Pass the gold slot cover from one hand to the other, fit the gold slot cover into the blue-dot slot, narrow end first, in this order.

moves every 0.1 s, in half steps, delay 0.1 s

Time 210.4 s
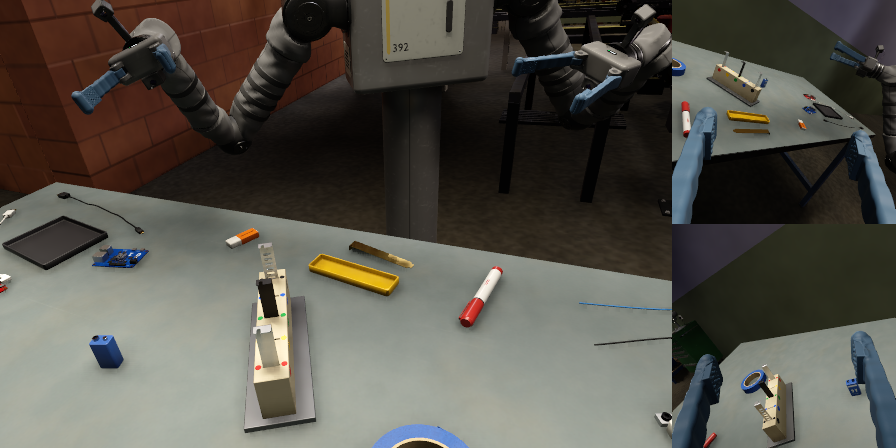C530 R420535415517507402406532486124e425594531 L584557446409507458458470586124e651600541

hold
R504502499504500499500 L493504498499502498500
R509506495507502495500 L483508493498506494500
R519512489516504490500 L462518484496514489500
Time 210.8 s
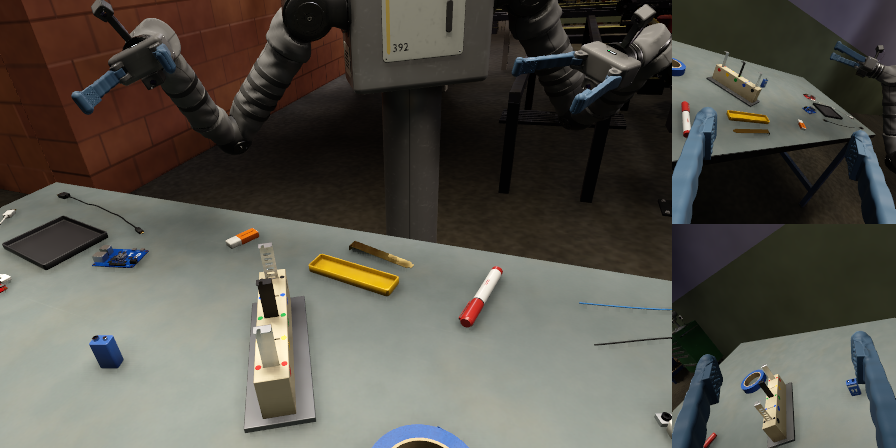C530 R420535415517507402406532486124e425594531 L584557446409507458458471586124e651600541

R532518482524506483500 L442528474491524482500
R539524478533508478500 L425538467489532476500
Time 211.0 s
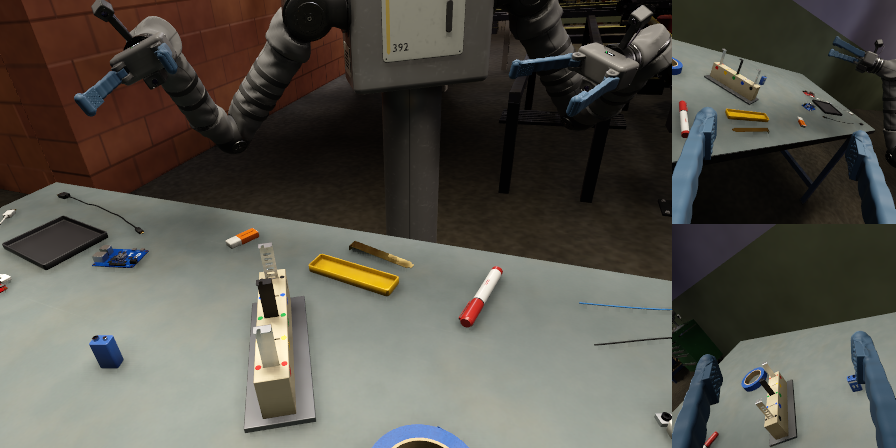C530 R421536414516510402407534488124e423593530 L582558445408509461460472587124e653600539

R545528476538508474500 L415544462488536472500
R548530475539510473500 L410546460487536470500e509474363
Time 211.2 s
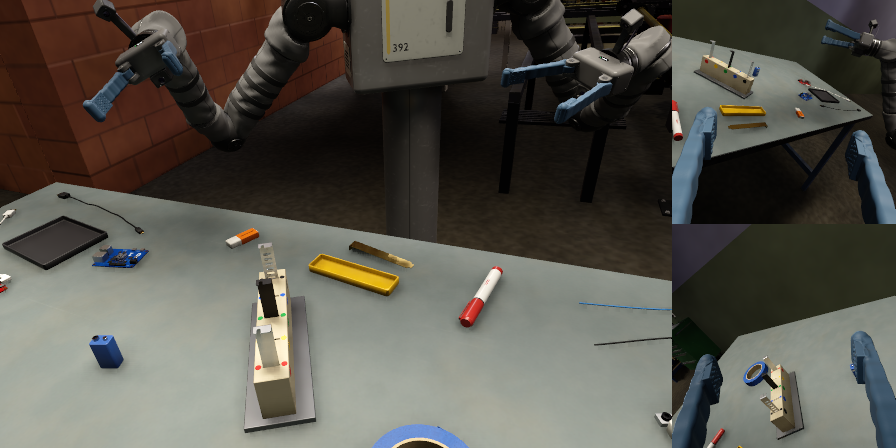C530 R424538412515517403409541493124e420591529 L576560443406513469466477591124e655598530

R548530475541510473460 L408548460489536468500e497472359
R550530474541510473460 L408548460487538469500e484468357
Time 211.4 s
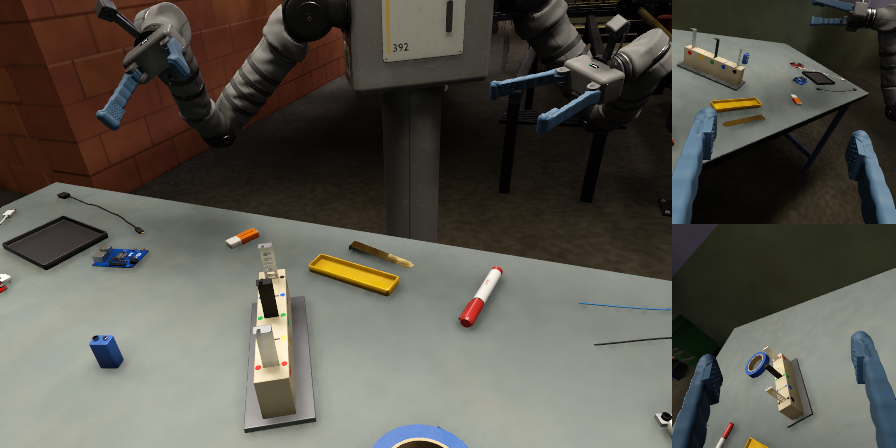C530 R428540410514527405412548500124e416586526 L568564440404520478475483595124e656596520

R548530475541510473460 L408548460487538469500e476462358
R550530474541508471460 L409546458487538469500e464458360
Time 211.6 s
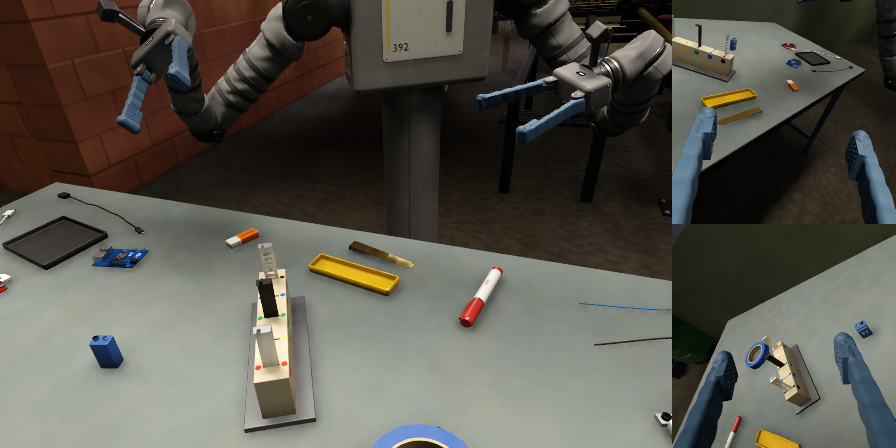C530 R432543408514537408417554509084e411581522 L560568436405528487484488598124e655594508

R551530476541508471464 L409546458487538469460
R551530476541508473500 L409546458487538469460
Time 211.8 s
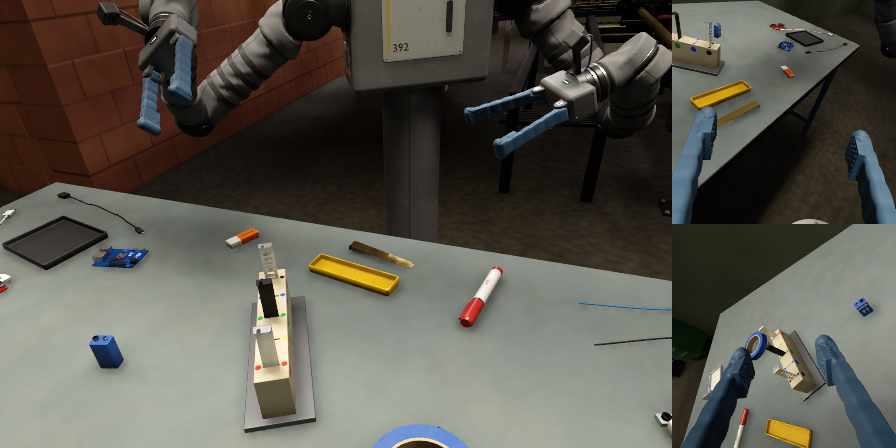C530 R437545406515546413422559518049e406575517 L553572433406535497494493600124e653591496

R551528476539508473500 L410548460487536469460
R551528476539510473500 L410546460487536469500
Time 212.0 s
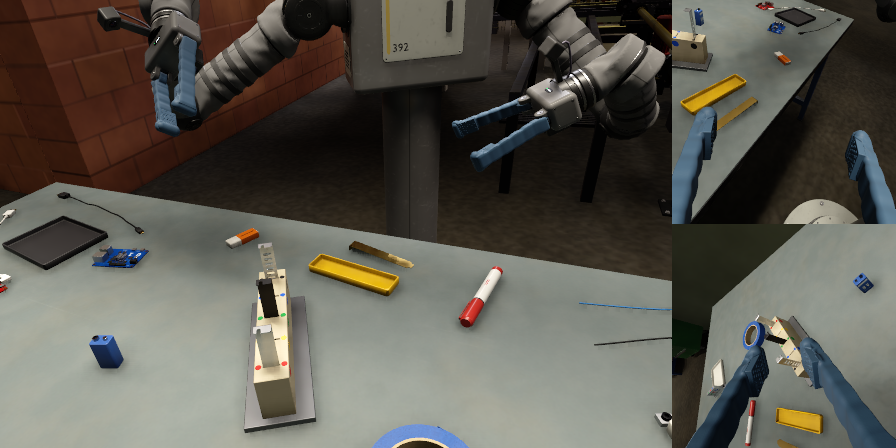C530 R440547404517553417426562525032e402569512 L547575430409541504502496600124e648587485

R551528476539510472500 L409546458487536469460
R551528476541508471500 L411546457487538469460
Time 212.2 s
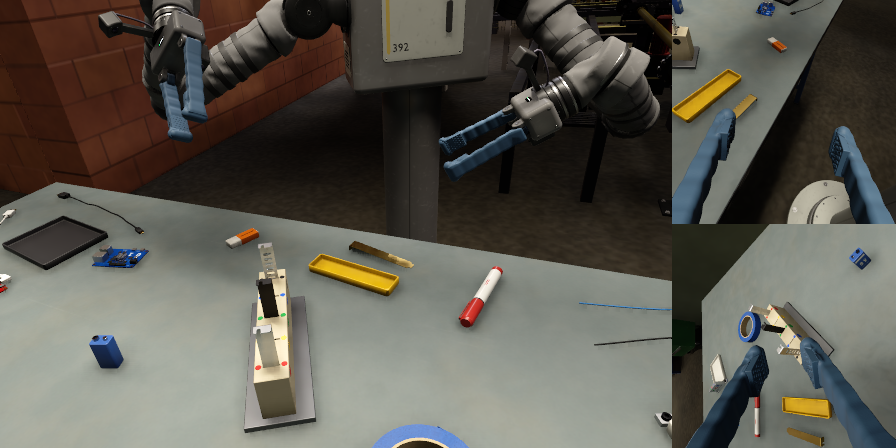C530 R445550401519562424433565536032e400562507 L538580426415551514515499599084e643582475

R551528476541508471500 L411546457487538469460e396424397
R550526478539508472500 L411546457487536469460e385422407
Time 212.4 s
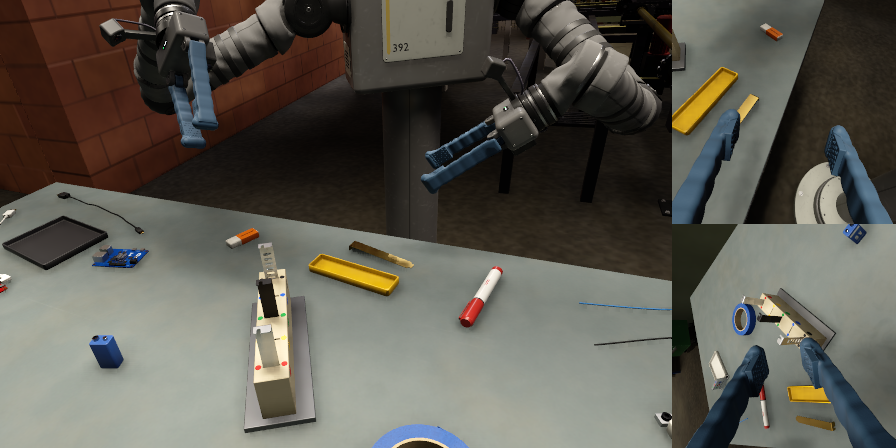C530 R449553399522569431439565546032e398555502 L530584423422559521526501597084e636576465

R548526479538508474500 L411546457485536469460
R542522481532506476500 L414548460486534471473
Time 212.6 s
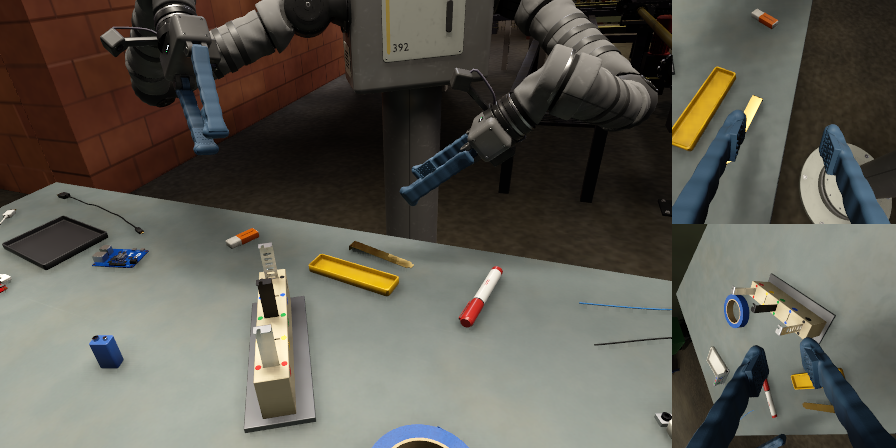C530 R453555397526575439446563555032e397550497 L523588419430566527537501593060e626569457

R535516484523504481500 L422554464486532473500
R524510489515502488500 L434560476491524480500
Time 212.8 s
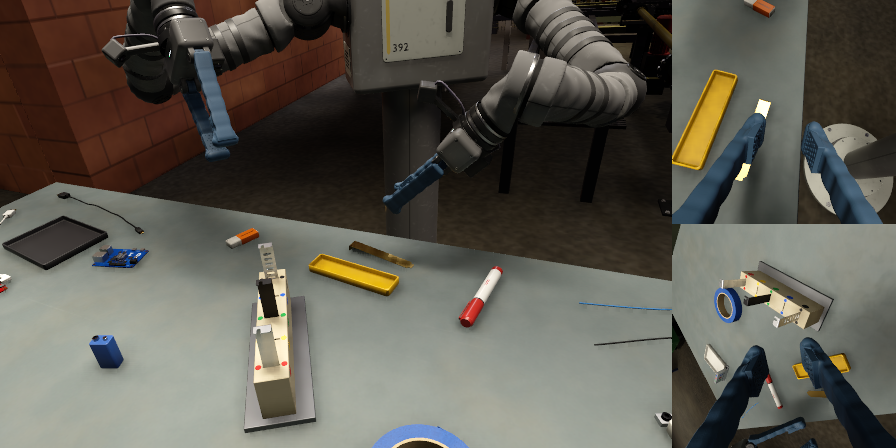C530 R457557396530579447452561563032e398548491 L515592416439573531547501588033e615562451

L449568488493516486500
L466564499
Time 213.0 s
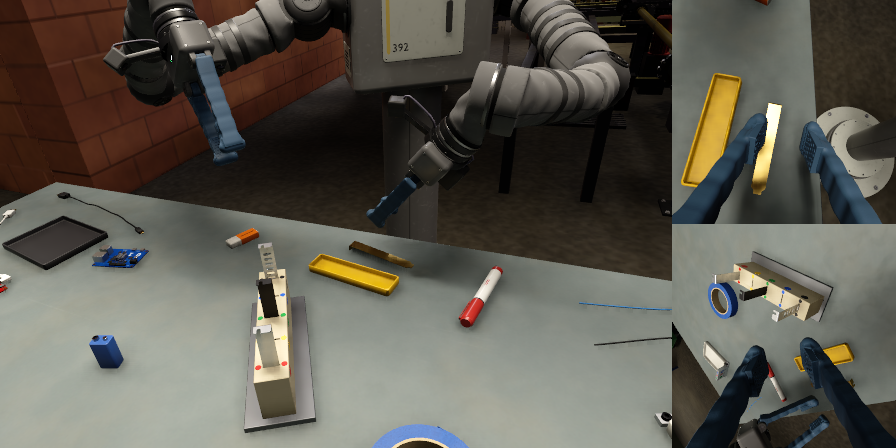C530 R459558395533580451455559567032e400548488 L509597413447577534554500584033e605556447

R502500499499500498500 L478554504
L487536505
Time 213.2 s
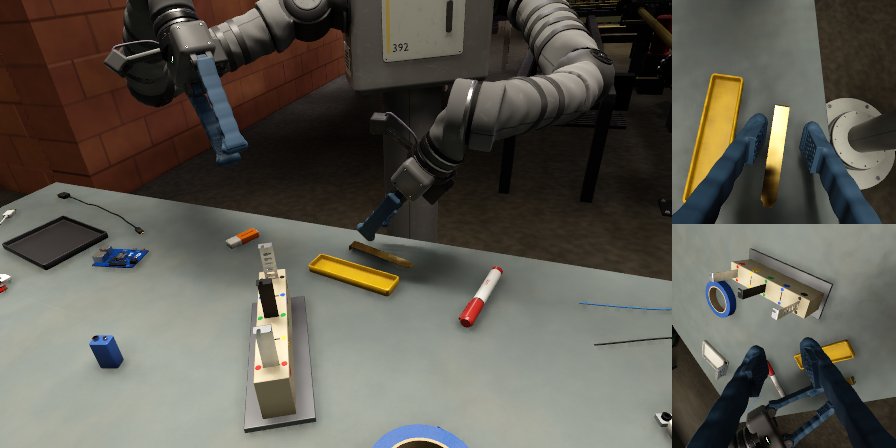C530 R460558394533581452455559567032e400548487 L506602413450579535557499582033e599556447

L494520502
hold
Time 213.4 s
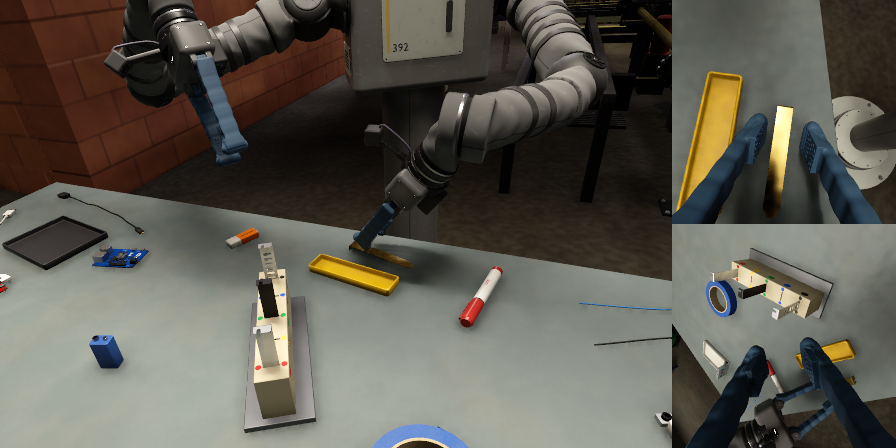C530 R460558394534581451456559567032e400548487 L505606413451580535557499582033e598557447

L500502500
hold
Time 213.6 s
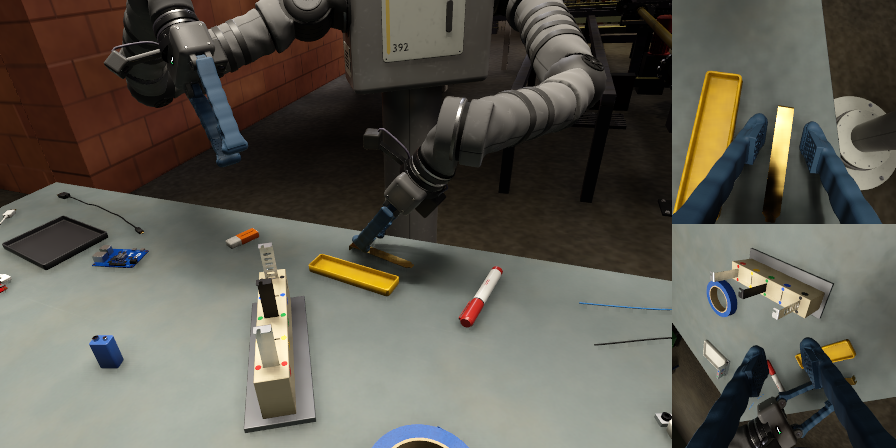C530 R460558394534580451456559567032e400549487 L504607413451580535557500582033e598558448

hold
L500512500
L500524500
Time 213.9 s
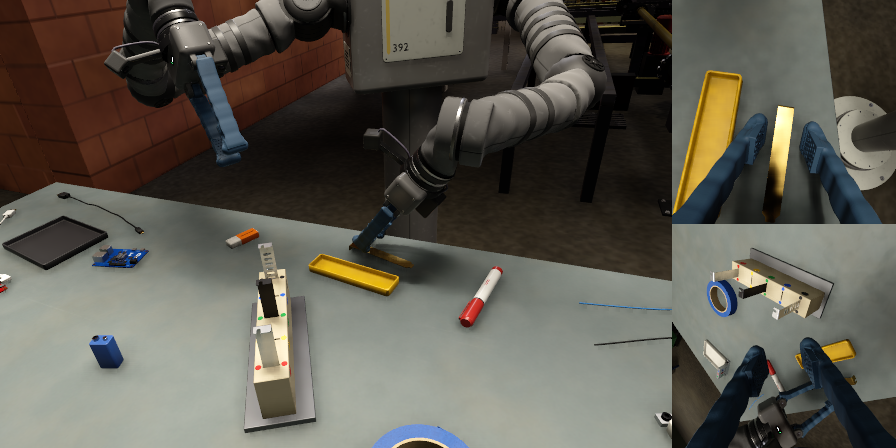C530 R460558394534580451456559567032e400549487 L504607413451580534557500582033e598558448

L500530500
L501528502
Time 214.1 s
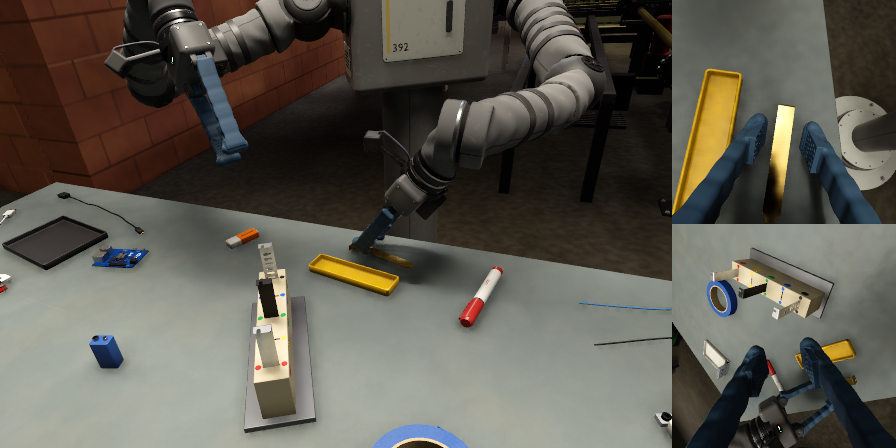C530 R460558394534580451456559567032e400549487 L504608413450580534557500582033e598559448

L500520500
L500512500
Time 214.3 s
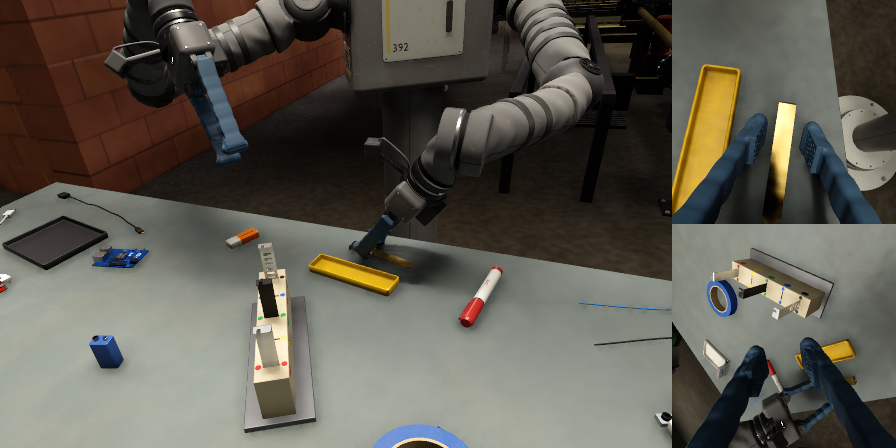C530 R460558394534580451456559567032e400549487 L504611414450580535557500582033e597560448

hold
hold
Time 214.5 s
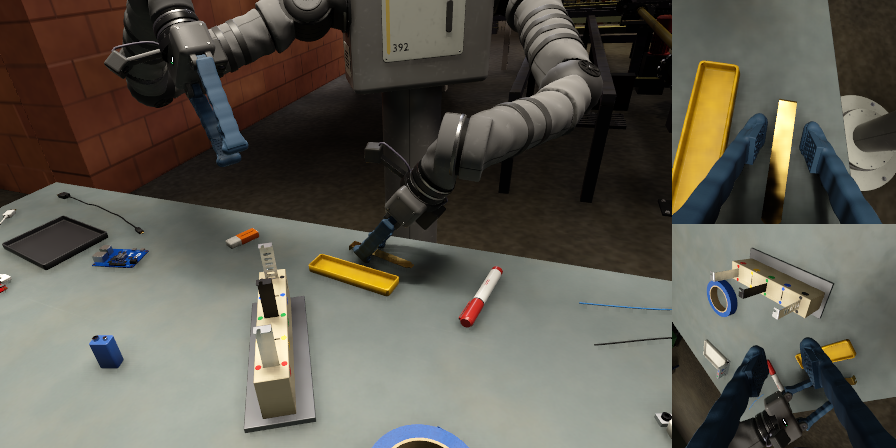C530 R460558394534580451456559567032e400549487 L504612414450580535557500582033e597560449

L500502500500500500467
hold
hold
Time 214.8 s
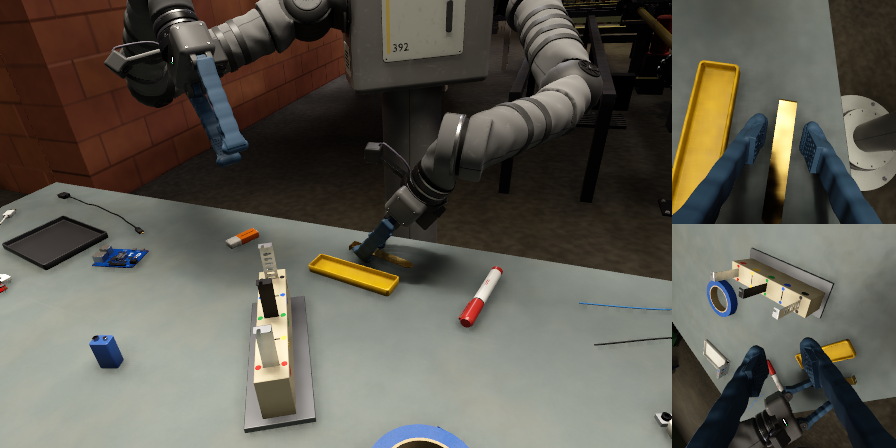C530 R460558394534580451456559567032e400549487 L504612414450580534557500582033e597560449

hold
hold
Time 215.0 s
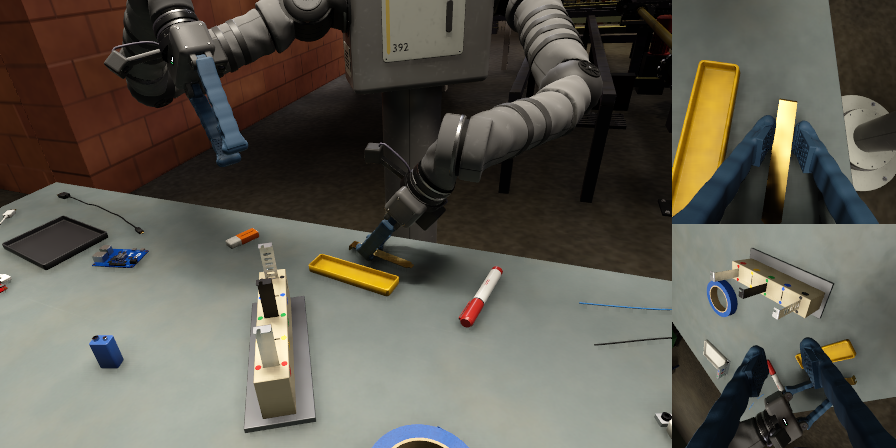C530 R460558394534580451456559567032e400549487 L504612414450580534557500582017e597560449

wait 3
R504502499503500497500 L500488500
R511504496506502494500 L499472498498498501500e506496498
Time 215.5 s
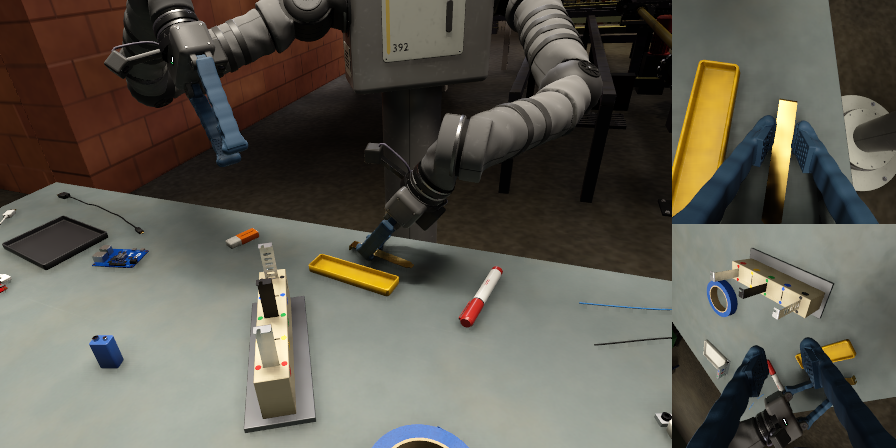C530 R460558394534580451456559567032e400549487 L504612414450580535557500582016e597560449

R521510493511504490500 L498450488497494503500e514494497
R530514487516506484500 L495438479494486506500
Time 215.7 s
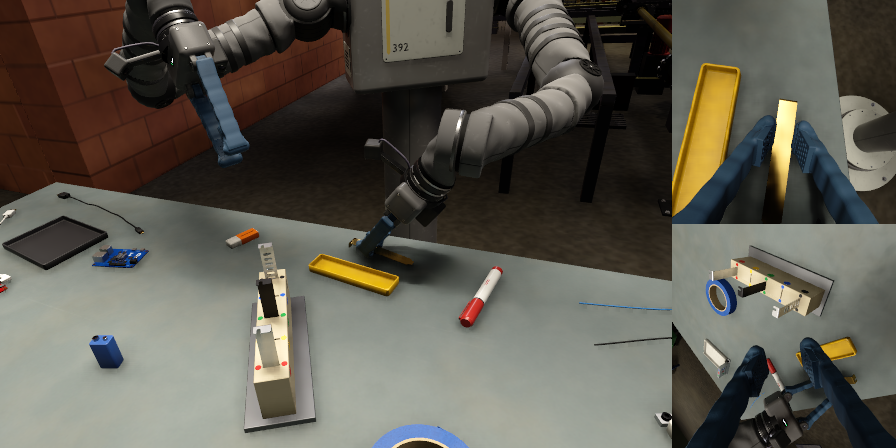C530 R461559394535581453457559569032e400549487 L504610413450580534557500582016e598560449

R537518485521506480500 L489434463489476510500
R543522483525508474500 L485438452484468516500
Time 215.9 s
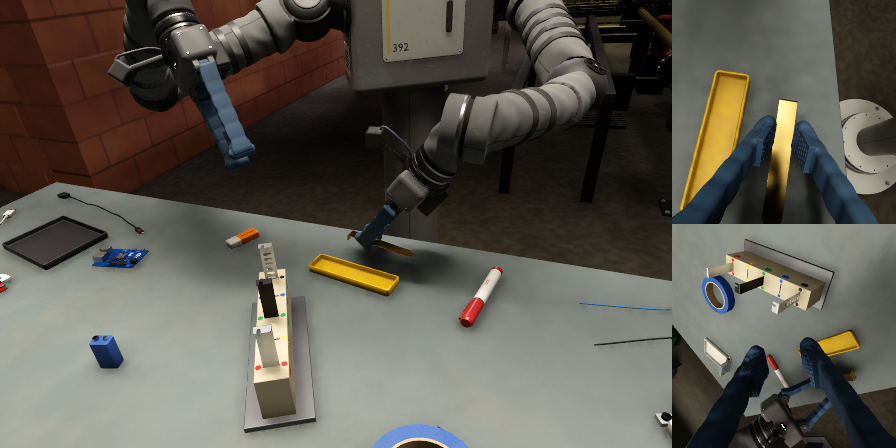C530 R463560393538581456461558572032e402550484 L504605412447579530553503585016e599559448

R547522482527508474500 L482442443481462519500
R548522481527510474500 L483444438482460521500
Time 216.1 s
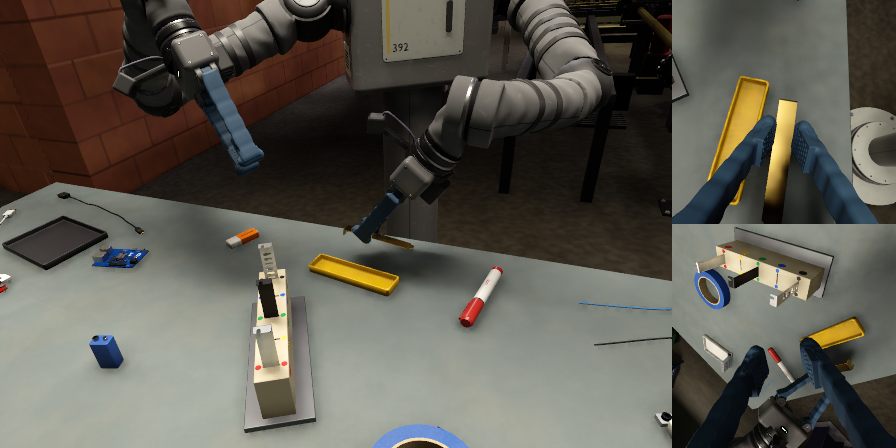C530 R467562392543581461467555577032e404552481 L503600407442578521545509589016e601560448

R548522481527508474500 L482444436480458522500
R548524481527508474500 L482446436479458520500
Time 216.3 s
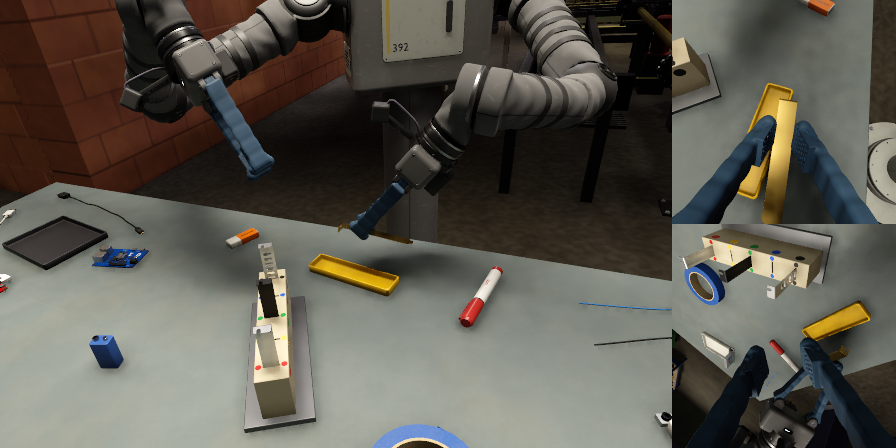C530 R471563390549581466473551582032e407555477 L501595402436576510534516593016e604562449

R548526481525508474500 L482446436479458520500e509536518
R548528481523508475500 L484446436479458520500
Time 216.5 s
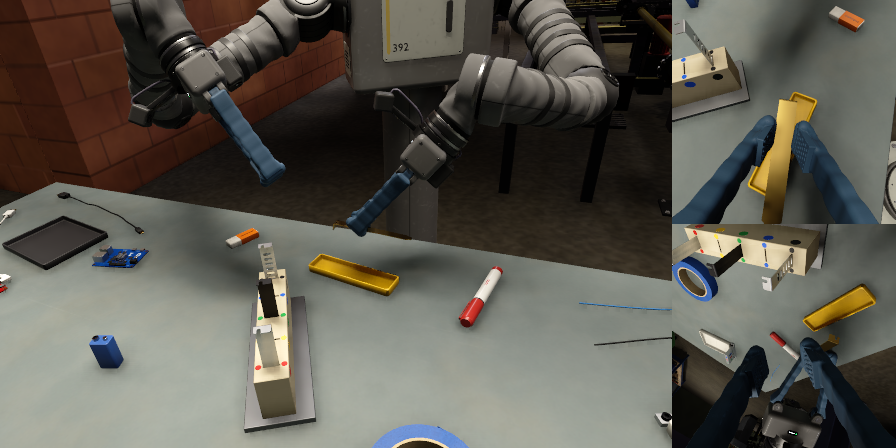C530 R475565388554579471479546586032e410557473 L500590397431572498521523595016e606564451

R545530482519508481500 L484448438479460520500
R541530484514506485500e537534479 L486450441481462519500
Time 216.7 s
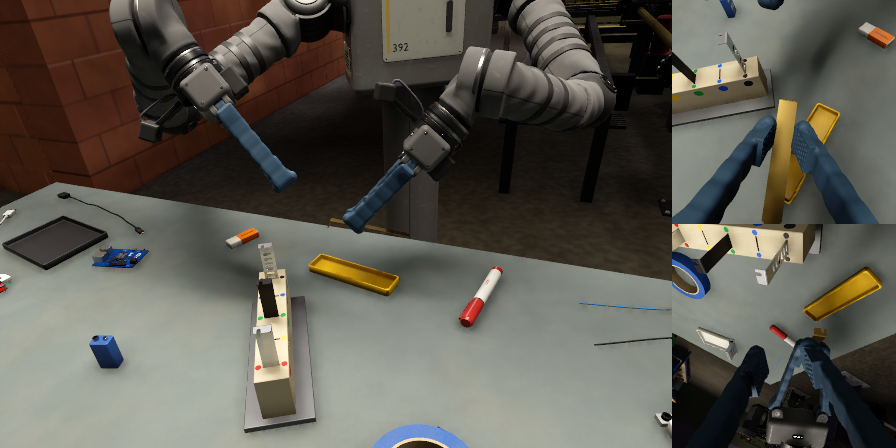C530 R479568387559577475484542589032e413560471 L498586392428568486508529595016e606567452

R531526487 L488460453484470516500
R523522492 L492470465488478513500
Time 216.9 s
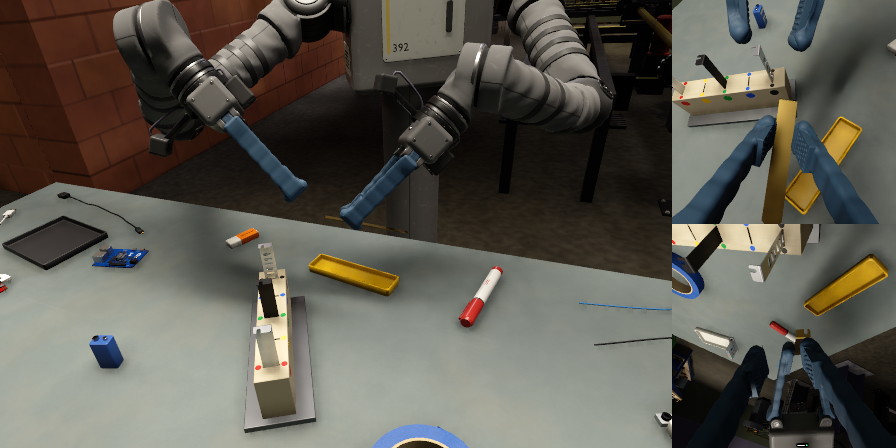C530 R481570386561576477486539591032e416562469 L497583388427564477500533594016e606569453

R513514493502500499500 L495482480492486507500
hold
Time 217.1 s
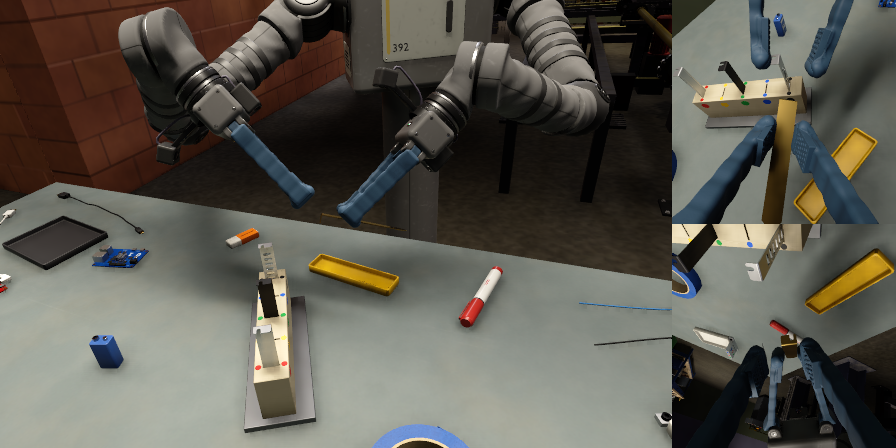C530 R484572385562575477488538592032e418564468 L496580384426560468490537592016e605571454

hold
hold
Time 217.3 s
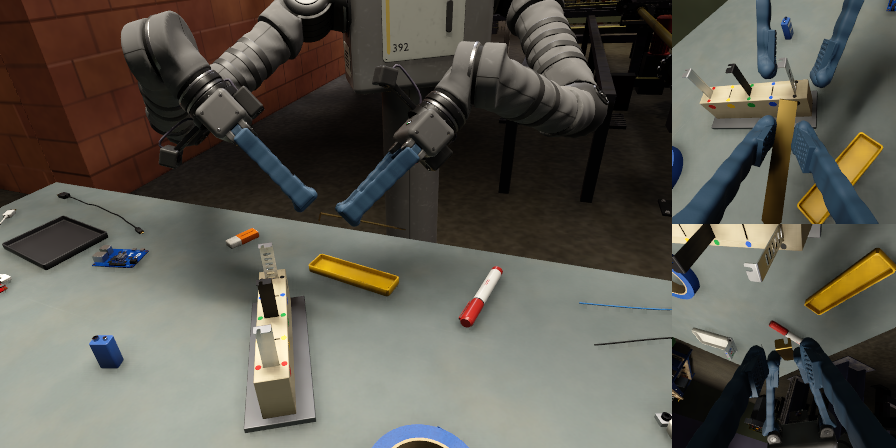C530 R484573384563575478487537592032e419565468 L496579383426559466488538592016e605571454

hold
R504504499
R509510497
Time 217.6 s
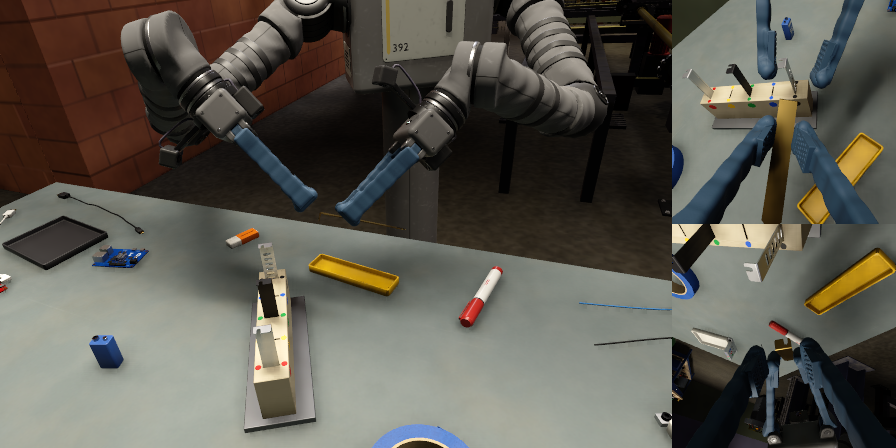C530 R484573384562575478487537592032e419565467 L496579383426558466488538592016e605571455

R519522493498500501500
R526530491499502503500
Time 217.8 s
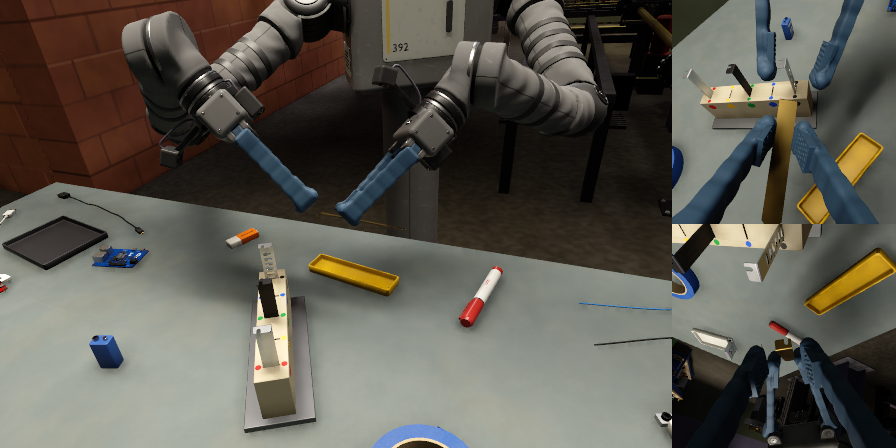C530 R485573384562575478487538592032e419565467 L496579384426559466488538592016e605571455

R526530491
R521524493
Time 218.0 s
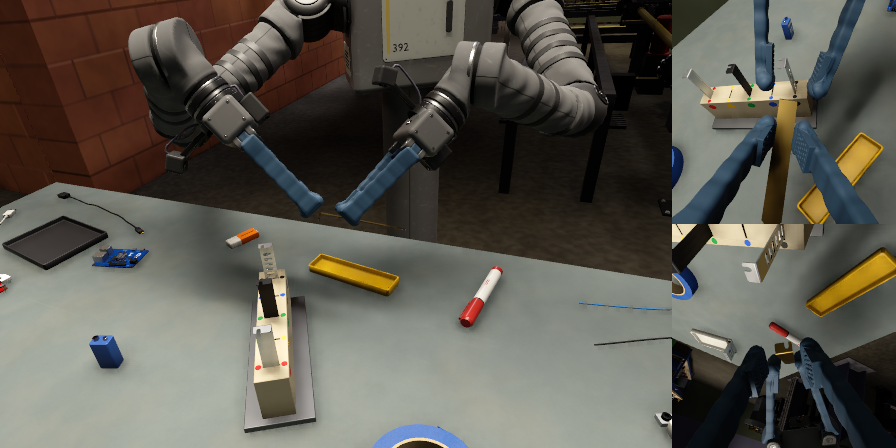C530 R487575384562575478487538592032e420566467 L496579384426559466488538592016e605571455

R511514496
hold
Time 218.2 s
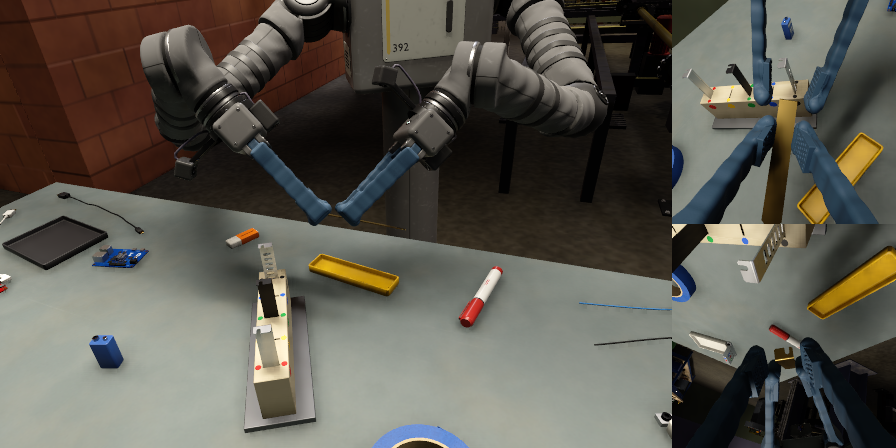C530 R489578383561576477488538592032e422567466 L496579383426559466488538592016e605571455

hold
R502500499500500500467
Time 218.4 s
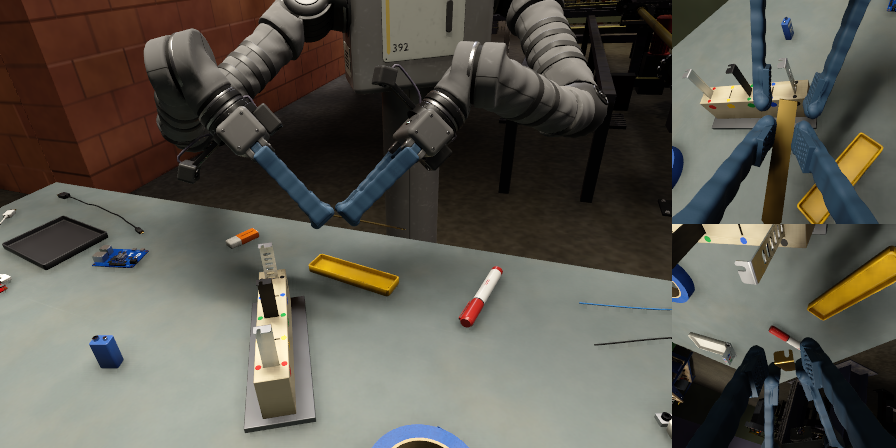C530 R490578383561576477488538592032e422568466 L496579383426559466488538592016e605571455

hold
hold
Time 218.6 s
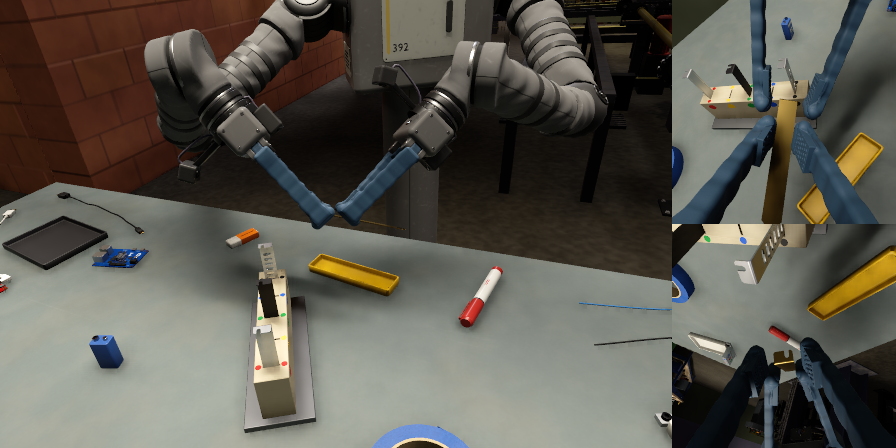C530 R490578383561576477488538592032e422568466 L496579383426559466488538592016e605571455

hold
hold
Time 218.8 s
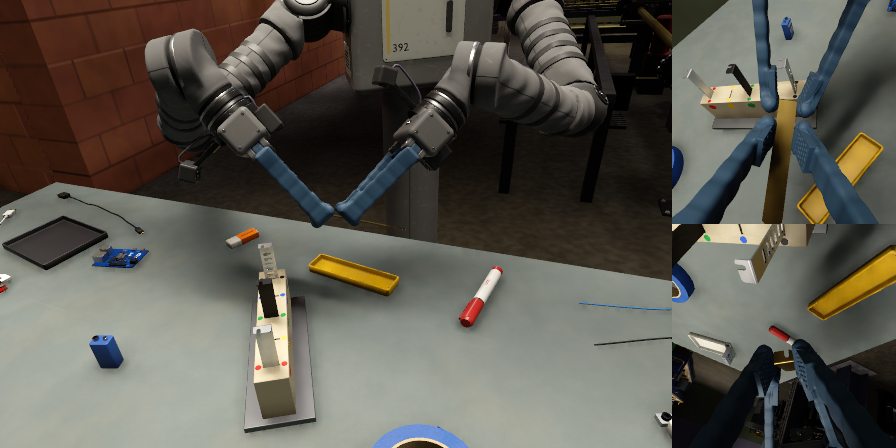C530 R490578383561576477488538592017e422568466 L496579383426559466488538592016e605571454

hold
hold
hold
L500500500500500500517
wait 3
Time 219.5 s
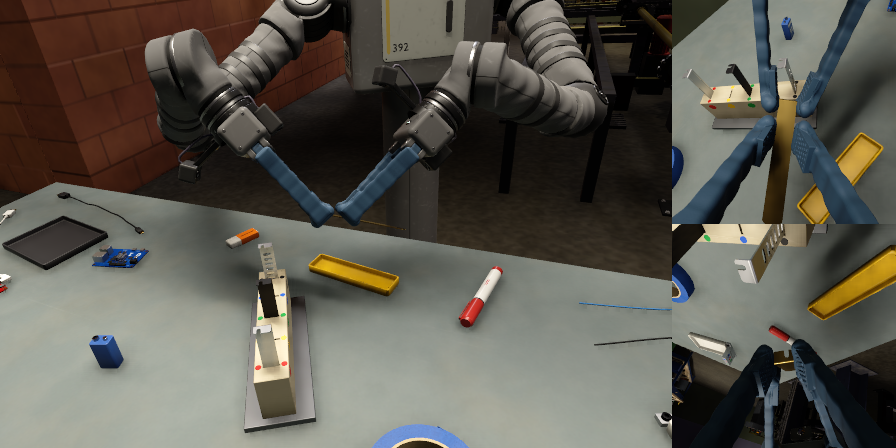C530 R490578383561576477488538592016e422568466 L496579383426559466488538592016e605571455

hold
hold
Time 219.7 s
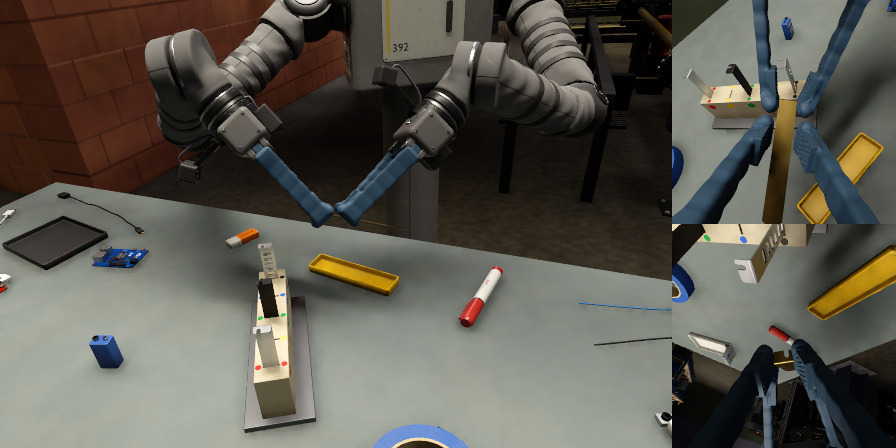C530 R490578383561576477488538592016e422568466 L496579383426559466488538592022e605571455

L503496503
L511490507
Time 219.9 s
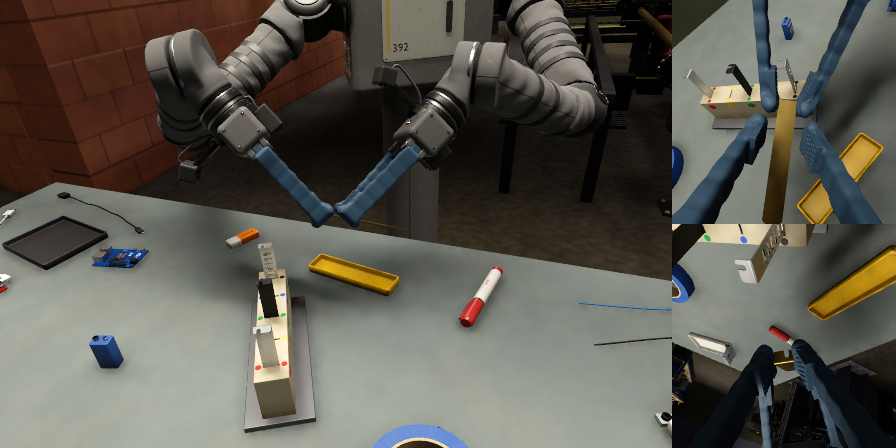C530 R490578383561576477488538592016e422568466 L496579383426559466488538592033e605571455

R498500501499498503500 L523480511500500500540
R497498497496494506500 L536466517501500497540
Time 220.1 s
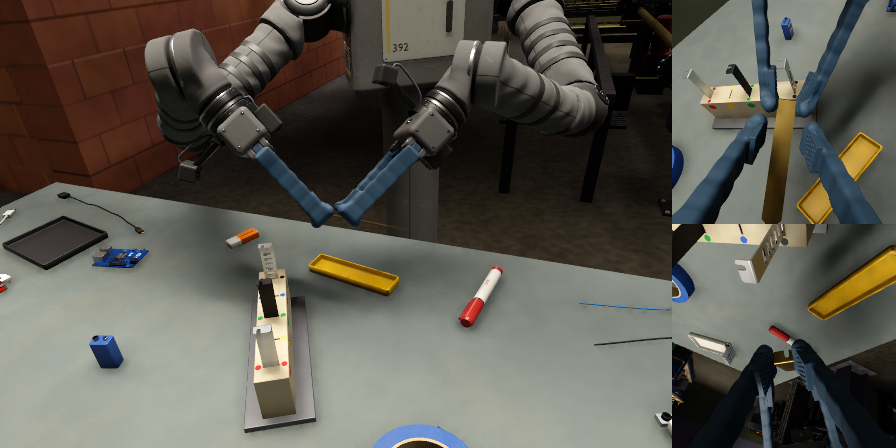C530 R490578383561576477488538592016e422568466 L497578384426559466488538592033e605571455

R494494494491488512500 L537454521502500493540
R488490491487482517500 L525446523502498487540
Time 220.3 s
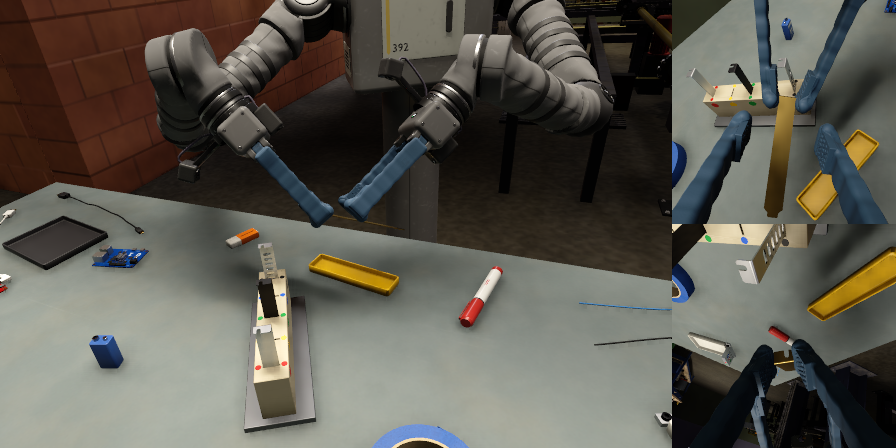C530 R490578383561576477486538591016e422567466 L499576385427559466488538592073e608571454

R485488488483478523500 L505448520503496480540
R483486487480474526500 L482450515503496473540e480406454
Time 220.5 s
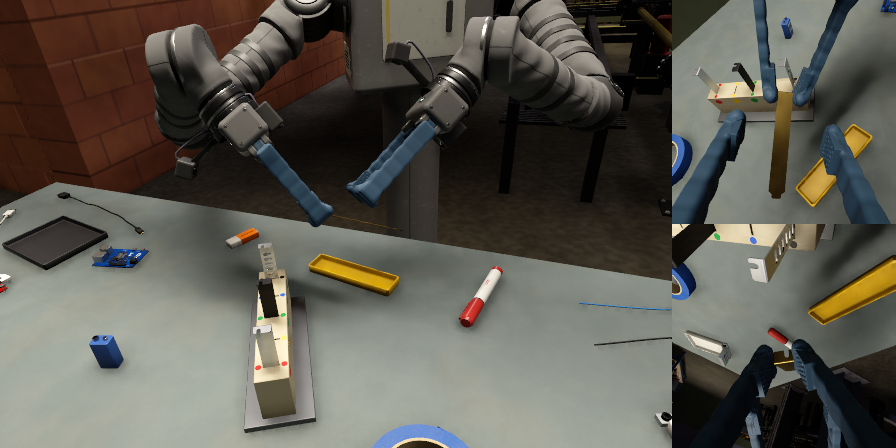C530 R489578382559578477481541589016e422565465 L502572387428561466488538592079e611568453

R482486485478470529500 L471460508503496473521e470400456
R481484483476470529500 L473470503503496478500
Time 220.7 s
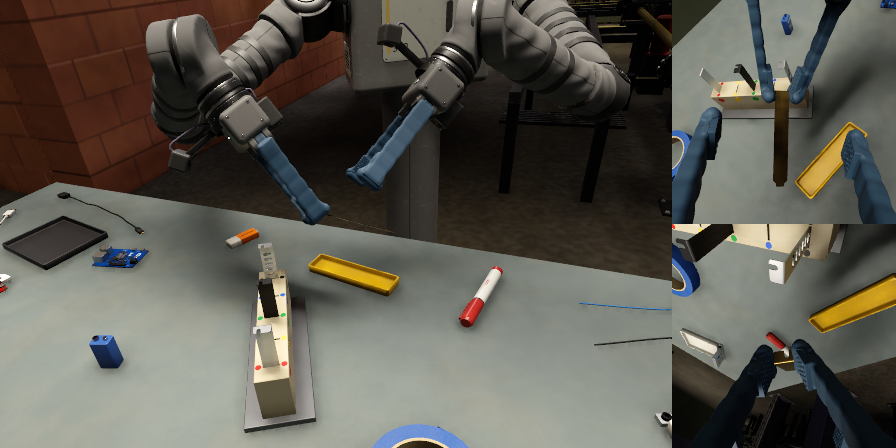C530 R488577381554581477471544585016e421562463 L501568388433566465490538592119e610561449

R479484482476470529500 L483482500501498485500
R479484484476470529500 L490490501
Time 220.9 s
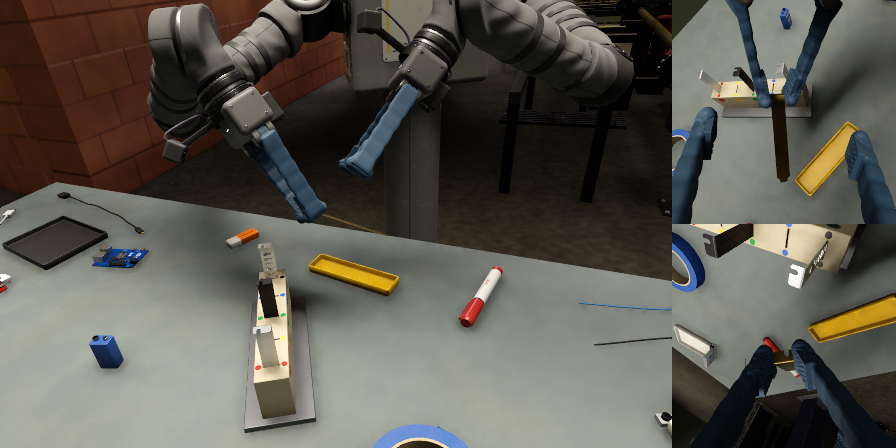C530 R486575379550584476460546579016e420558462 L499565389438571465491538592124e607553446

R481486483477470531500 L496496501501500497500
R481486483477470531500
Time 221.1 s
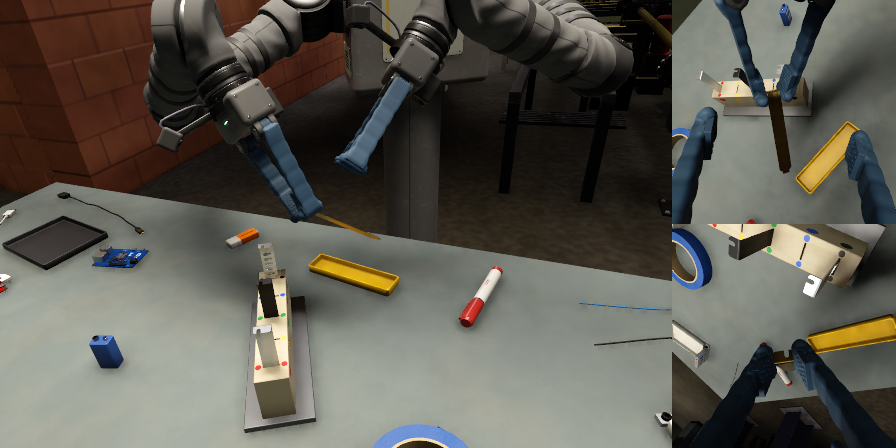C530 R484574378544586475450547572016e419555461 L498564389441573465492538592124e605550445

R481484483477470531500
R481482483476470529500
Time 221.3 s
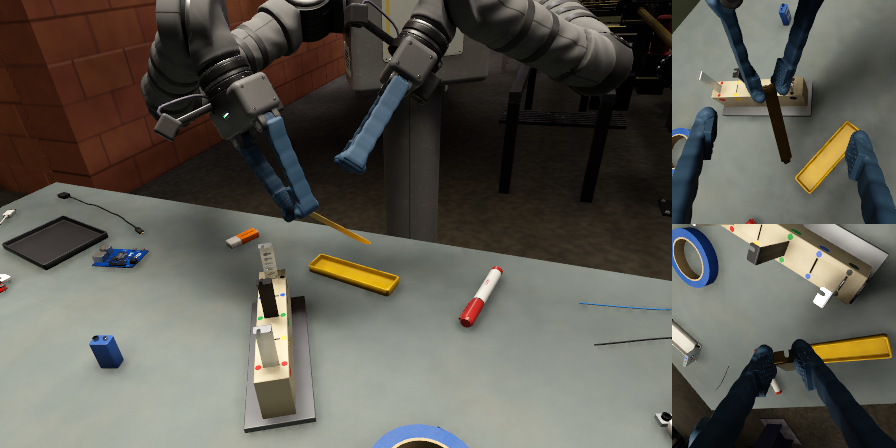C530 R483573377539588473439547564016e419552459 L498563389441573465492538592124e605550445

R481482483476470529500
R481484483476470529500
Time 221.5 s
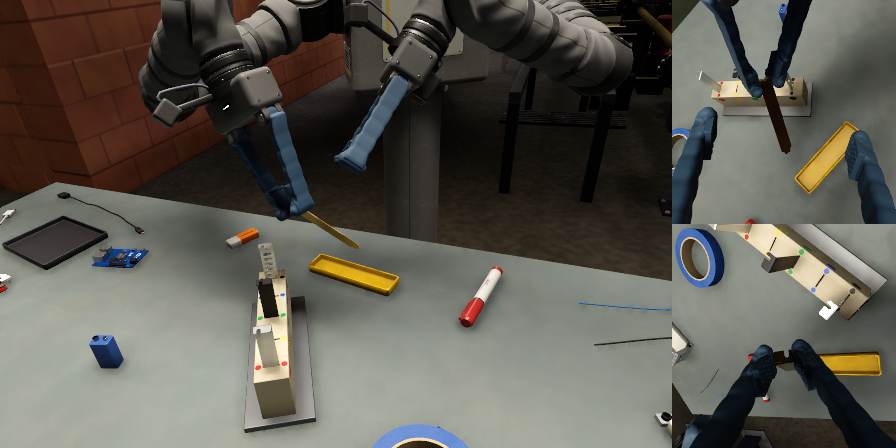C530 R481572375534589470430545555016e419549459 L498563389441573465492537592124e605550445

R481484483478470529500
R481484483478470529500
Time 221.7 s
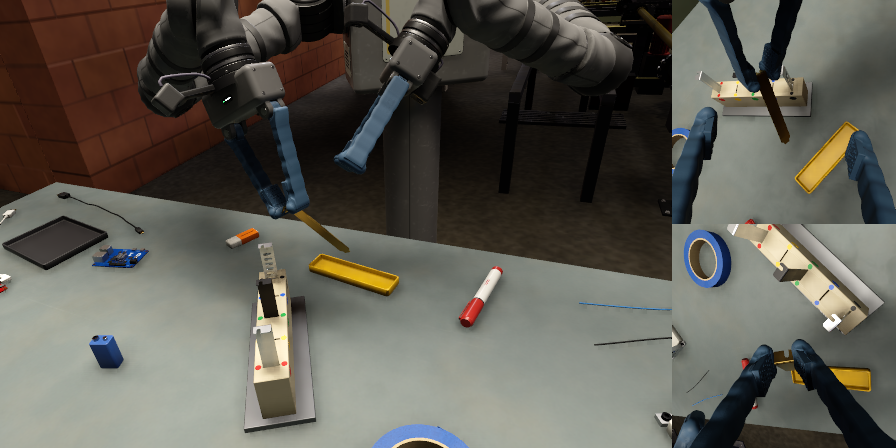C530 R480570374529590467422542546016e418547458 L498563389441573465492537592124e605550445

R483484483478470529500
R483484483476468529500
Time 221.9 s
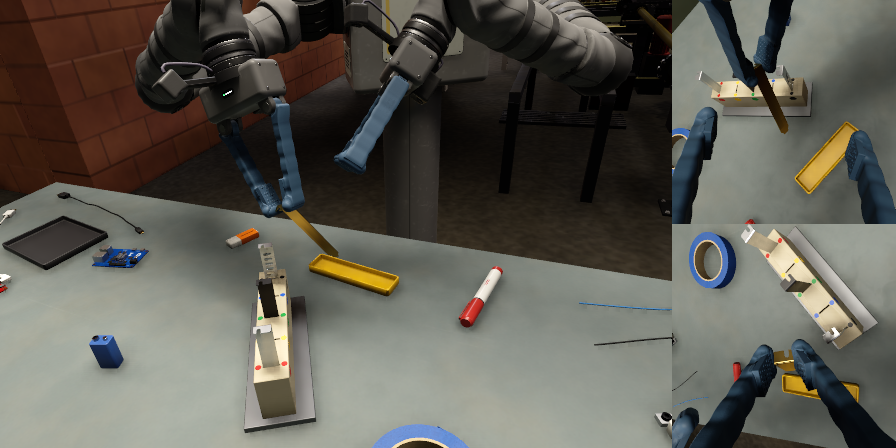C530 R478569372524590463415538536016e417544458 L498563389441573465492537592124e605550445

R483482483476468529500
R481482481477470531500
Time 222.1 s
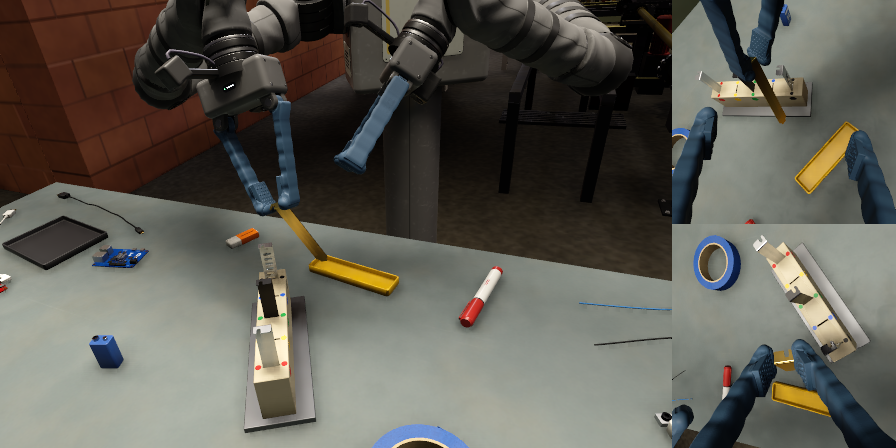C530 R477568371520589459409532526016e417543458 L498563389441573465492537592124e605550445

R481482481476470529500
R483482481476470529500
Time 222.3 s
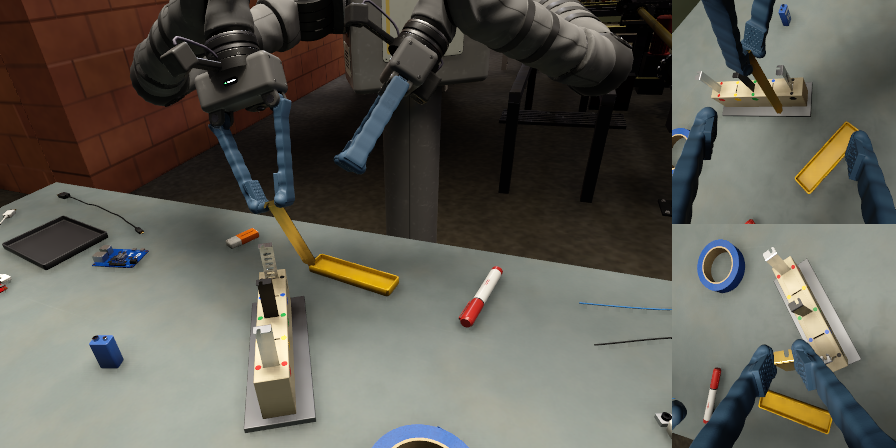C530 R475566370516588455405526516016e416541459 L498563389441573465492537592124e605550445

R484486484478470529500
R484488484478472529500
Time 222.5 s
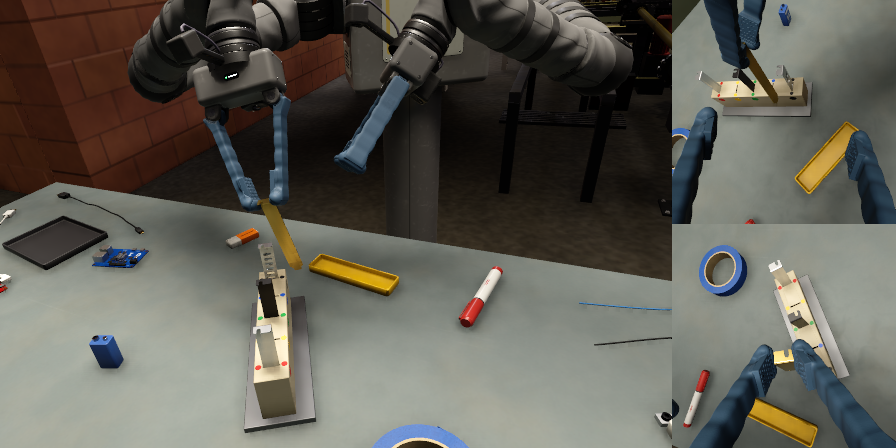C530 R474565368513586451402518506016e415540459 L498563389441573465492537592124e605550445

R485498486481476524500
R488514489485482518500
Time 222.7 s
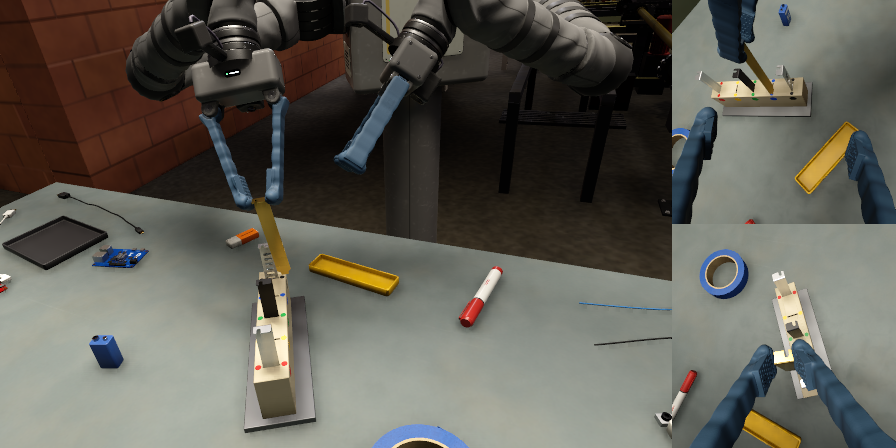C530 R472564367510584446401510497016e414539460 L498563389441573465492537592124e605550445

R493526492491488512500
R497528497
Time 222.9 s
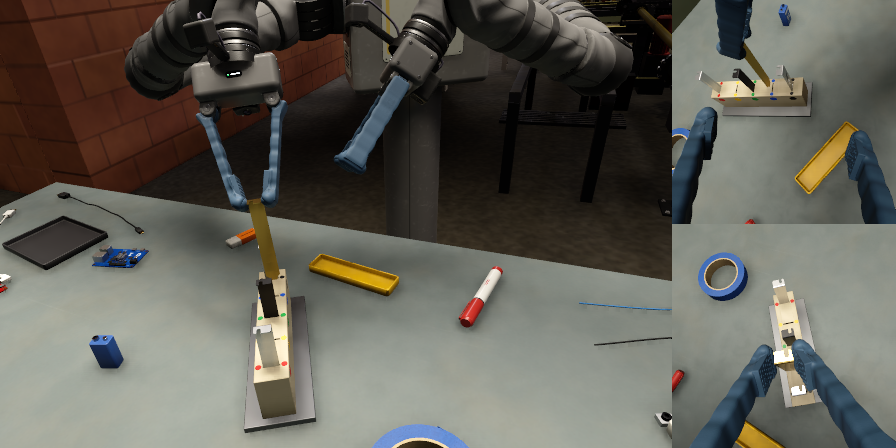C530 R471564366508582443401503490016e413539461 L498563389441573465492537592124e605550445

R499524498
R500514500
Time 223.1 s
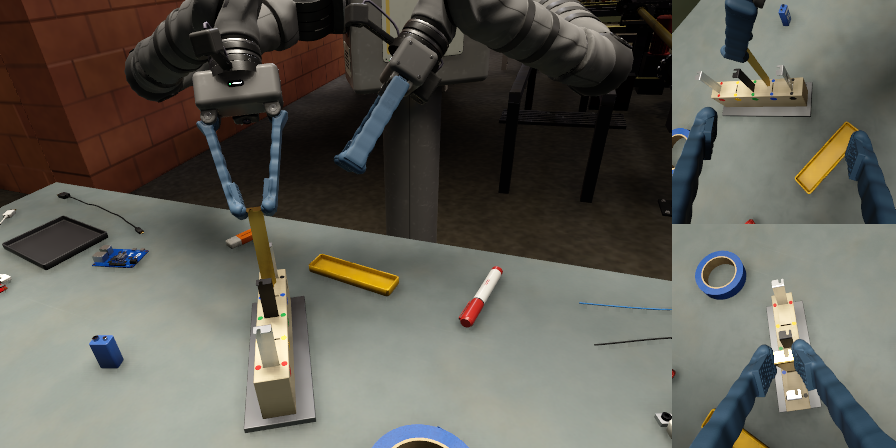C530 R471567365508581442401501488016e413540462 L498563389441573465492537592124e605550445

hold
hold
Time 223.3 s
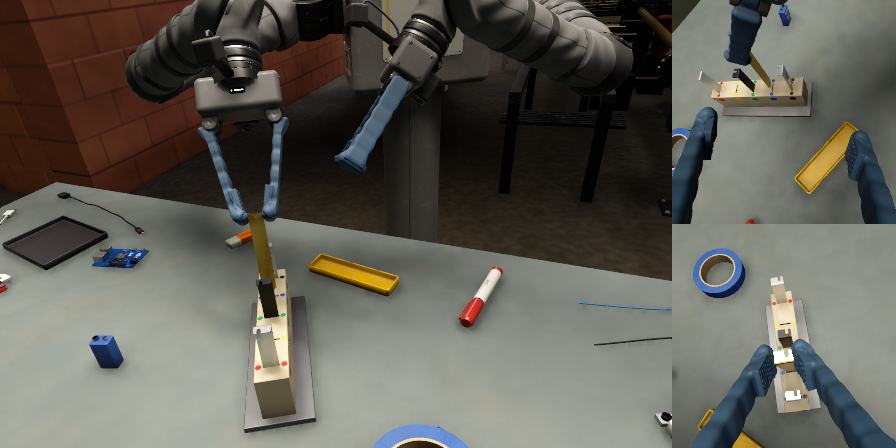C530 R471568365508581442401500487016e413541462 L498563389441573465492537592124e605550445

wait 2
R500502500
R500504500
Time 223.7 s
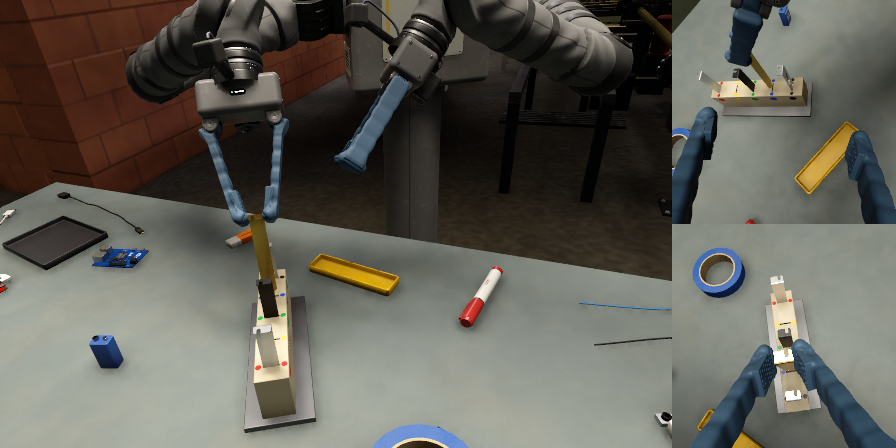C530 R471568365508581442401500488016e413541462 L498563389441573465492537592124e605550445

R500508500502498499500
R500510500
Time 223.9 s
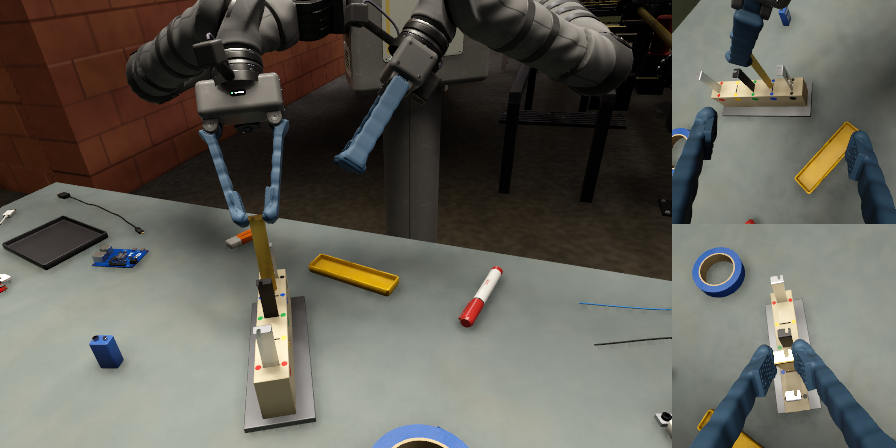C530 R471569365508581442401500488016e413541462 L498563389441573465492537592124e605550445

R500512500
R500514500500500500500
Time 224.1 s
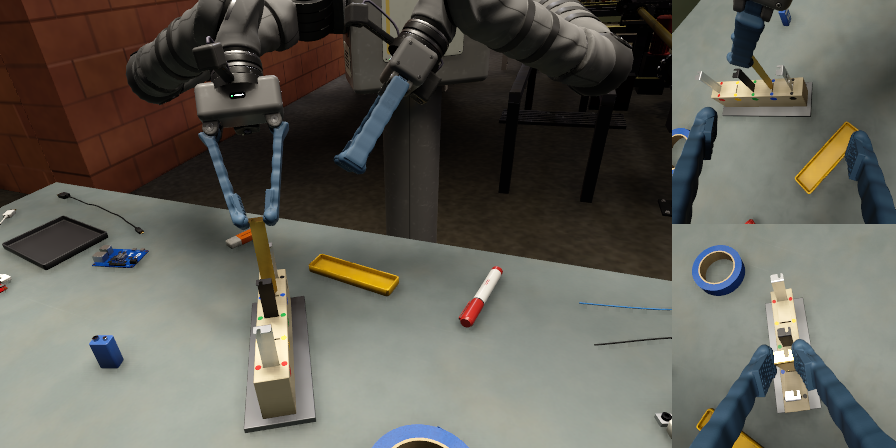C530 R471570365508581442401501487016e413541463 L498563389441573465492537592124e605550445

R500514500
R500514500
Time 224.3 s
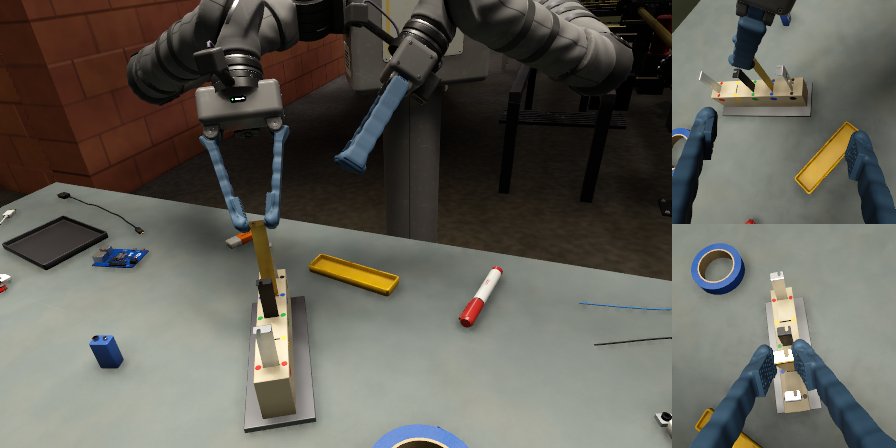C530 R471571365508581442401501487016e413542463 L498563389441573465492537592124e605550445

R500514500
R500514500
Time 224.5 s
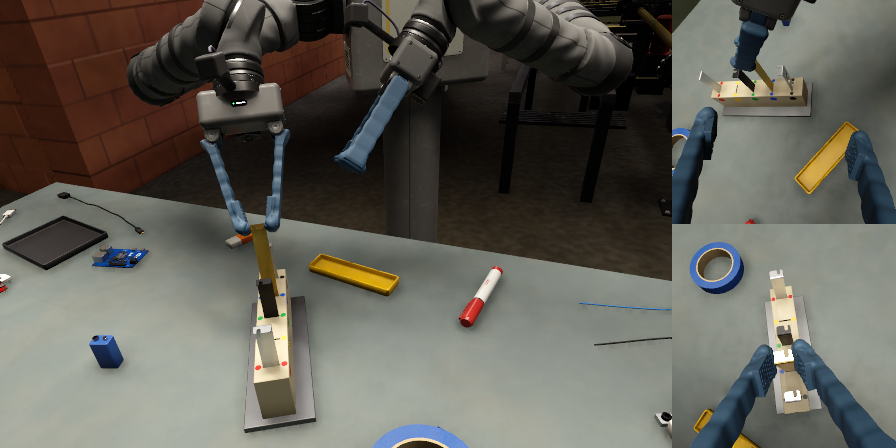C530 R471572365508581442401501487016e413542463 L498563389441573465492537592124e605550445

R500514500
R498514501
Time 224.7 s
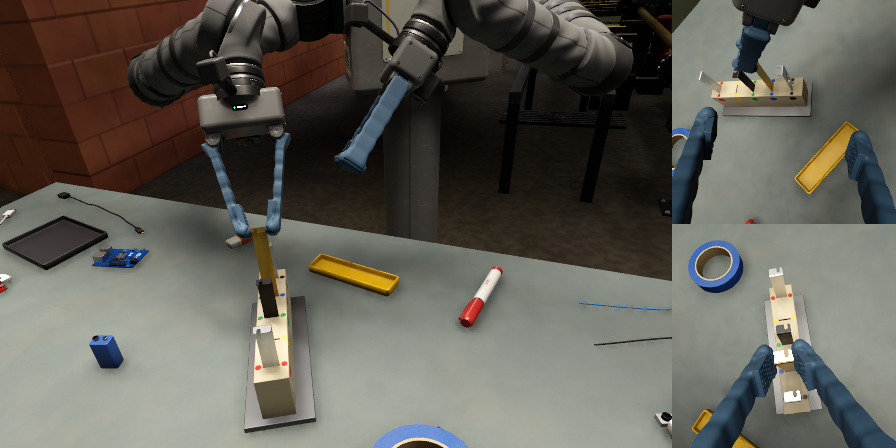C530 R471573365508581442401501487016e413543463 L498563389441573465492537592124e605550445

R498514501
R500514500
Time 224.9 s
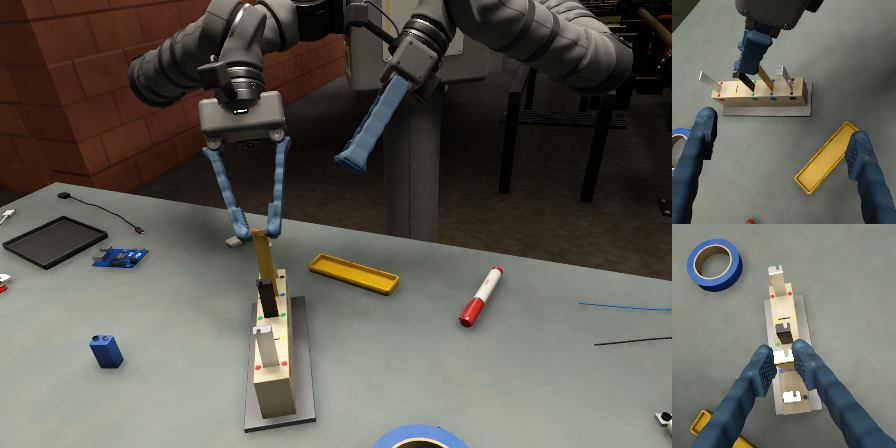C530 R471574365508581442401501487016e413543463 L498563389441573465492537592124e605550445

R500514500e503514503
R500514500
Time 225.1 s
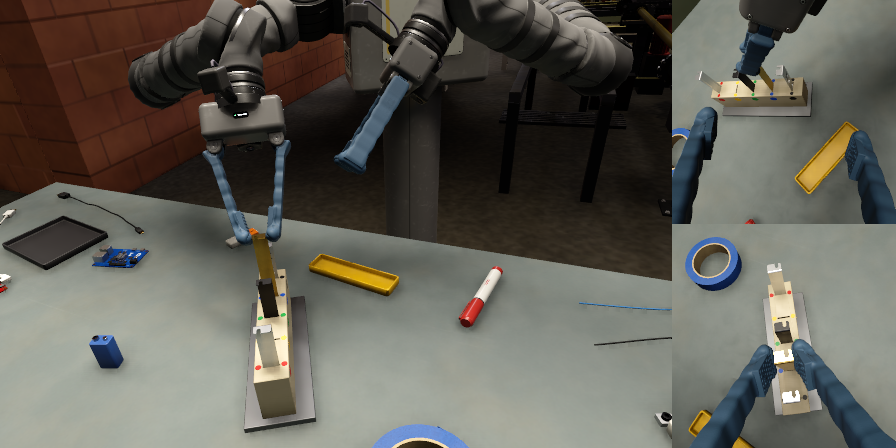C530 R471575365508581442401501487016e412544464 L498563389441573465492537592124e605550445

R500514500
R500514500
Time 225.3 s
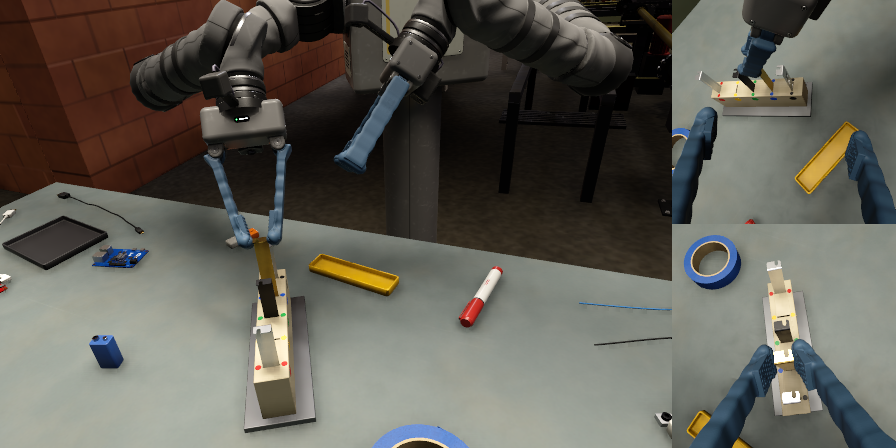C530 R471577365508581442401501487016e413545464 L498563389441573465492537592124e605550445

R500514500
R500514500
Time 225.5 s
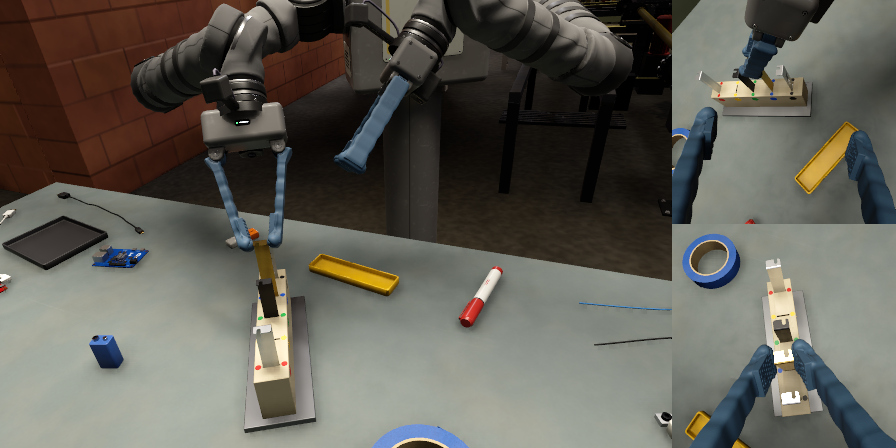C530 R471578365508581442401501487016e413546464 L498563389441573465492537592124e605550445

R500514500
R500514500
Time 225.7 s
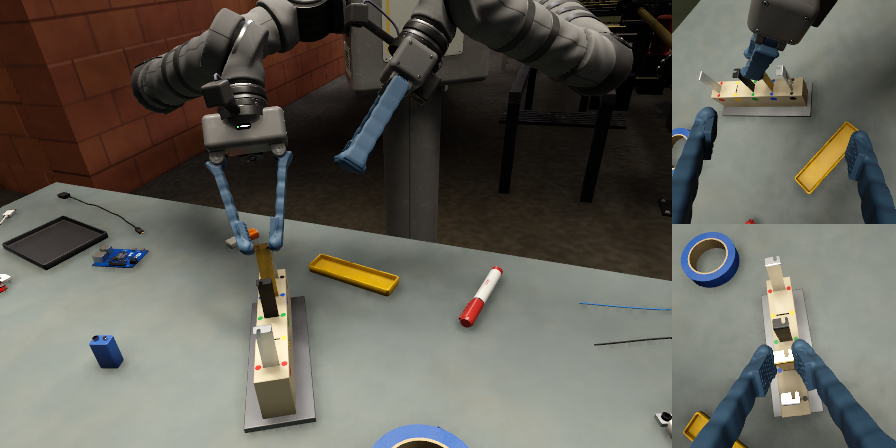C530 R471579365508581442401501487016e413546464 L498563389441573465492537592124e605550445

R500514500
R500514500
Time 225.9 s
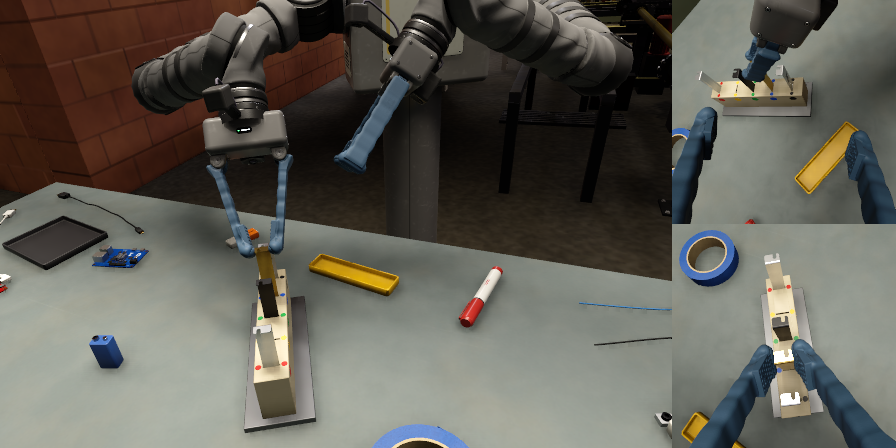C530 R471580365508581442401501487016e413547465 L498563389441573465492537592124e605550445

R500514500
R500514500
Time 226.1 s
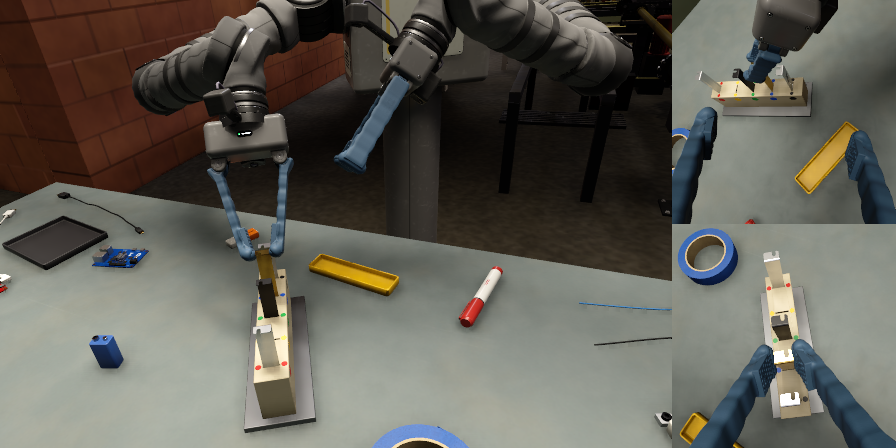C530 R471581365508581442401501487016e413547465 L498563389441573465492537592124e605550445

R500514500
R500514500
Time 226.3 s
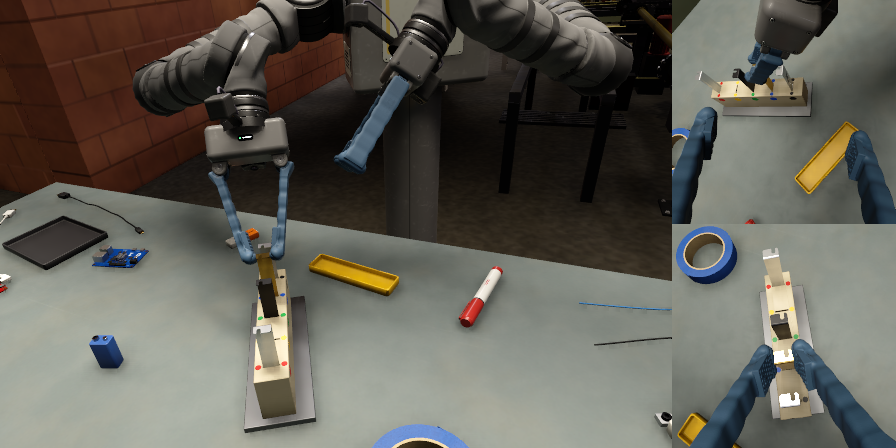C530 R471583365508581442401501487016e413548465 L498563389441573465492537592124e605550445

R500514500
R500514500
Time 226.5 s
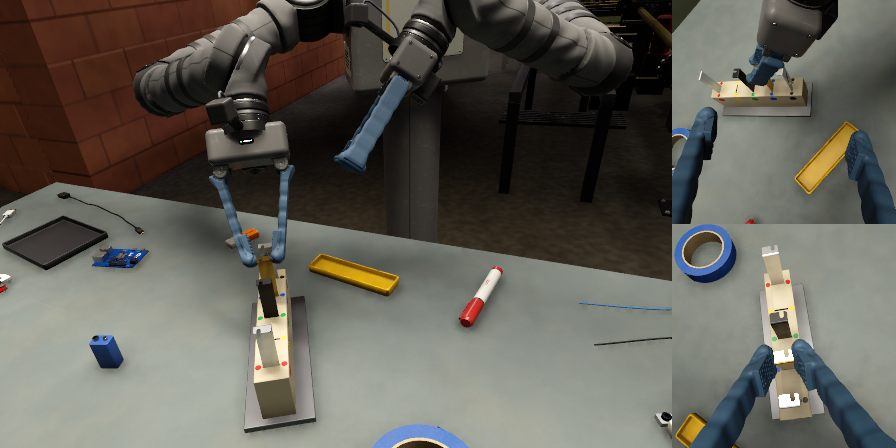C530 R471584365508581442401501487016e413548465 L498563389441573465492537592124e605550445

hold
hold
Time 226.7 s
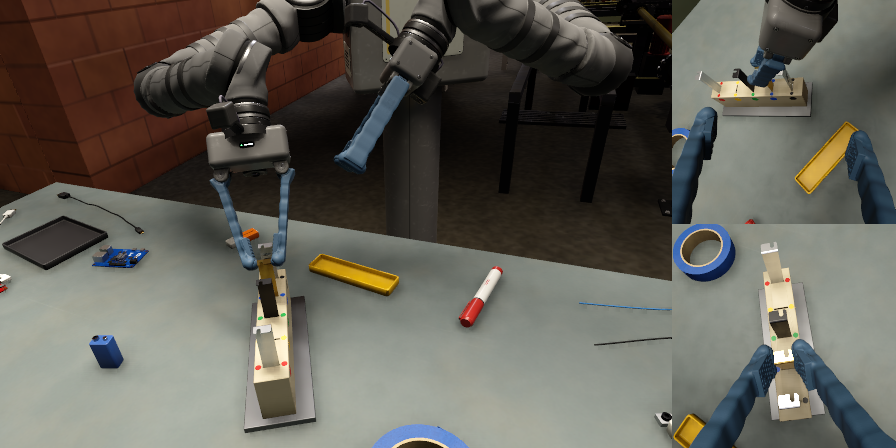C530 R471585365508581442401501487016e413549465 L498563389441573465492537592124e605550445

hold
R501504502500500500523
hold
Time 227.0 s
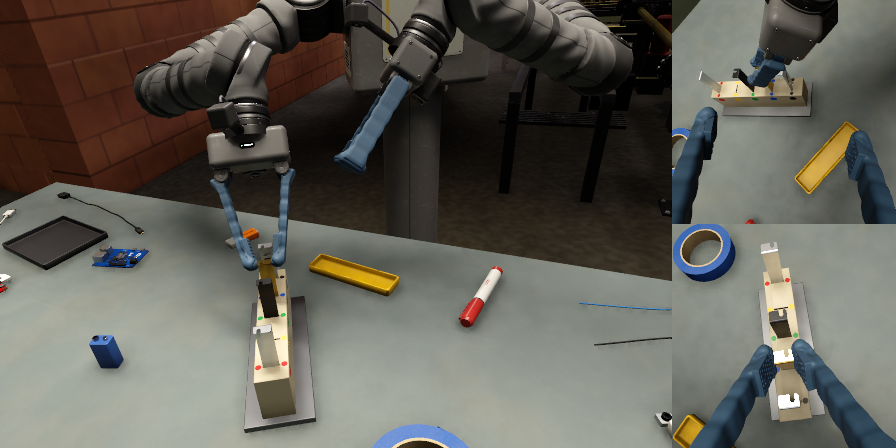C530 R471585365508581442401501487016e413549465 L498563389441573465492537592124e605550445

hold
hold
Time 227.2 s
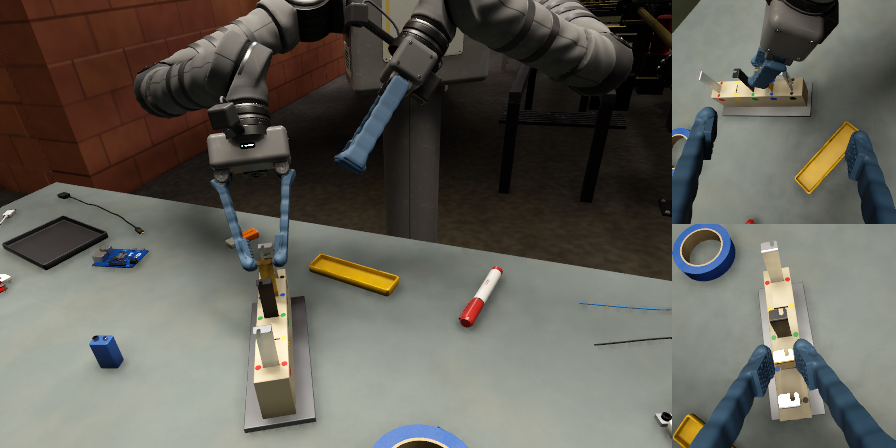C530 R471585365508581442401501487020e413549466 L498563389441573465492537592124e605550445

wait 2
R498496501
R499486504
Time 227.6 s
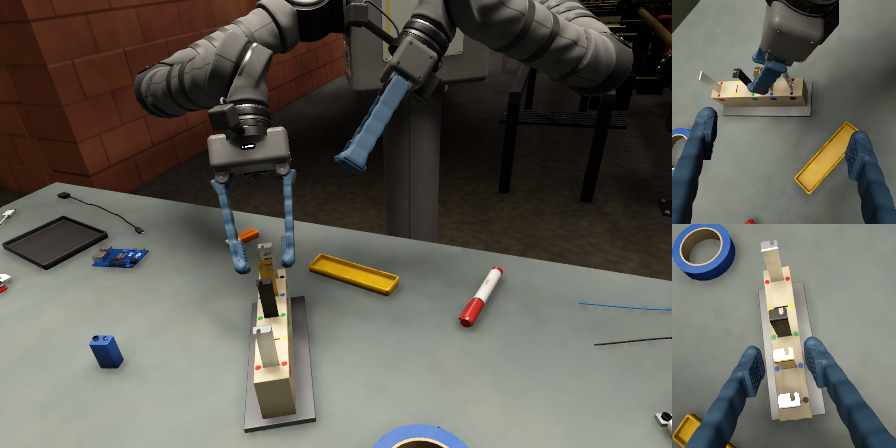C530 R471585365508581442401501487040e413549466 L498563389441573465492537592124e605550445

R498468513
R496446525
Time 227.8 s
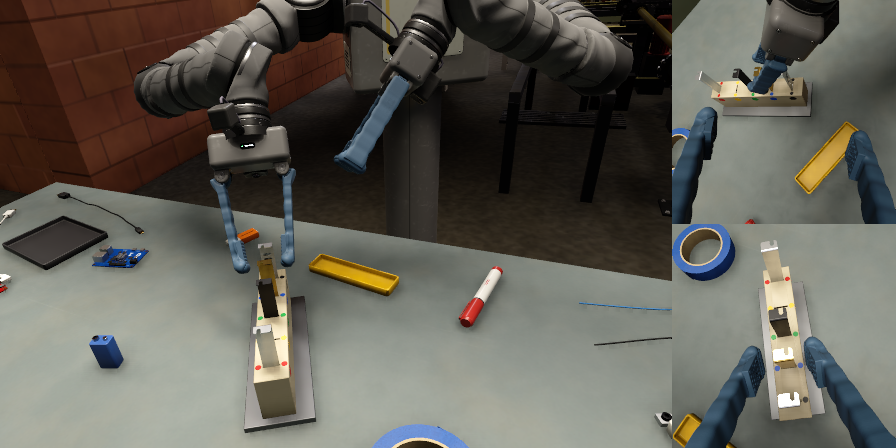C530 R471585365508581442401501487040e413549466 L498563389441573465492537592124e605550445

R494428536
R493412547
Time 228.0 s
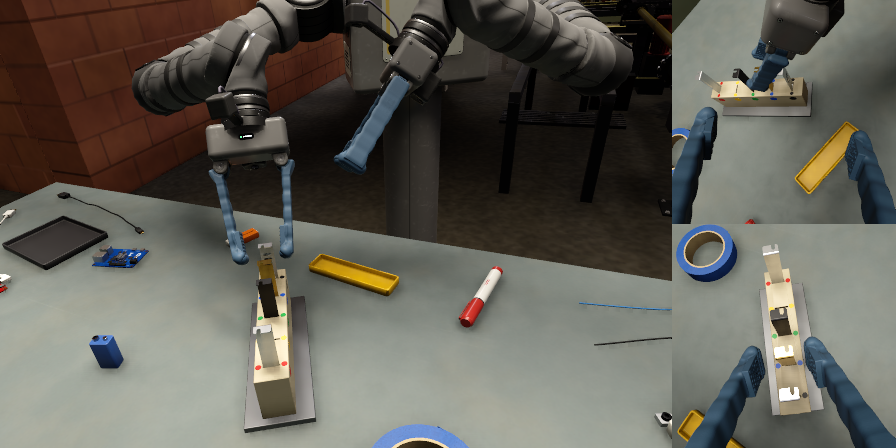C530 R471581367508581442401501487040e412547466 L498563389441573465492537592124e605550445

R493416547
R495430540
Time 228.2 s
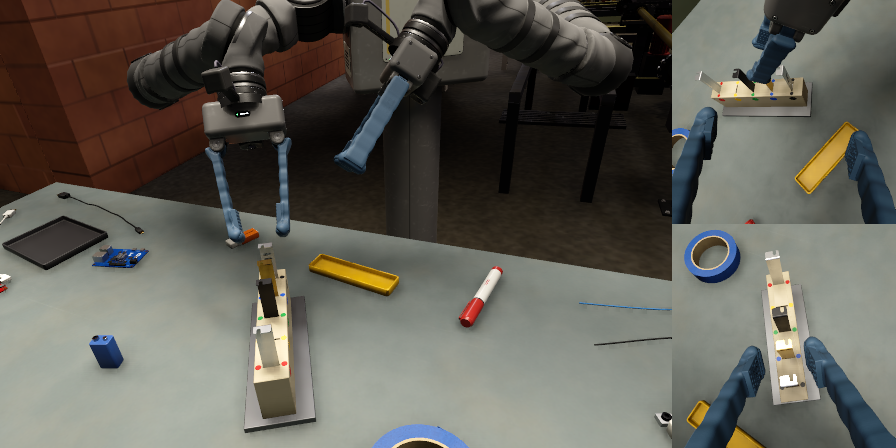C530 R470574371508581442401500487040e410544467 L498563389441573466492537592124e605550445

R497454527
hold
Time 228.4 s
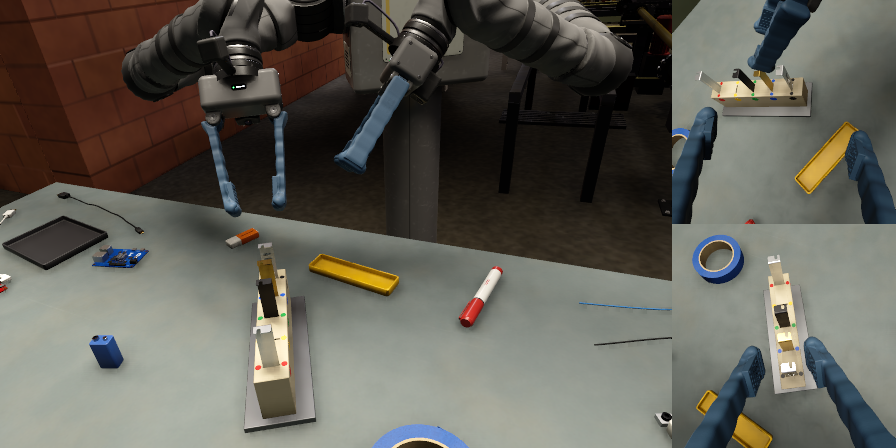C530 R469567374508581441401500487040e408541469 L498563389441573466492537592124e605550445

hold
hold
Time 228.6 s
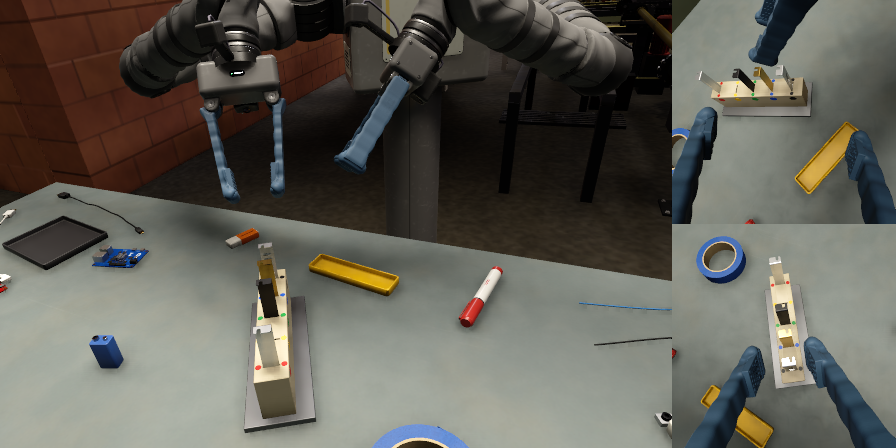C530 R469565376508581442401501487040e407539469 L498563389441573466492537592124e605550445

hold
R500500500
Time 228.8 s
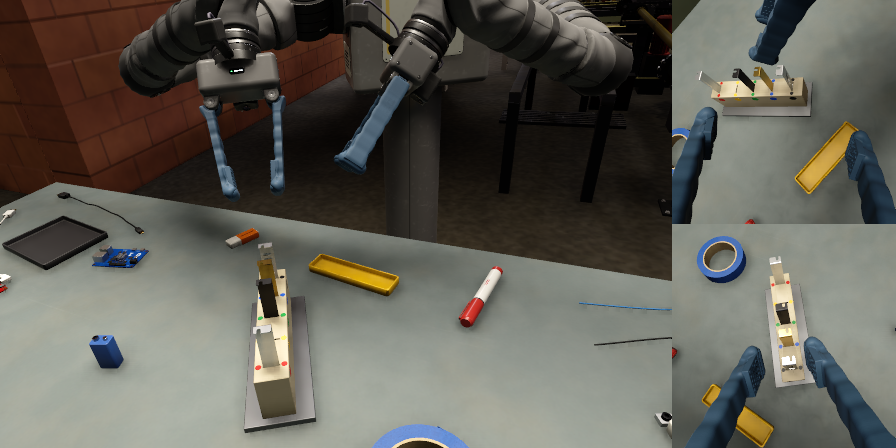C530 R469565376508581442401501487040e407539469 L498563389441573465492537592124e605550445

hold
hold
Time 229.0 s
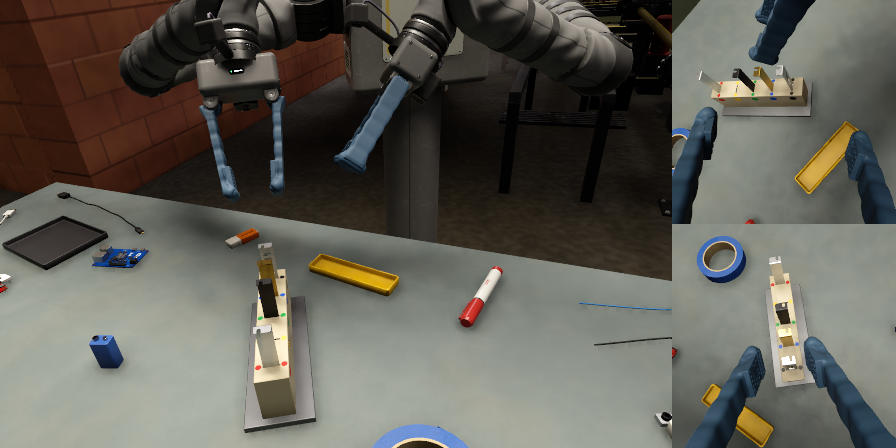C530 R469565376508581442401501487040e407539469 L498563389441573465492537592124e605550445

hold
hold
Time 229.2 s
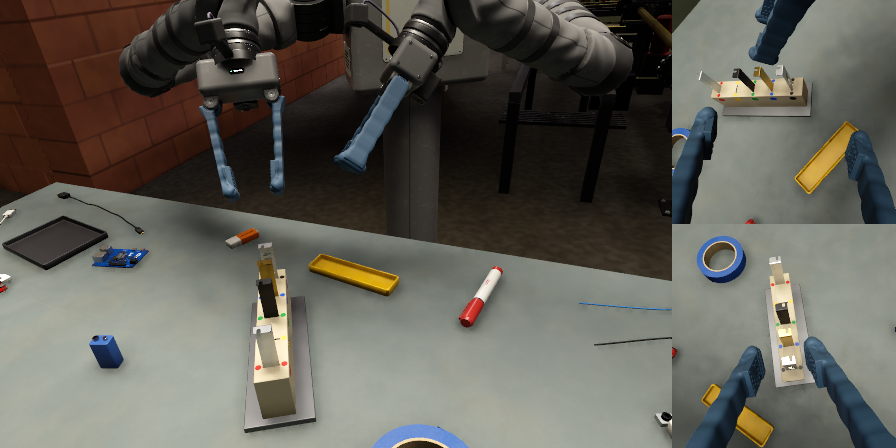C530 R469565376508581442401501487040e407539469 L498563389441573465492537592124e605550445

hold
hold
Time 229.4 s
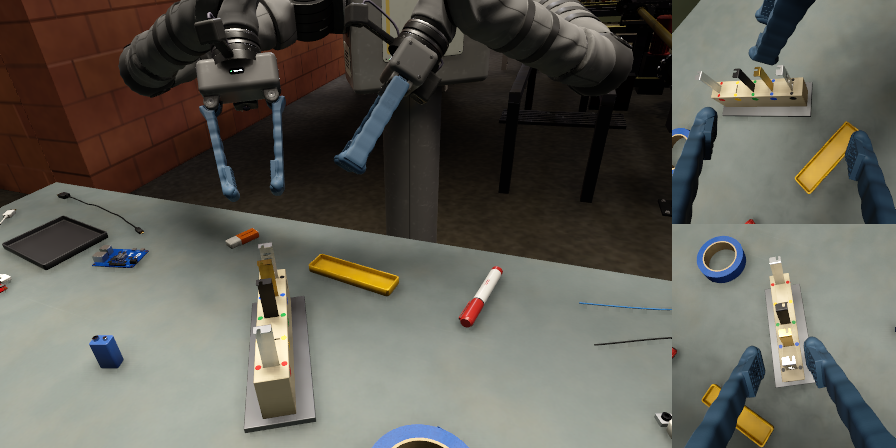C530 R469565376508581442401501487040e407539469 L498563389441573465492537592124e605550445

done
